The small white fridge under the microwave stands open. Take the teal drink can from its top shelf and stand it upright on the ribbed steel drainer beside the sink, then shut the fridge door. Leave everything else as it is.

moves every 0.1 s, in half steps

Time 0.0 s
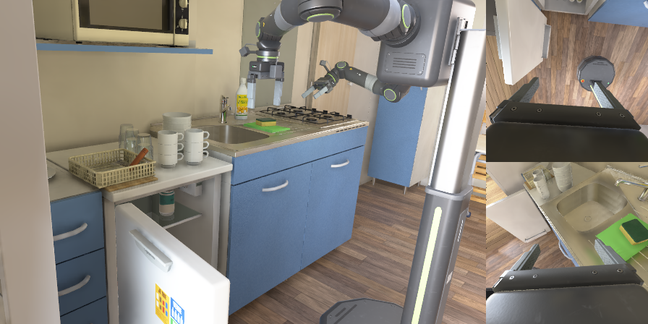C516 R578559733427560466467512594110e670540701 L519545552500600500567500574110e543473485

R503498499 L505496496
R503498492 L494500506504500505500
R504498479501498498500 L480504520513500513500
R505498467502496497500 L466508533521502519500
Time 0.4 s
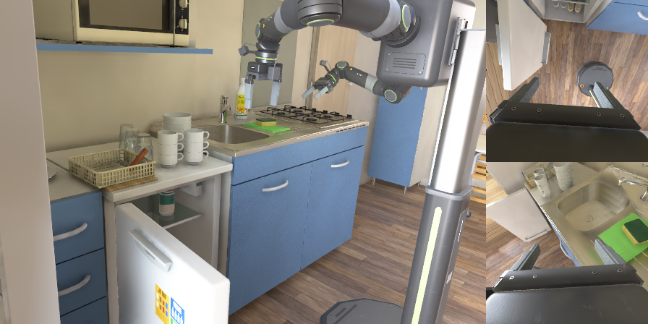C516 R578559731428560466466512593110e670541700 L517546555496600504567500574110e544476485

R507496461505496496500 L458508542523502523500
R507496457503498495500 L454506548526502527500
R506494454503498495500 L452502550527500528500
R510492452503498495500 L454498551526500527500
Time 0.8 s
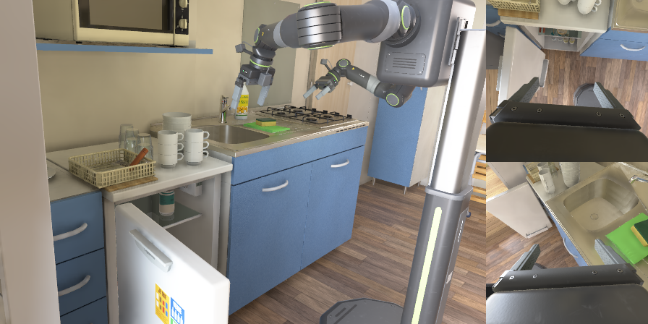C516 R579558722431564467465510593110e672545696 L506548565478595523568498573110e545488484

R513492451505498496500 L456494555526500527500
R514490454505500496500 L458490556526500527500
R514490454505500496500 L459486555525500528500
R515488455505502496500 L460482553525498528500
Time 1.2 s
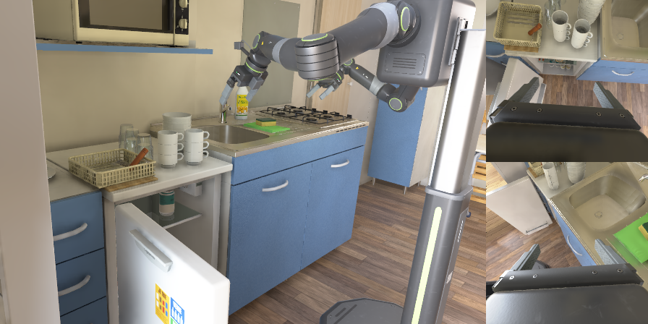C516 R581556710433568470465507593110e674549691 L495546579458581541568498573110e546505488

R517488456505502496500 L463478552525498528500
R519486457504504498500 L466474554525498528500
R520484458504504498500 L469470554525498528500
R520484458506506499500 L472468553525496528500
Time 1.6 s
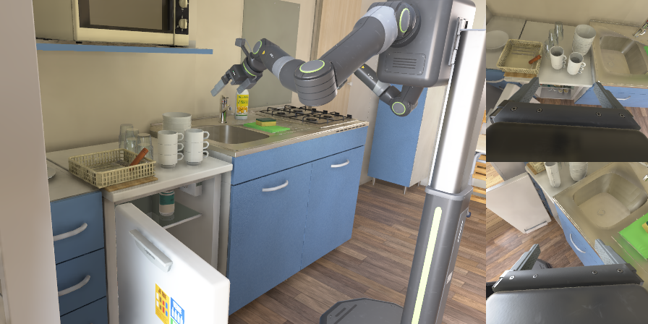C516 R584553702434570474468505595110e675553686 L488541590444564553568498574110e548520495

R521482461504506501500 L473466552525496528500
R521482464504506501500 L476460551525496528500
R519484467503506499500 L480458552522496529500
R518486473502506501500 L486456551520494528500
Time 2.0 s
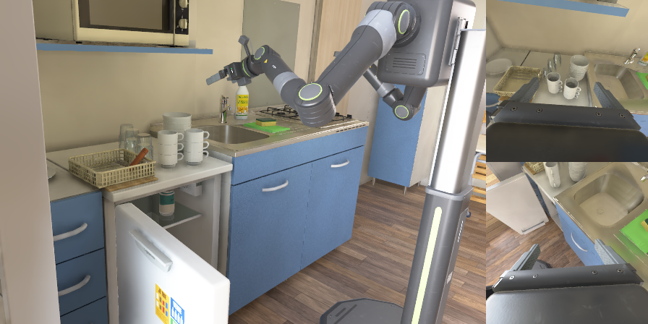C516 R589549693432571481474501596110e677556680 L481532602430538561565499576110e550535506

R516488479502506501500 L489458546520494525500
R514490486502504501500 L495464537517496521500
R510492488502502501500 L498474525512496515500
R508494491 L501484513506498509500
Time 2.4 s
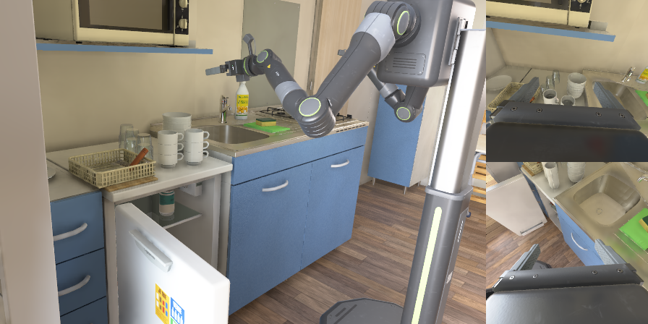C516 R591547690431571484477500597110e678558677 L480526610424522561563500578110e553544517

hold
hold
hold
hold
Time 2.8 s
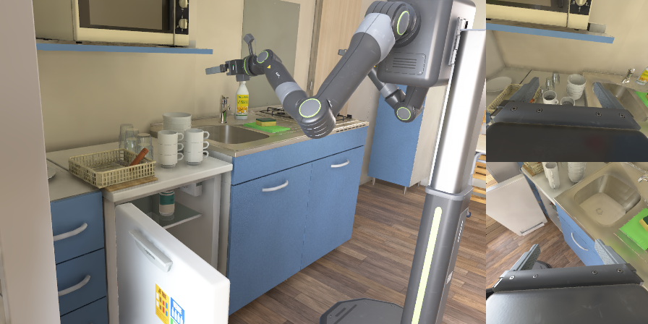C516 R591547689431571483476500597110e678558677 L479526610424521561563500578110e554545518

hold
R504498501 L506496499
hold
hold
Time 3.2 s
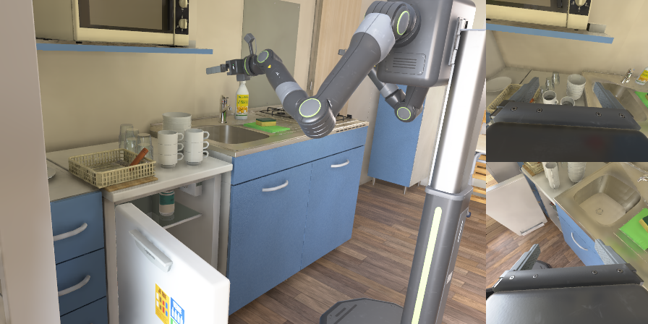C516 R591547690431571483476500597110e678558677 L480525610424521562563500578110e554545518

hold
hold
R503504499 L503502499
R503512499e498512499 L503510499e500516507
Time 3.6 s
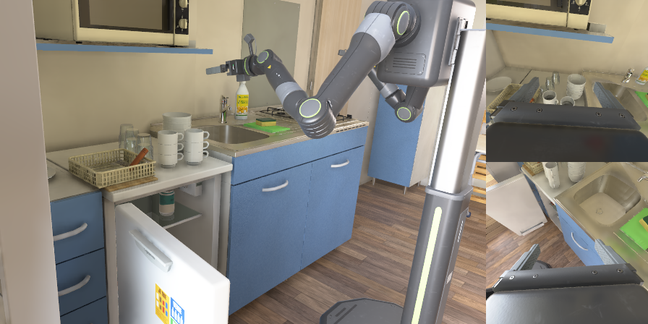C516 R591548690431571483476500597110e678558677 L480526610424521561563500578110e554545518

R503520499e496524502 L503520499e498526506
R503526499e497530505 L503526499e497532505
R503532499e498536503 L503532499e498538506
R503540499e498542499 L503540499e501544506
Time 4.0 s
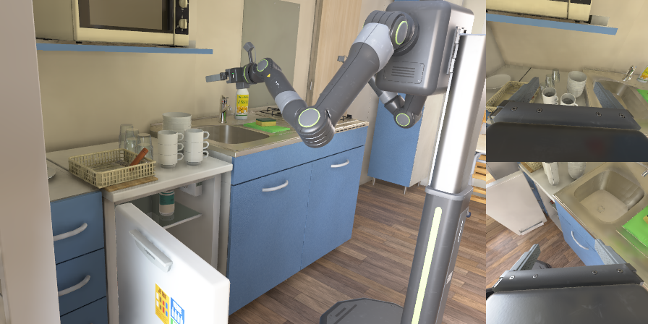C516 R591553690431571483476500597110e678564677 L480532610424521561563500578110e554552518

R503548499e500544493 L503548499e506548506
R503550499e501544491 L503548499e506548506
R503542499e499542497 L504540498e501544506
R503538499e496540502 L504536498e498542506
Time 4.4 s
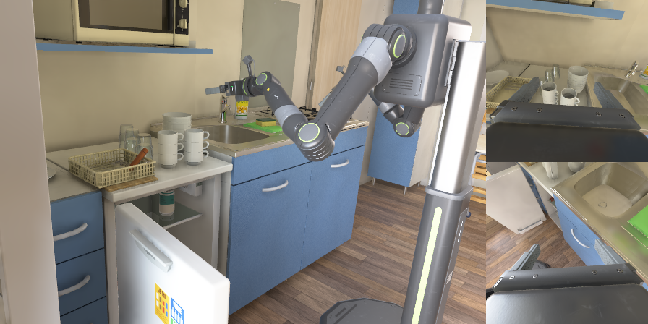C516 R591564689431571483476500597110e679574676 L480542610424521561563500578110e555561518

R503540499e497540501 L503540499e501544506
R503538499e497540501 L503538499e498542506
R503538499e497540501 L503538499e498542506
R503538499e496540502 L503536499e497542505
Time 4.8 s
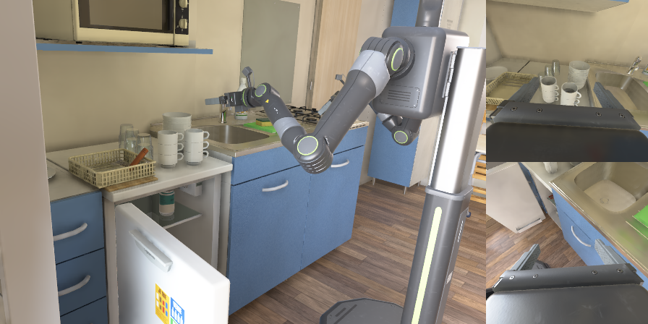C516 R591574689431571483476500597110e679583676 L480553610424521561563500578110e555570518

R503540499e497540501 L503538499e498542506
R503538499e497540501 L503538499e499542504
R503540499e498540499 L503540499e501544506
R503540499e497540501 L503538499e499542504
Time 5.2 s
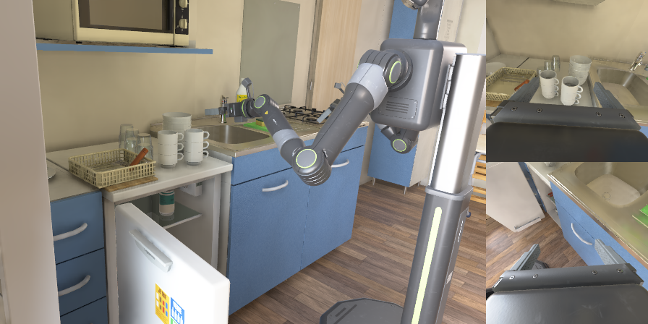C516 R591582689431571483476500597110e679592676 L480560610424521561563500578110e555579518

R502538501e496540502 L503536499e498542503
R502540501e497540501 L503538499e499542504
R503538499e497540501 L503538499e499542504
R503536499e497540501 L503536499e498542503
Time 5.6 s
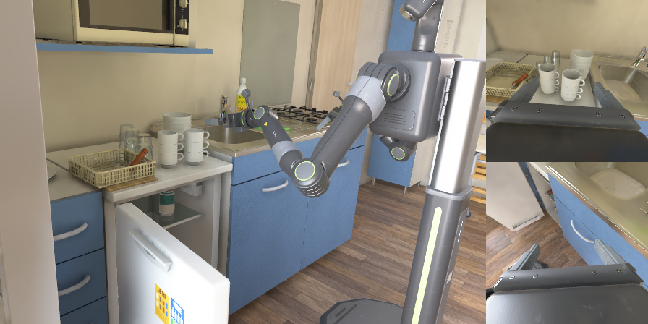C516 R591592689431571483476500597110e679601676 L480570610424521561563500578110e555588518

R503538499e497540501 L503538499e499542504
R503538499e497540501 L503538499e499542504
R503538499e497540501 L501538498e499542504
R503538499e497540501 L501538498e498542503
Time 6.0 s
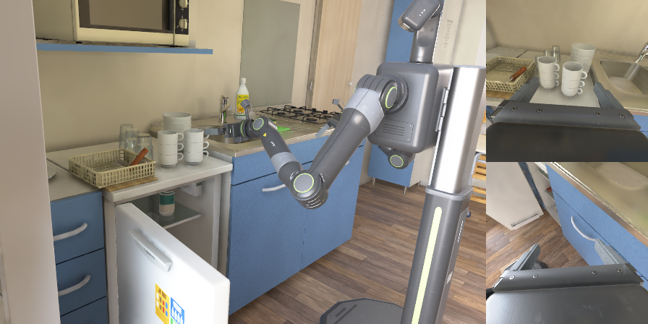C516 R591601689431571483476500597110e679609676 L480579610424521561563500578110e555597518

R503540499e497540501 L503538499e498542503
R503540499e498540499 L503538499e499542504
R502538501e497540501 L503536499e499542504
R502538501e497540501 L503538499e499542504
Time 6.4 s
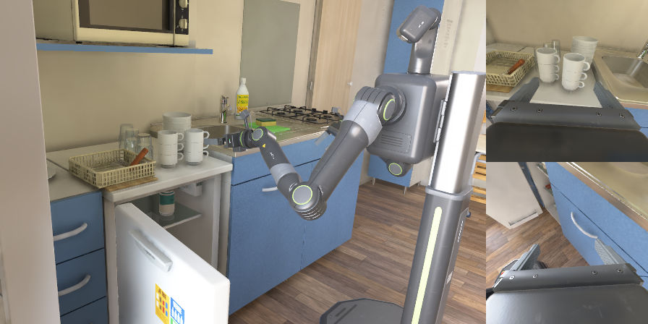C516 R591610690431571483476500597110e679618676 L480588610424521561563500578110e555606518

R503538499e497540501 L503536499e498542503
R503540499e498542499 L503538499e499542504
R503538499e497540501 L503538499e499542504
R503532499e495538504 L503534499e497540505
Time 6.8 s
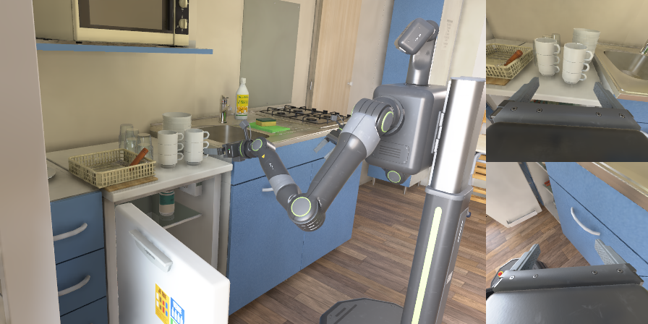C516 R592618689431571483476500597110e679627676 L480597610424521561563500578110e555615518

R503526499e493536510 L501524498e491534503
R500518500e494526508 L501516498e492524502
R500508500e496512502 L503508499e497514505
R503502499
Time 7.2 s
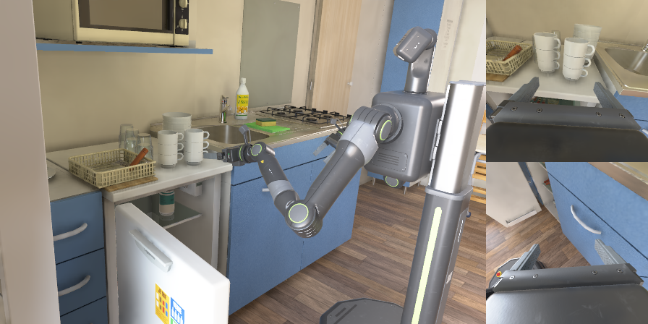C516 R591622690431571483476500597110e678633678 L480600610424521561563500578110e553620518

hold
hold
hold
hold
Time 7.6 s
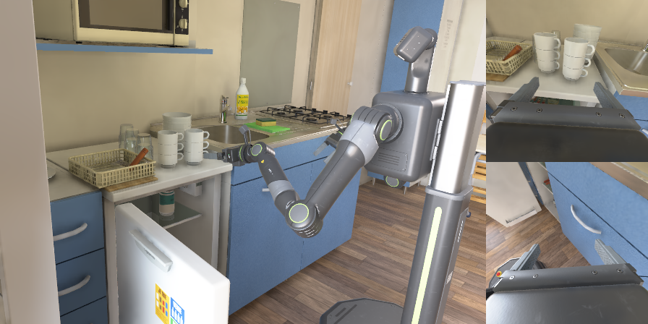C516 R591622690431571483476500597110e678633677 L480600610424521561563500578110e554620518

R503504499 L503502499
R503510499e498512499 L503510499e501514506
R503518499e497522501 L503518499e498524506
R500526500e496530502 L502526501e497530505
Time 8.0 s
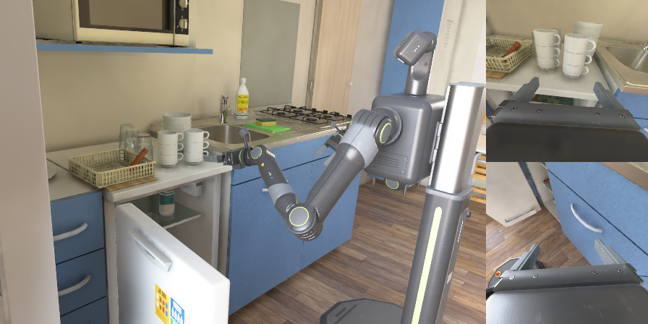C516 R592625689431571483476500597110e678635677 L480603610424521561563500578110e554622518

R500532500e497534501 L502530501e497536505
R503540499e499540497 L501540498e501542506
R503548499e502544494 L501546498e504546505
R503550499e501546491 L503550499e507548504
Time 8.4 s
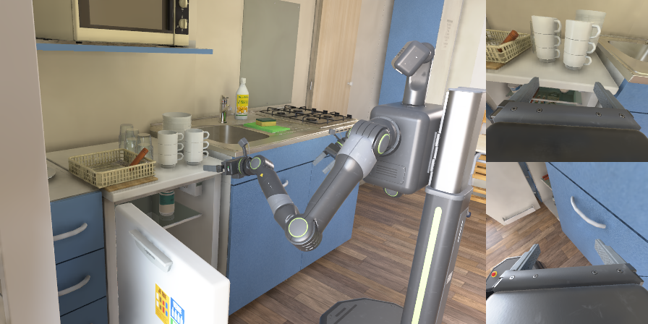C516 R591635689431571483476500597110e679644677 L480613610424521561563500578110e554631518

R503544499e498542496 L503544499e504546505
R502538501e497540501 L503538499e499542504
R502538501e497540501 L503536499e498540503
R503540499e498540499 L503538499e499542504
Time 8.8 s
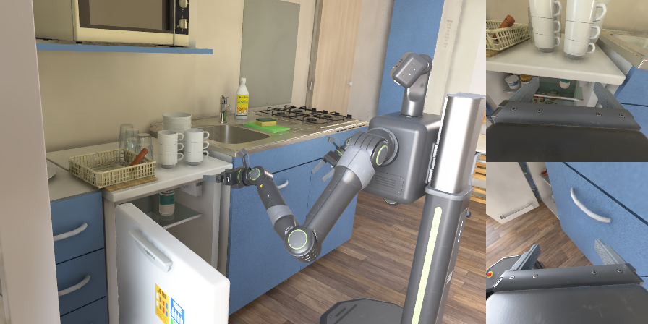C516 R592644690431571483476500597110e679653676 L480622610424521561563500578110e555640519

R501540498e499542497 L501540498e499542504
R501538498e497540501 L501538498e499542504
R502540501e498540499 L503538499e499542504
R502538501e498540499 L503538499e499542504
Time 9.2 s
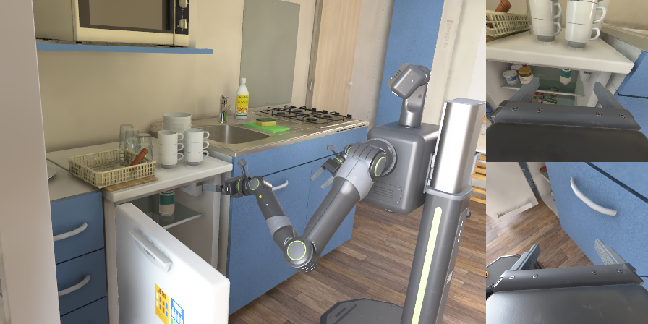C516 R591653690431571483476500597110e679662676 L480631610424521561563500578110e555649518

R503538499e497540501 L503536499e499540504
R503536499e497540501 L501536498e498540503
R503540499e498540499 L501538498e499542504
R500540500e498540499 L502538501e499542504
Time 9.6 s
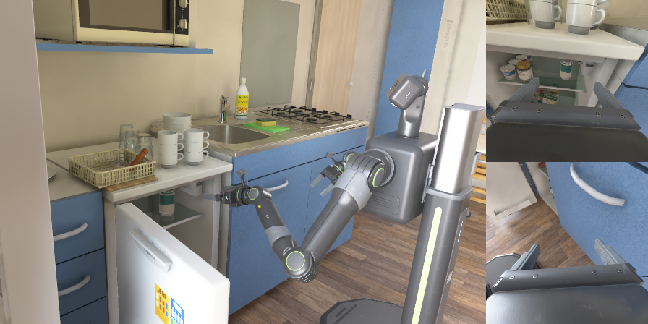C516 R592662689431571483476500597110e679670676 L480640610424521561563500578110e555658518

R500538500e497540501 L502538501e499542504
R503538499e498540499 L503538499e499542504
R503538499e500540500 L503538499e501542503
R502536501e499540502 L503536499e498540503
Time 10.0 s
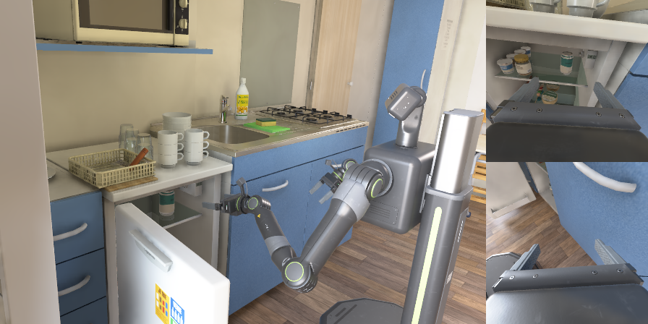C516 R592670689431571483476500597110e679679676 L480648610424521561563500578110e555667519

R502538501e497540501 L501536498e498540503
R501540498e498540499 L501538498e499542504
R501538498e498542499 L503538499e499542504
R503538499e499540502 L503538499e499542504
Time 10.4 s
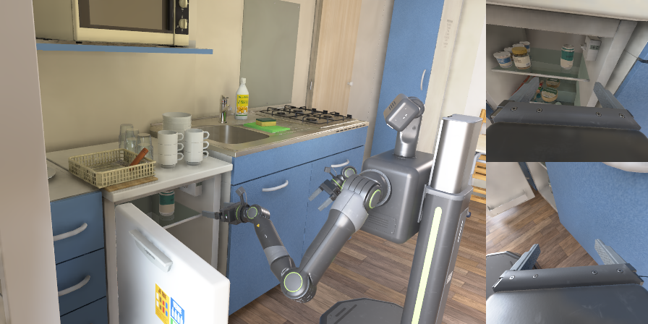C516 R591679689431571483476500597110e679688676 L480658610424521561563500578110e555676518

R502538501e499540502 L500538500e499542504
R500538500e498540499 L500538500e499542504
R500540500e498540499 L503538499e499542504
R503538499e500540500 L503536499e498542503
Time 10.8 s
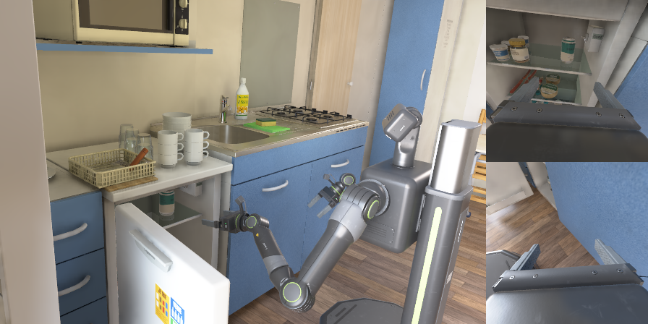C516 R591688690431571483476500597110e678697676 L480667610424521561563500578110e555685519

R503538499e500540500 L501536498e498542503
R500534500e498540503 L501534498e498540503
R500530500e496538507 L503528499e493538503
R503522499e497528508 L502520501e493528503
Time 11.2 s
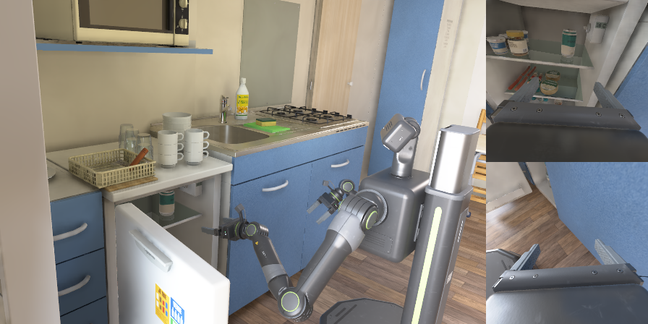C516 R591696689431571483476500597110e678706677 L480674610424521561563500578110e554693518

R503512499e498516503 L500512500e498518503
hold
hold
hold
hold
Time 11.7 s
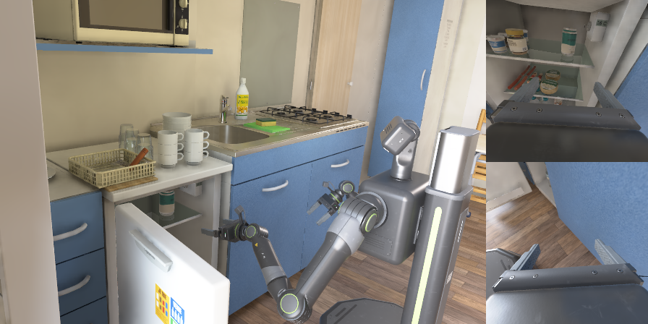C516 R592696689431571483476500597110e678707678 L480675610424521561563500578110e554695518

hold
L479500517
L453500538
L436500554500502500500
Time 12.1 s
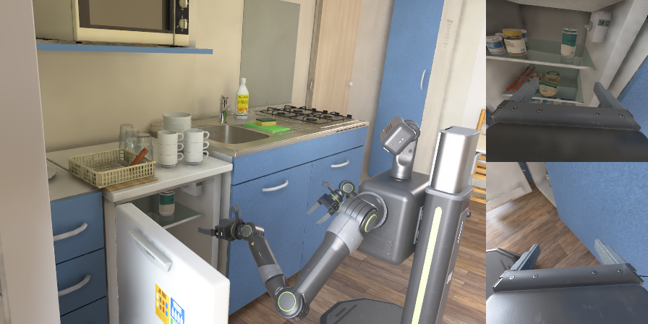C516 R592696689431571483476500597110e678707677 L475675614424521562563500578110e551696524

L427500560500504500500
L423500562
L422500564500502500500
L422500564500502500500
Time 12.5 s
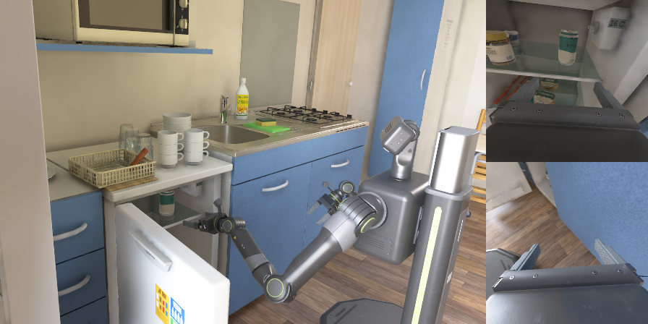C516 R592697689431571483476500597110e678707677 L458676628425521563565500576110e543694543

L421500561500502500500
L429500556
L439500549499502502500
L456500533
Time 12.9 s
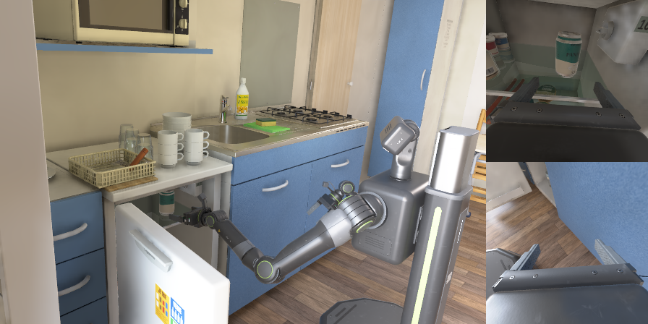C516 R592697690431571483476500597110e678707677 L442676640427521565566500575110e535686559

L475498520
L490498508
hold
hold
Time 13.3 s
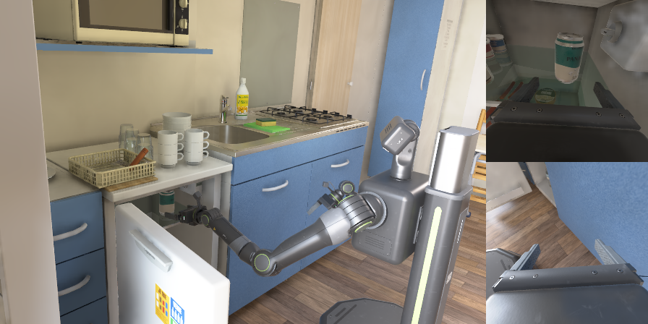C516 R592697689431571483476500597110e678707677 L438676643427521565566501575110e533684563

hold
hold
hold
L498498499
hold
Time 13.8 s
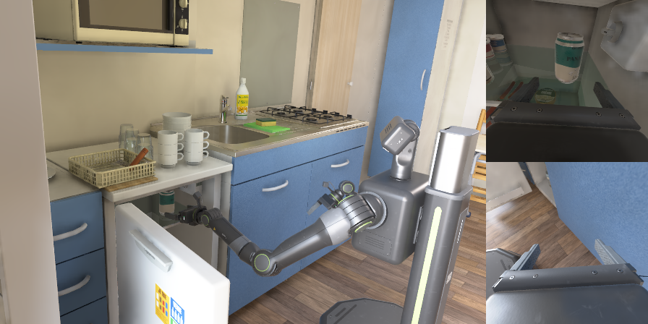C516 R592697689431571483476500597110e678707677 L438676643427521565566500575110e533684563

hold
hold
L483498518
L462498535
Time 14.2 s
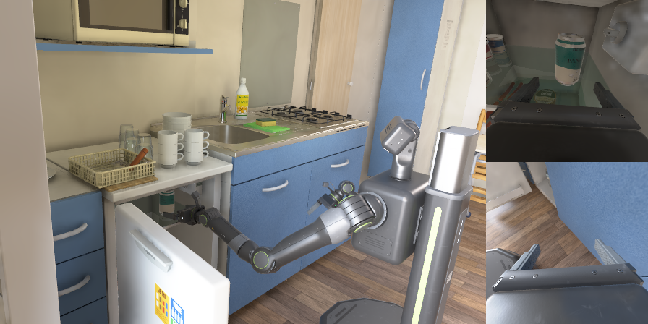C516 R592697689431571483476500597110e678707677 L435676646427520565566500575110e532682565

L453498546501502498500
L451500545
L457500539
L467500531
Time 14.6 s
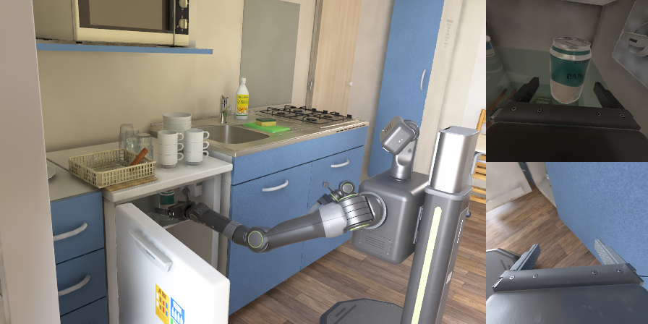C516 R592697690431571483476500597110e678707677 L425677655428521566567499574110e527669578

L480498520
L489496509
L495498504
L499498502498500499460
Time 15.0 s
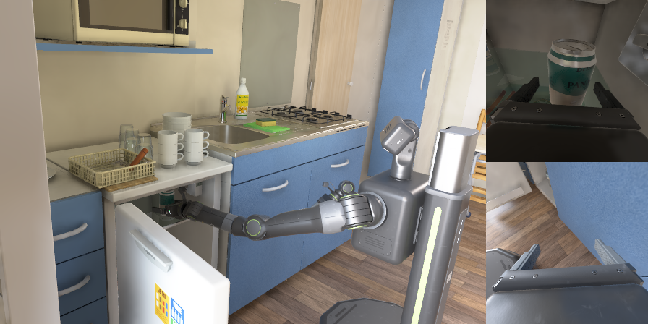C516 R592697689431571483476500597110e678707677 L422677658428521566567500574110e525661584

L502496501498500499460
L502496501500500500460
L503496499500498500460
L506496499500500500460
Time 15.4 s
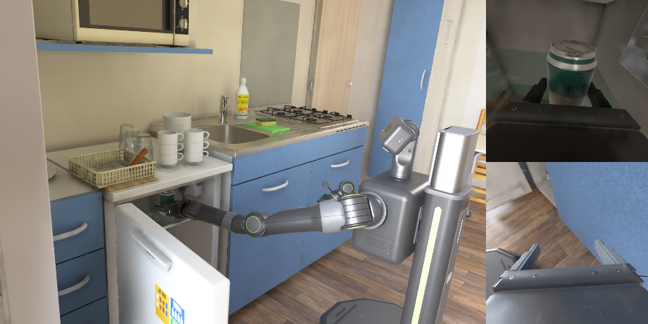C516 R592697690431571483476500597110e678707677 L421677658427521565567500574072e524658586

L506498499500500500460
L504496498500500500460
L506496499500500500460
L505496496500500500490
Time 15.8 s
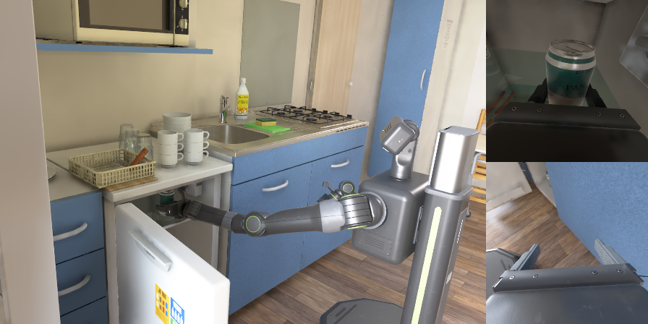C516 R592697690431571483476500597110e678707677 L421677658427521565567500574065e524658586

L505496496500500500490
L507496497500500500490
hold
hold
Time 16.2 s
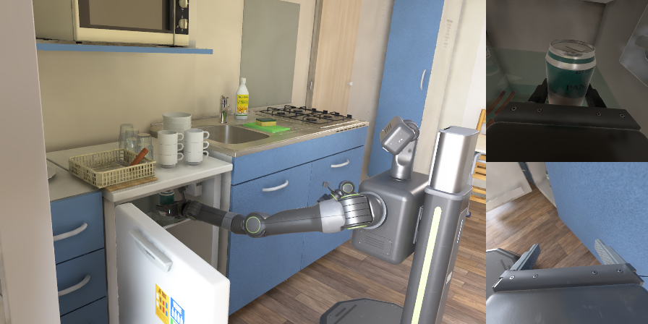C516 R592697689431571483476500597110e678707677 L421677658428521566567500574065e524659586

hold
hold
L507490497
L511484495
L519478486
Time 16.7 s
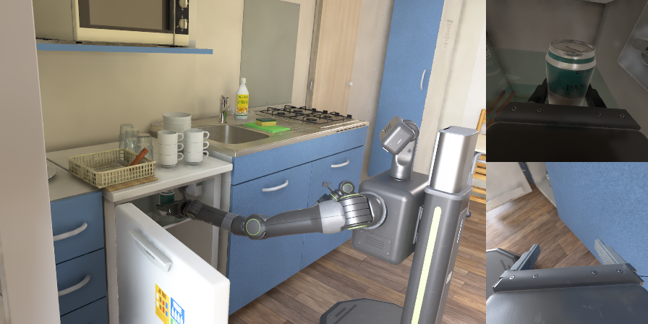C516 R591697690431571483476500597110e678707677 L422676658428522565567500574065e525660585

L527478477
L539484466
L550488457
L560492449
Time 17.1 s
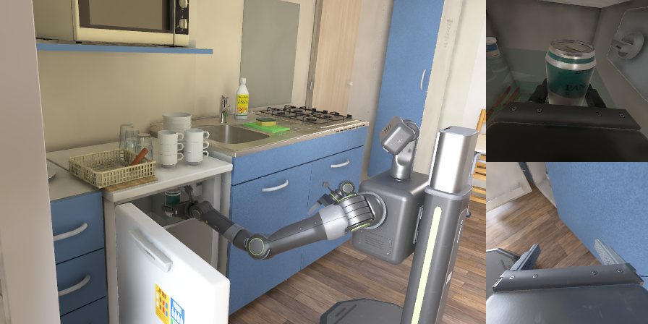C516 R592697689431571483476500597110e678707677 L431674649427522565567500575065e528674573

L568492444
L575492437
L577492434502502501500
L580494430
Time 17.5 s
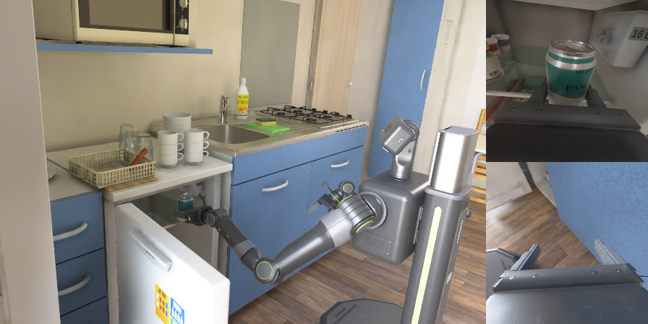C516 R592697689431571483476500597110e678707677 L447673635427522565567500575065e535687555

L581494431
L584494435502504501500
L586494439502508501500
L591496445500516500500
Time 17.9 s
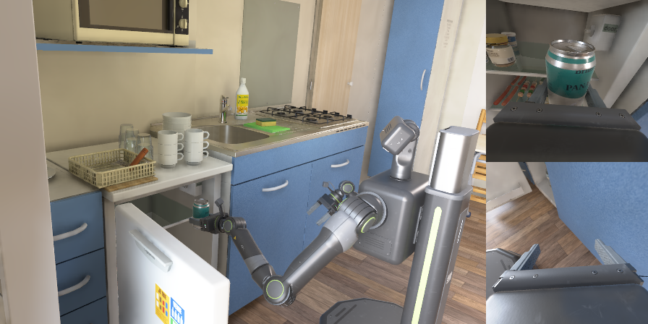C516 R592697689431571483476500597110e678707677 L465673621430521568569499572065e543692533

L596496453499522502500
L593496461502524501500
L586496468502524501500
L565496478500518500500
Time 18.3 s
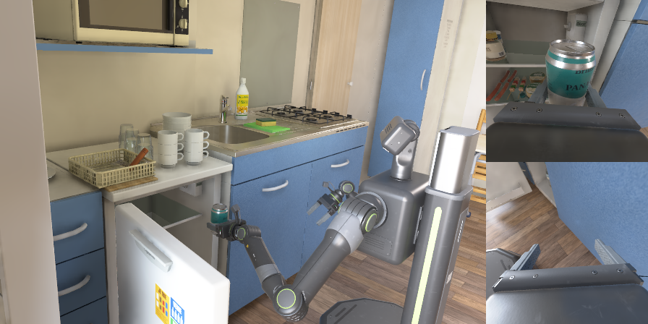C516 R592697689431571483476500597110e678707677 L484673613442521579580500560065e549687511

L540496486500512500500
L521496494
hold
hold
hold
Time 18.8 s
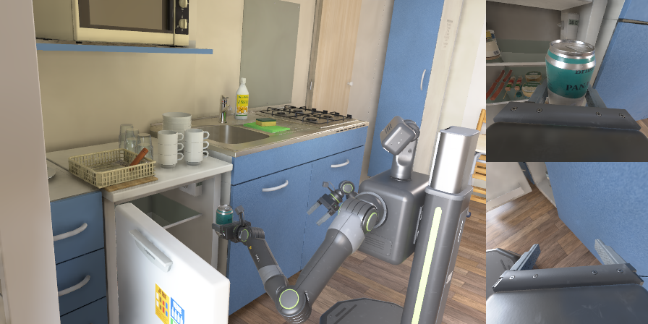C516 R592697689431571483476500597110e678707677 L488673611445521581582500557065e550684506

hold
R502494501 L501490498
R502486501e498488499 L501484498e499486502
R503478499e499478497 L503476499e501480503
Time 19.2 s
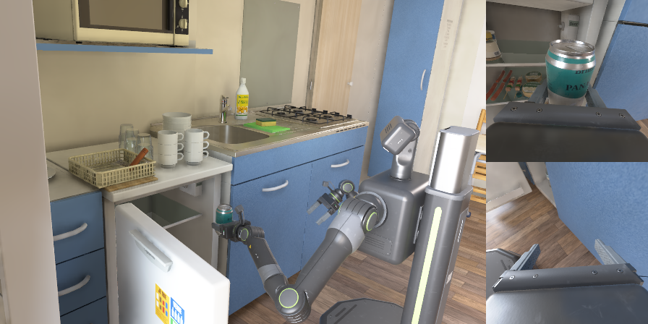C516 R591695690431571483476500597110e678706678 L487672611445521581582500557065e550683505

R503474499e499474494 L503470499e501476503
R503470499e499470497 L503466499e501470503
R500462500e498464499 L502460501e501464503
R502456501e497458501 L503454499e499460502
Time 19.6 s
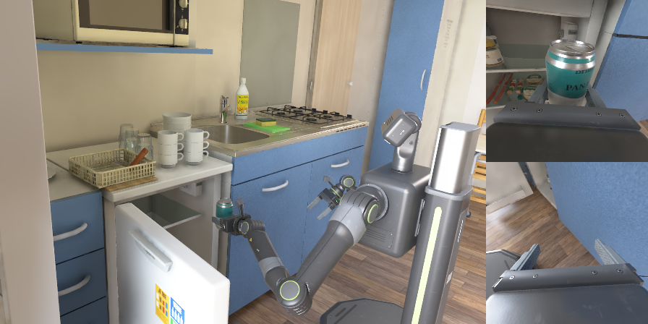C516 R591688689431571483476500597110e678699678 L488665611445521581582500557065e550676505

R502450501e497456505 L503448499e496454499
R503448499e496456507 L503446499e493452500
R503452499e498458503 L502448501e494456501
R502458501e498460499 L502454501e499460502
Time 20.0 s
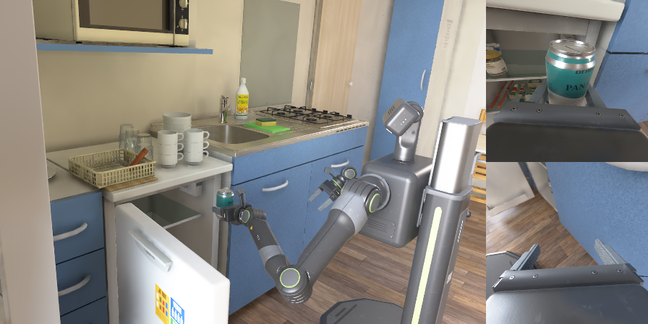C516 R592678689431571483476500597110e678690679 L488654611445521581582500557065e549665505

R502458501e498460499 L503454499e499460502
R503458499e498460499 L503456499e499460502
R503460499e499460497 L503458499e501462503
R502460501e499460497 L503458499e501462503
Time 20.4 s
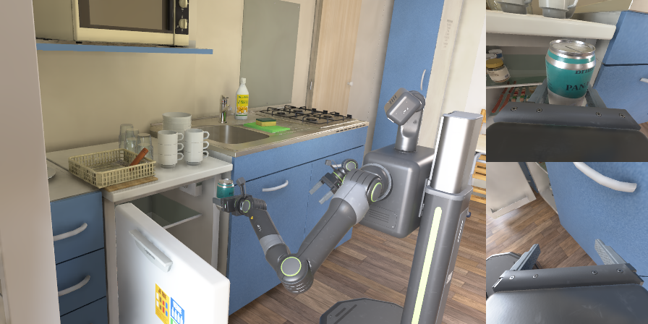C516 R592669689431571483476500597110e678680679 L487645611445521581582500557065e549656505

R502458501e498460499 L503456499e499460502
R503458499e498460499 L503456499e501462503
R503456499e498460499 L504454501e498460503
R503458499e498460499 L504456501e499462504
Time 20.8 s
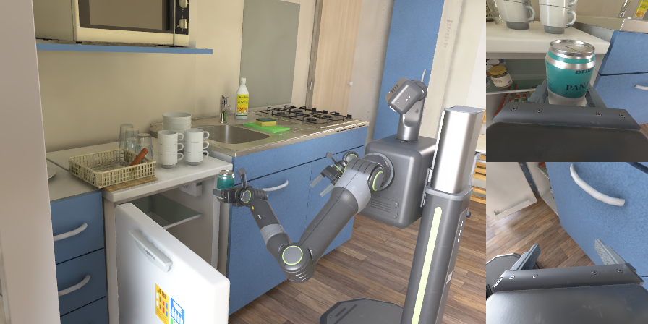C516 R591660689431571483476500597110e678671679 L488636611445521581582500557065e549647505

R502456501e497460501 L503454499e498460503
R502458501e498460499 L503456499e499460502
R503460499e499460497 L503456499e498460503
R503460499e498462496 L503458499e499462504
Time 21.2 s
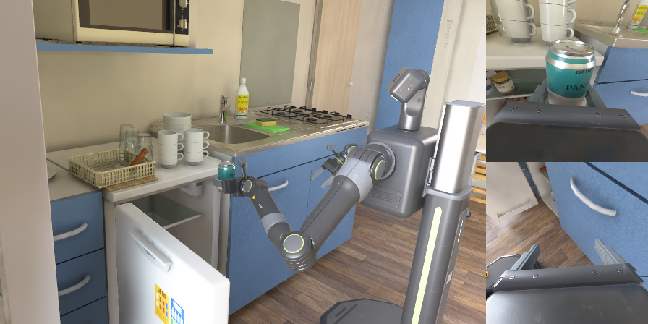C516 R591652690431571483476500597110e678662679 L488628611445521581582500557065e549638505

R503456499e497460501 L502454501e498460503
R502456501e497460501 L502454501e498460503
R502458501e498460499 L503456499e499460502
R503460499e498460496 L503458499e501462503
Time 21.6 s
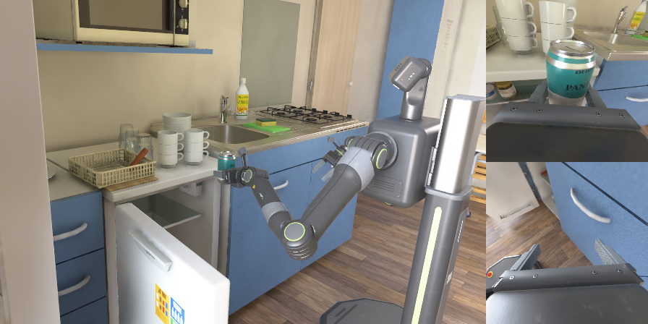C516 R591641690431571483476500597110e678653679 L487618611445521581582500557065e549629505

R503458499e498460499 L503454499e499460502
R503458499e498460499 L504454501e498460503
R502460501e498460499 L504456501e501462503
R503458499e498460499 L503456499e501462503
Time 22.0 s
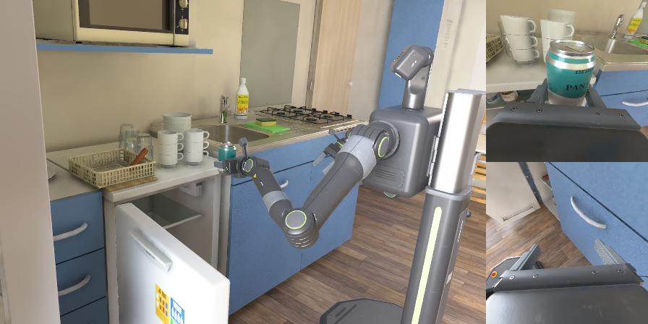C516 R591633689431571483476500597110e678644679 L488609611445521581582500557065e549620505

R503456499e497458501 L503454499e499458502
R503456499e497458501 L503454499e498458503
R502460501e499460497 L504456501e499462504
R502458501e498458499 L503454499e498460503
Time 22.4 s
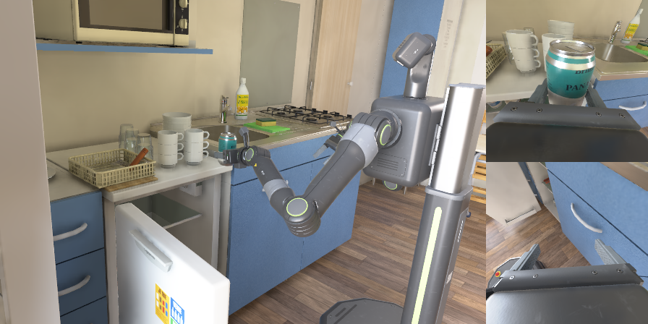C516 R591623689431571483476500597110e678635679 L487600611445521581582500557065e549611505

R503458499e498458499 L503456499e499460502
R503456499e499458502 L503454499e498460503
R503458499e498460499 L504456501e499462504
R504456501e499458502 L504454501e498460503
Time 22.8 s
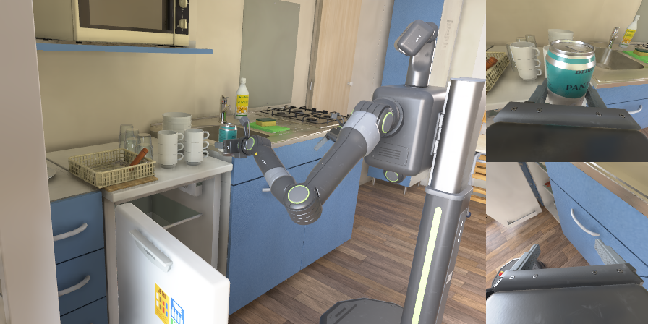C516 R591614689431571483476500597110e678626679 L487591611445521581582500557065e549602505

R504458501e498460499 L504456501e501462503
R503458499e498460499 L503454499e499460502
R503458499e498460499 L503456499e499460502
R503460499e498460499 L503456499e499462504
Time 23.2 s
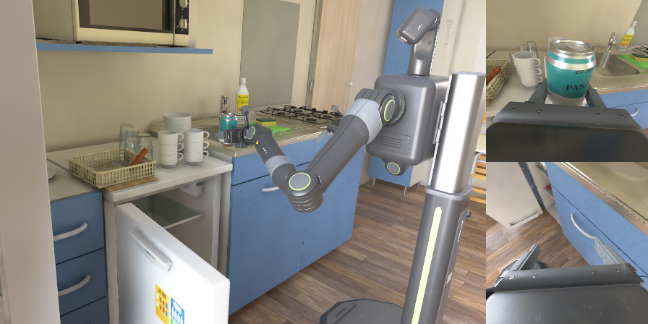C516 R591605689431571483476500597110e678617679 L487581611445521581582500557065e549593505

R502462501e499462497 L504460501e502464504
R502468501e501464491 L504466501e506468506
R504476501e501470491 L503472499e504476505
R504482501e501480496 L503480499e501482503
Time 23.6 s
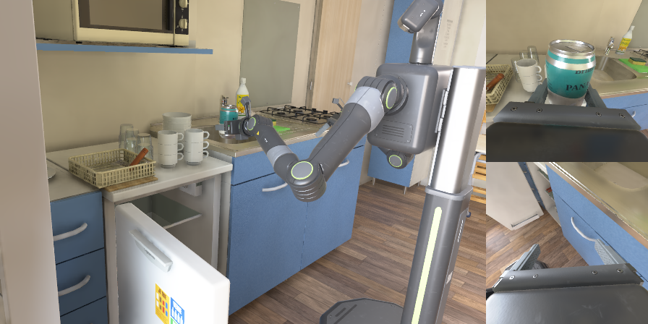C516 R591598690431571483476500597110e678609677 L487575611445521581582500557065e550585505

R503486499e497490501 L504486501e499492504
hold
hold
hold
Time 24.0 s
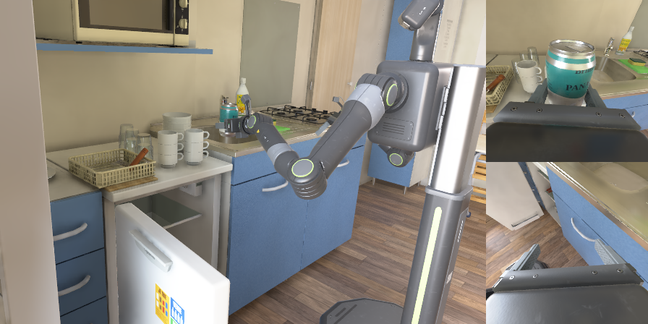C516 R591597689431571483476500597110e678608677 L487574612445521581582500557065e551584505

hold
R488488499499494502500 L518498517500510500500
R472476498498488503500 L535504535500520500500
R460468500498484503500 L546510550500528500500
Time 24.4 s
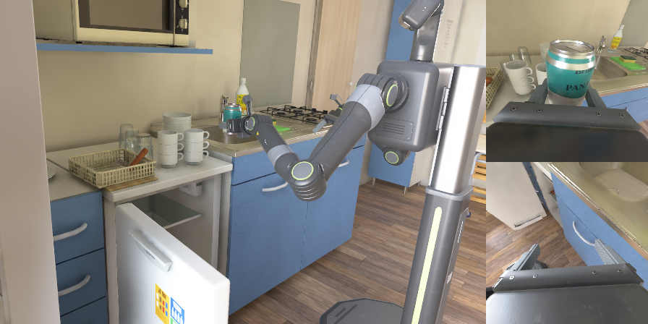C516 R587594689432570479471500596110e674607679 L492575617453521586588500548065e551587508

R453464498498480503500 L552512559500532500500
R452460497498476503500 L559512563500534500500
R449458497499476504500 L564512566502536501500
R449456497498476506500 L566514567502538501500
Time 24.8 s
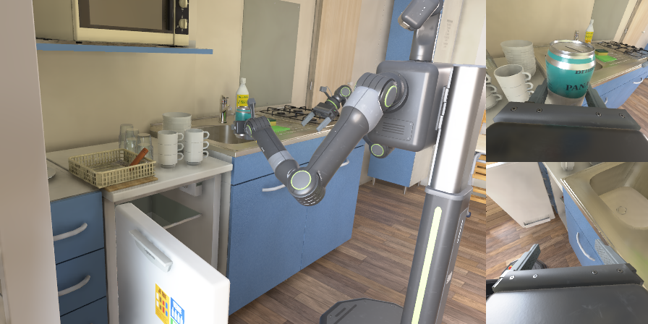C516 R575585689435568466454500589110e659601685 L504579631477520595597500524065e553596520

R447458496497478505500 L566514567500540500500
R448462495498478503500 L567514566499540502500
R449466490499480504500 L565514565499538502500
R454474486499484504500 L565514565500538500500
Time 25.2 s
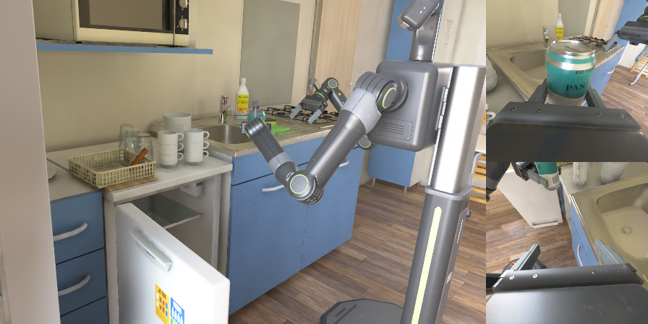C516 R563578687439565455440500580110e645594688 L518583646505520598600501495065e555603537

R461482484499490502500 L566514563498538499500
R466490482499492502500 L566514563498538499500
R468494479 L567514566500538500500
R468500479501498503500 L571512571500538500500
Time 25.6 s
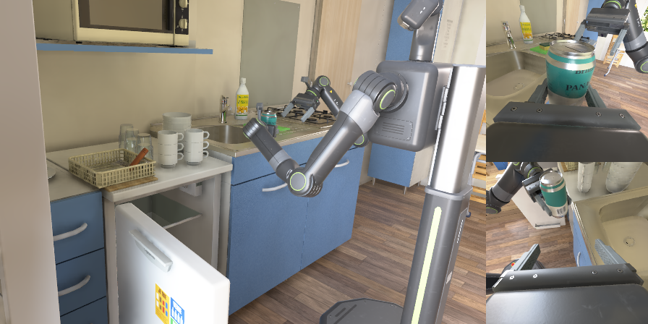C516 R555576683441564451436500577110e636590685 L532586660533520592594500466065e558605557

R471502476499498502500 L575508576497536501500
R473504475 L574504577497534501500
R473506475 L570502572500530500500
R473506475 L555498558500522500500
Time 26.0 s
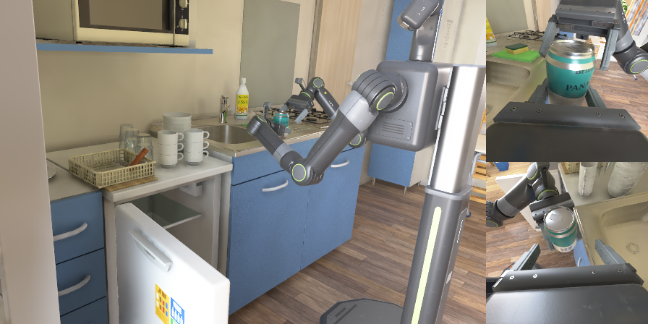C516 R548578678441564450436501576110e630590679 L547588677555521581583500444065e562603579

R476504475502500501460 L538496540499516502500
R483502479502500501460 L519496518
R490502486500500500460 L506498502500502500500
R496500492
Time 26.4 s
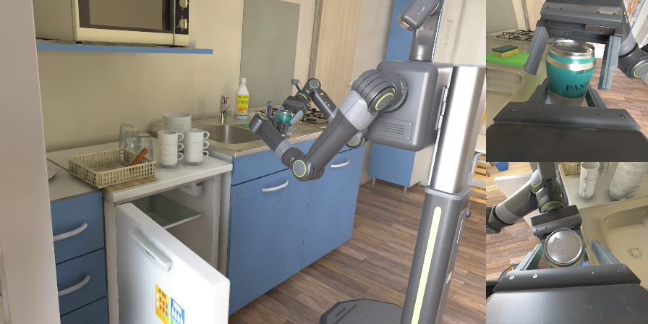C516 R544579675441564450435500576089e626590675 L551588681559522578580500440065e564601585

R499500497500500500460 L501496498
R503498499500500500460
R503498499500500500460
R503498499500500500460
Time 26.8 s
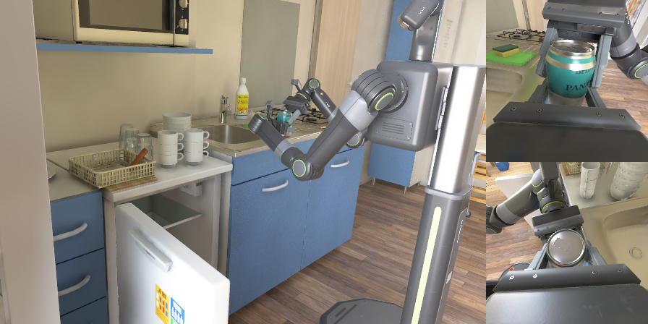C516 R544579674442564450435500576065e626590674 L550588681559522578580500440065e563601585

R502498501502500501490
R502500501502500501490
R502500501500502500490
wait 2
L504496498502500501535
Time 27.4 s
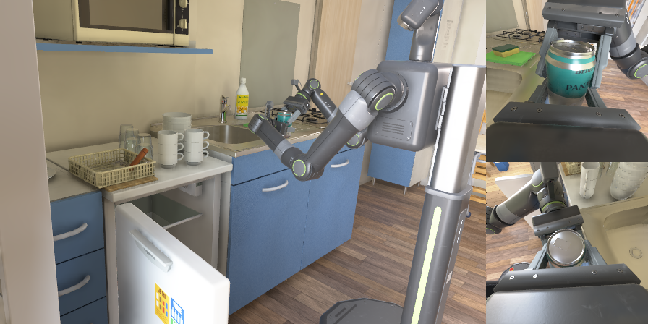C516 R544579674441564450435500576065e626590674 L551588681559522578580500440065e563601586

hold
hold
hold
L502498497
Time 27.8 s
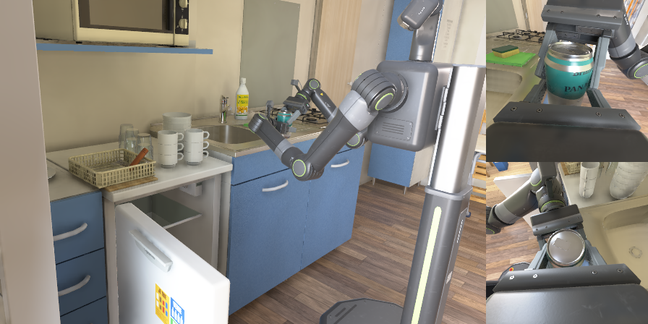C516 R544580675441564450436500577065e626590674 L551587681559522578580500440084e563601586

hold
hold
hold
R514494512 L494498484500498500500
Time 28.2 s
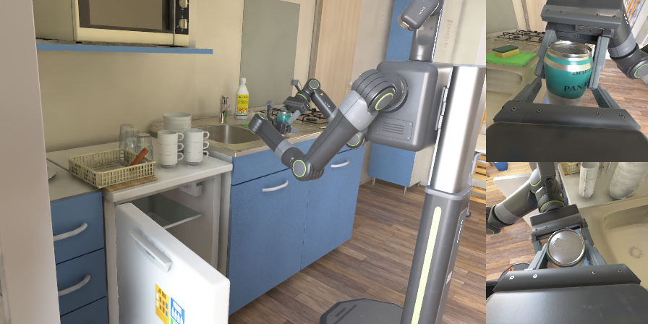C516 R544580675441564450436500577065e626590674 L551588681559522578580500440100e564601585

R534494532 L479498460501492498500
R549496556500506500500 L464500435501486498500
R552496577500512500500 L455504420498480499500
R545496592500518500500 L450506416494474498500
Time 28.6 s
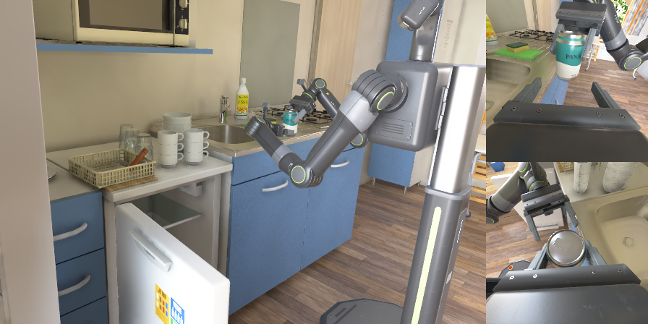C516 R551579684440564452438500579065e635591684 L544588671553521582584500446100e561604572

R534496601502524501500 L451508422492470497500
R523496606502528501500 L454512429489468498500
R521496605500530500500 L455514434488468497500
R523496606500530500500 L455514437488468497500
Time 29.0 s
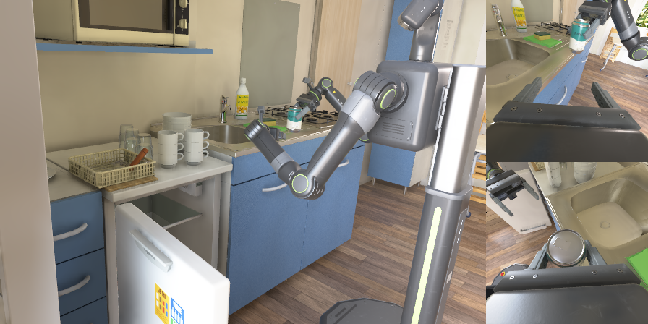C516 R558579709431564466456500590065e647587697 L532591652530528591595494470100e559606552

R523496606500530500500 L456514435489466498500
R523494606502530501500 L458514434489466498500
R523494606502530501500 L458514434488466497500
R523496606500530500500 L456514435488468497500
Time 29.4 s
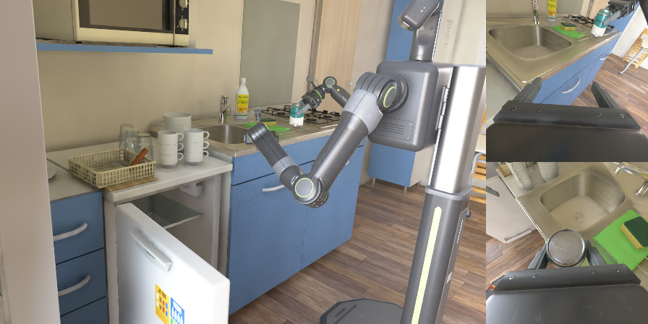C516 R562579730426564480475500597065e656581706 L523594640510535593599491493100e559604534

R523496606501530498500 L456514435488468497500
R523494606503530499500 L458514434488466497500
R524494605502530501500 L457514431487466498500
R524496605500530500500 L457514431487466498500
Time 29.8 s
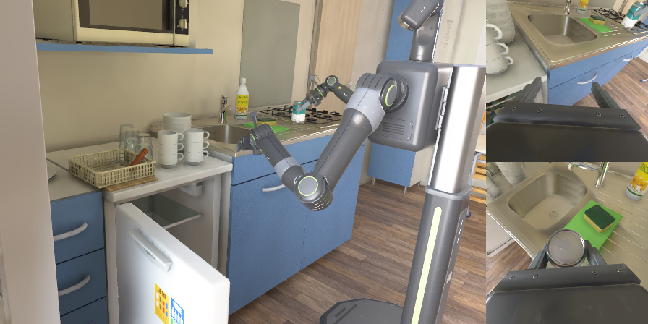C516 R568578757423564500500500600065e659574712 L512598624485545588597489522100e559598518

R524498605500528500500 L459514432488466497500
R524510598503524499500 L459514432488468497500
R521522584503518499500 L457514431489468498500
R516528566500512500500 L456514428488466497500
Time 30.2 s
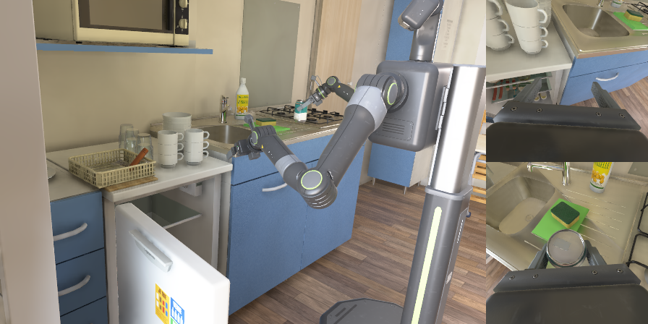C516 R573581779424564513517500598065e658566716 L503601609465554577588490547100e558591506

R512530547500506500500 L458514429488466497500
R508524527 L460514430487466498500
L459514427487466498500
R499498497 L461512429488468497500
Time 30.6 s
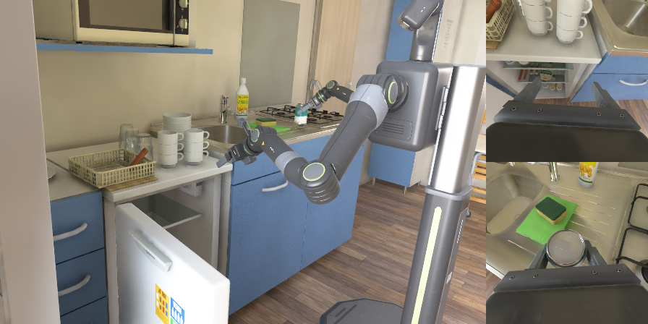C516 R575586787425564515520500598065e656563718 L493604594448561560573495568100e558584498

L463512430488468497500
L468510440489472498500
L477508456493480500500
L487504472496488499500
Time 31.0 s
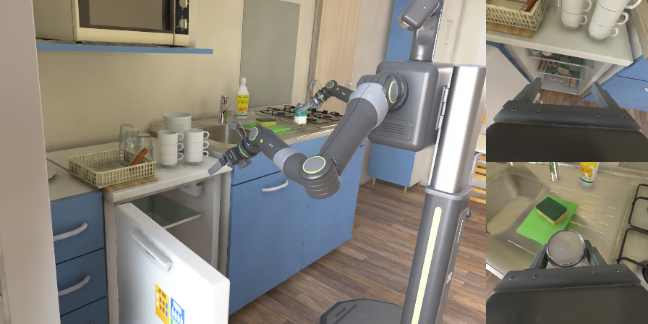C516 R574586787425564515520500598065e656563718 L486607581439566544558499582100e557579494

L496500488
hold
hold
hold
hold
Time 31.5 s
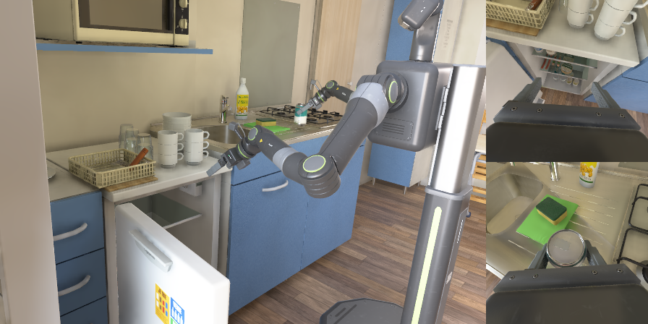C516 R574586787425564515520500598065e656563717 L485607580438567542556499583100e556579494

L504498498
R502494497
hold
hold
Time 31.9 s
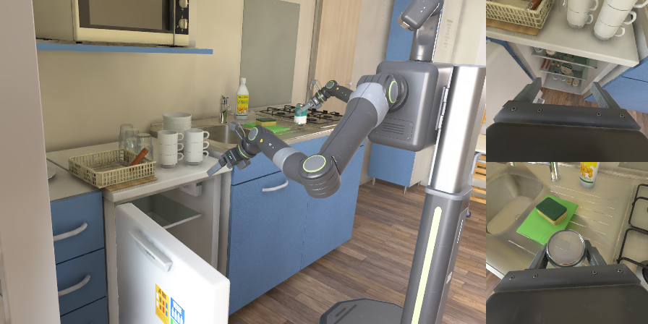C516 R574586786425564515520500598065e656563718 L485607580438567542556499583100e557579494

hold
R503504495 L495502468500490500460
R503512495 L488504432499478502460
R503514495 L482504407499472502460
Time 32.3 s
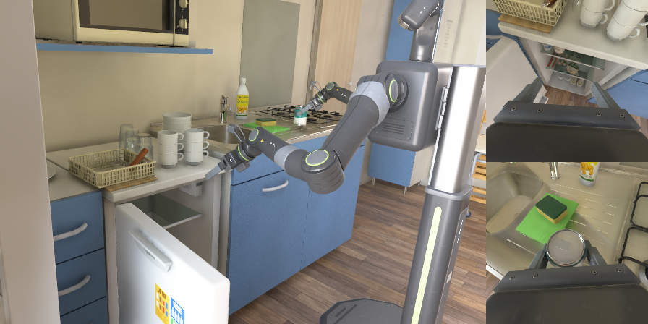C516 R574589786425564515520500598065e656564717 L483608571434567535547500588092e557574490

R503510495 L480504396502468501500
R502508497 L477506389501466503460
R501508498500502500540 L477506389499464502460
R501504498500502500540 L479506390499464502460
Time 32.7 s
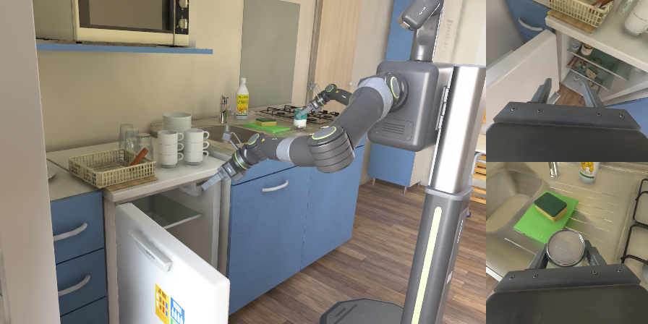C516 R574591786425564516520500598065e656565717 L479610550427566519526500597060e558557479

R504500498500500500540 L479506390499466502460
R504500498500500500540 L480506389499466502460
R504500498500500500540 L482506390502464501460
R504500498500500500532 L482506390501464503500
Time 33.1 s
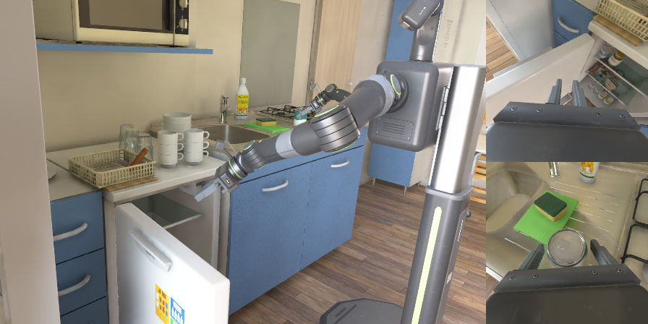C516 R574591786425564516521500598099e656565717 L473612523424565497496500600020e558544475

L483506391499466502500
L483504391499466502500
R506496499 L483504391499466502500
R525480495 L483506391499464502500
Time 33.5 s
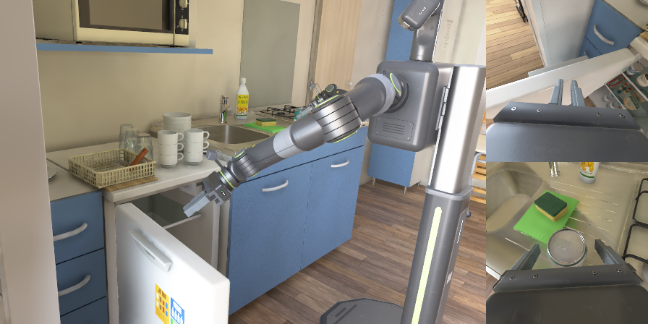C516 R575590786425564516521500598110e656565717 L468614499427564477471501596007e558538475

R547462490 L483504391499464502500
R568452488 L486504390499466502500
R580448484 L488504391500466500500
R589456482 L487506393500466500500
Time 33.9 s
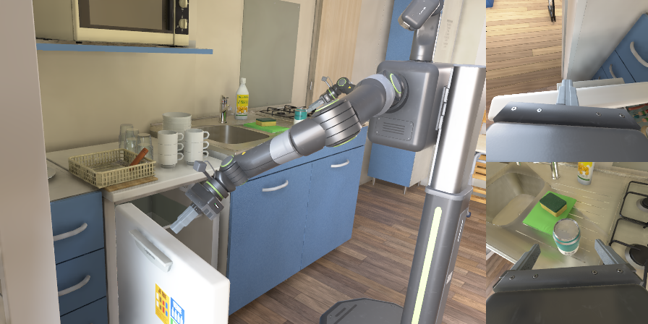C516 R590580782425564516521499598110e671567718 L464615474435564459447500585000e558540475

R593468480 L487510396500466500500
R597476480 L492526406505466496500
R596482482 L500542421510468492500
R589486482 L507558442516472487500
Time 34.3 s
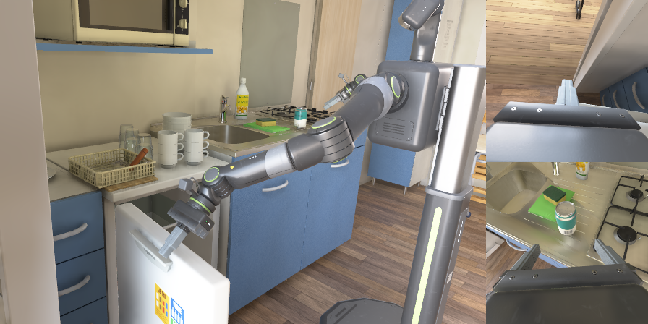C516 R608576779425564516521500598110e694565718 L463621456447568448430499571000e557551478

R578486484 L511566462518476483500
R557490490 L511562476518480483500
R535494494 L511554483516484487500
R517498497 L508536488510490492500
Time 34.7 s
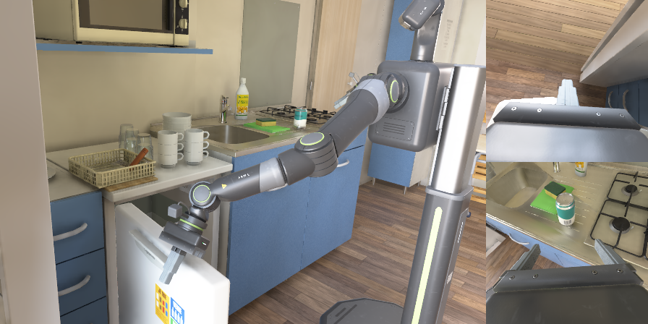C516 R620573776425564516521500598110e708560715 L465635450464580452419499559000e551563487

L506520494506494494500
L504506498
hold
hold
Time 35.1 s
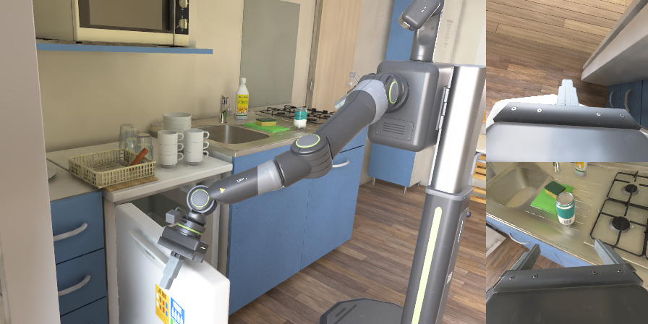C516 R621574776425564516521500598110e709560715 L465638449468582453418500557000e549565490

hold
hold
R502500501
hold
hold
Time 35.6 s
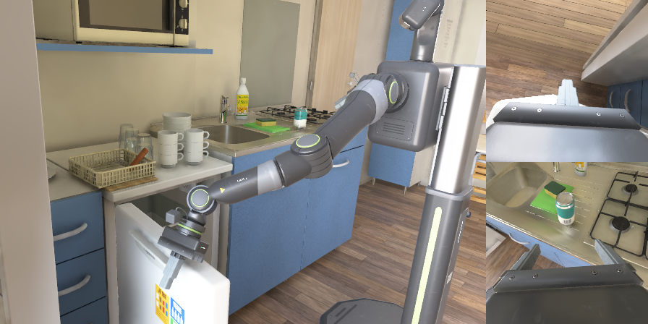C516 R621574776425564516521500598110e709560715 L465638449468582453418500557000e549565490

R503500499
hold
hold
L516498513500502500500
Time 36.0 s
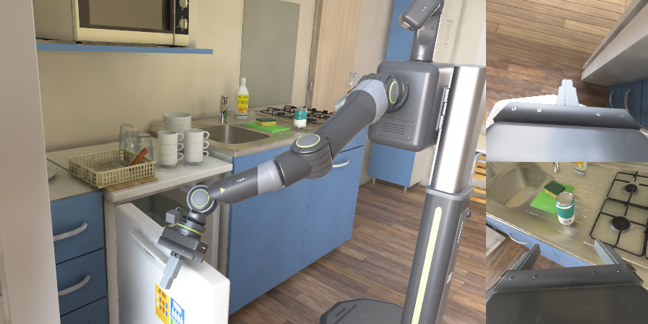C516 R621574776425564516521500598110e709560715 L465638449468582453418500557000e549565490

L530498527500504500500
L544498539499506502500
L553498550499510502500
L566500563501516498500
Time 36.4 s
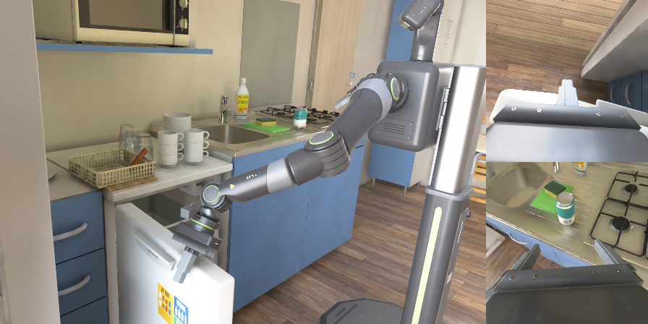C516 R621574776425564516521500598110e709560715 L474637457465581454421500561000e558559480

L572500572501522498500
L572500579502526501500
L570500587502526501500
L565500591501526498500
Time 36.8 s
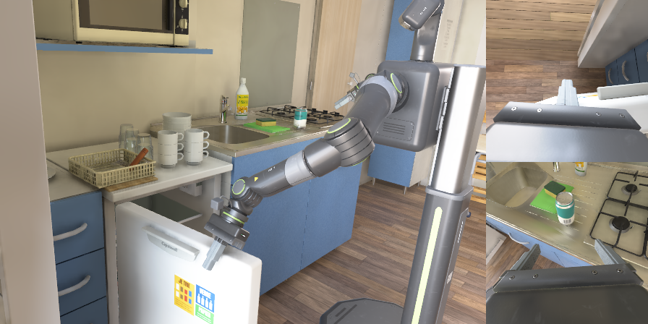C516 R621574776425564516521500598110e709560715 L489637474457581461433500574000e567550472

L560500595501526498500
L554500596500526500500
L549500600500526500500
L544500601500526500500
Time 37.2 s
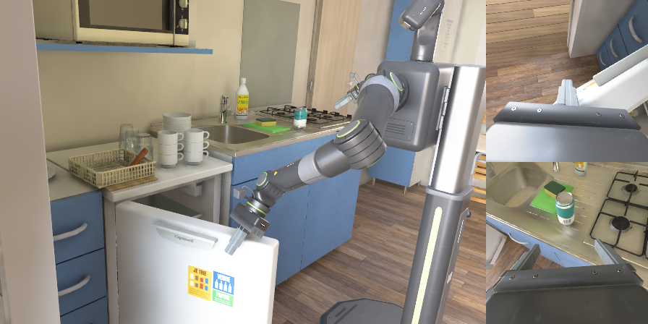C516 R621574776425564516521500598110e709560715 L501638496451582470449500586000e573552470

L539500605500526500500
L532500607500526500500
L527500609501524498500
L521500610501524498500
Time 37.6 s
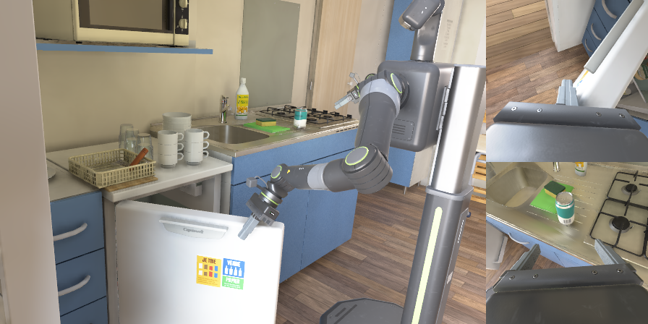C516 R621574776425564516521500598110e709560715 L508637519446582480466501594000e580569475

L517500609502524501500
L511500610502524501500
L505500611500526500500
L498500612500526500500
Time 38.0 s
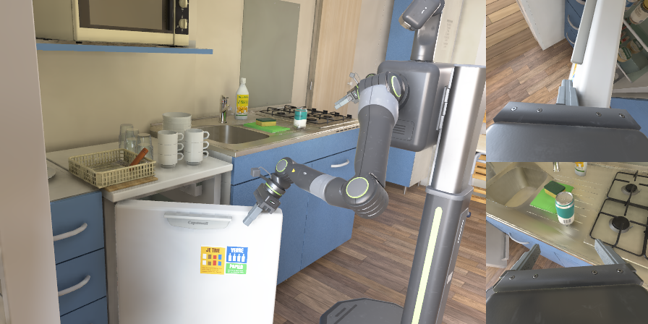C516 R621574776425564516521500598110e709560715 L511638544443582491484500599000e585591490

L493500613500526500500
L487502611501526503500
L482502610501526506500
L477504607500526507500
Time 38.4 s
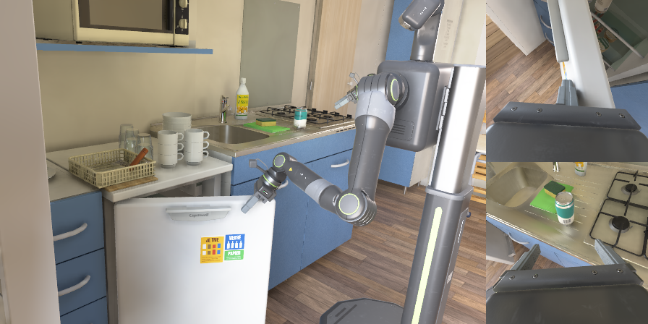C516 R621574777425564516521500598110e709560715 L508638568441581502504500600000e587607513

L470506607502528508500
L464506606502528508500
L459506602502528511500
L454506599505526511500
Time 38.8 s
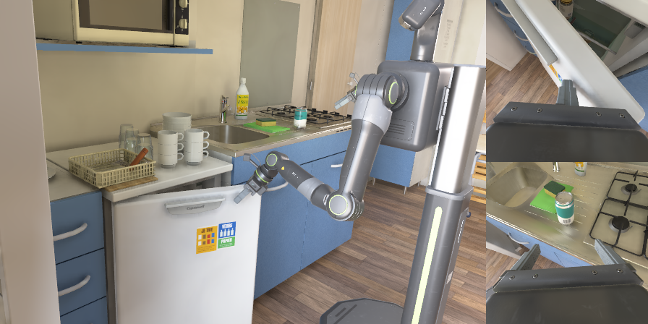C516 R621574777425564516521500598110e709560715 L500640592438577515525501597000e584613533

L450506594503526509500
L448506586503524509500
L450504575503522507500
L456502560502518504500
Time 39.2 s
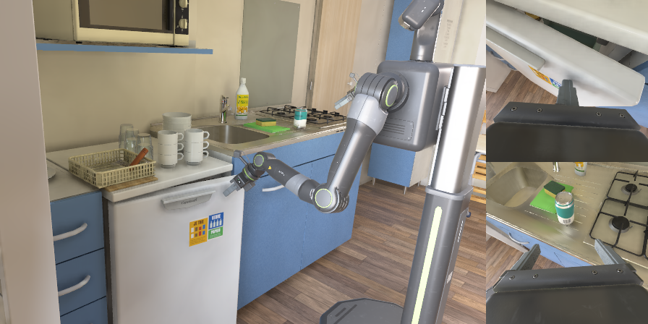C516 R621574777425564516521500598110e709560715 L489641612437572529542501591000e576613546

L460500546503514502500
L464500541502512501500
L466498540502510501500
L475498531502508501500
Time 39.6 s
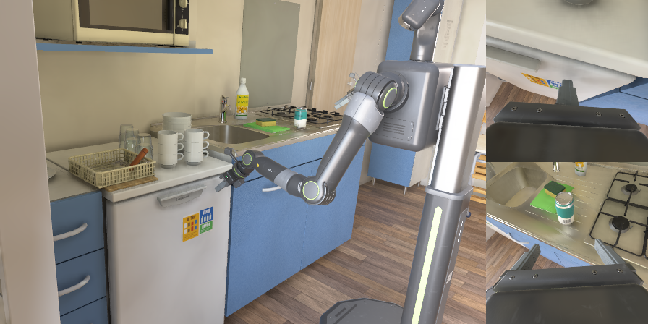C516 R621574776425564516521500598110e709560715 L480641623439571535550500586000e567610553

L483500518502506501500
L491500506
hold
hold
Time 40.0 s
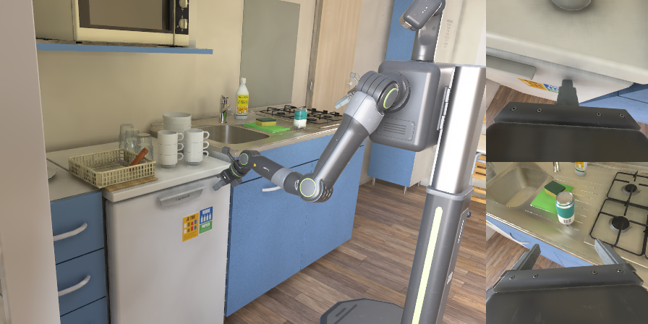C516 R621574776425564516521500598110e709560715 L479641624440571537553500585000e565609554

L492500504
L497498501500500500540
L514488486500500500540
L538474465502498501540
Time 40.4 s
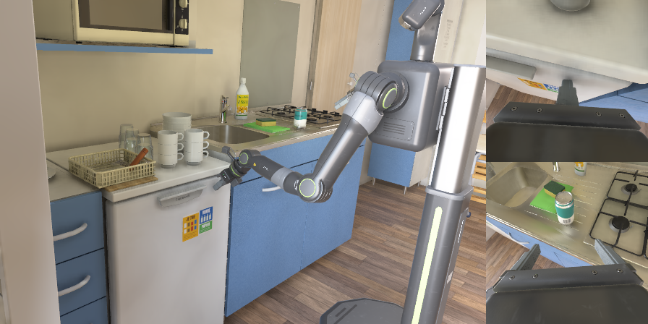C516 R621574777425564516521500598110e709560715 L480640624441571537553500585000e566609553

L562466443502498501540
R504494493 L570460434502500501540
L566462436500500500540
L558468445500500500540
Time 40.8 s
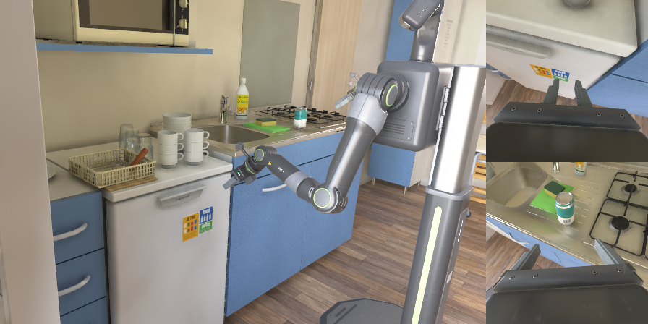C516 R621574776425564516521500598110e709560715 L492633613440571537553500585031e576612540

L543478461500500500540
L527486474500500500540
L512492486500500500540
L504498493500500500529
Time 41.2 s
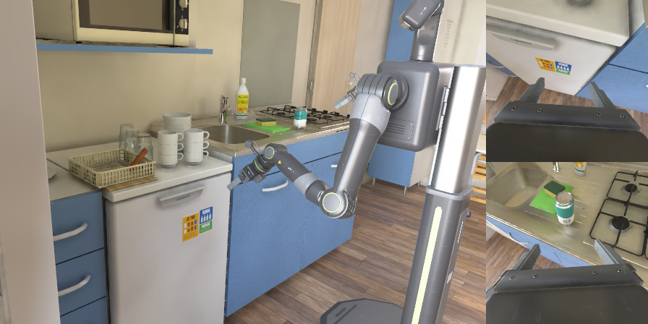C516 R621574777425564516521500598110e709560715 L501629606440571537553500585095e581612533

hold
hold
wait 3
L497500498
hold
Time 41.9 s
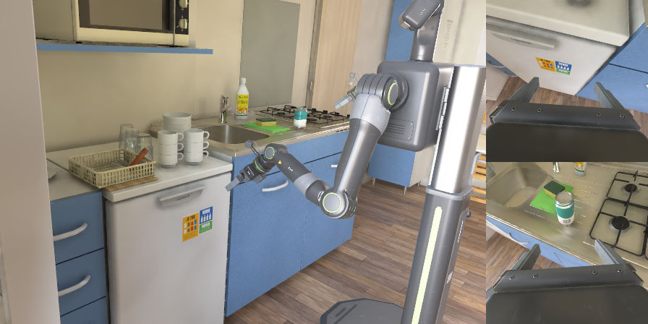C516 R621574777425564516521500598110e709560715 L500629605440571537553500585110e581612533

hold
hold
hold
hold
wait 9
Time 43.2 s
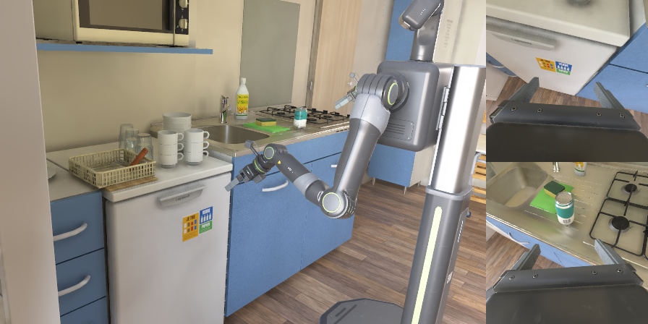C516 R621574777425564516521500598110e709560715 L500629605440571537553500585110e580612533

done
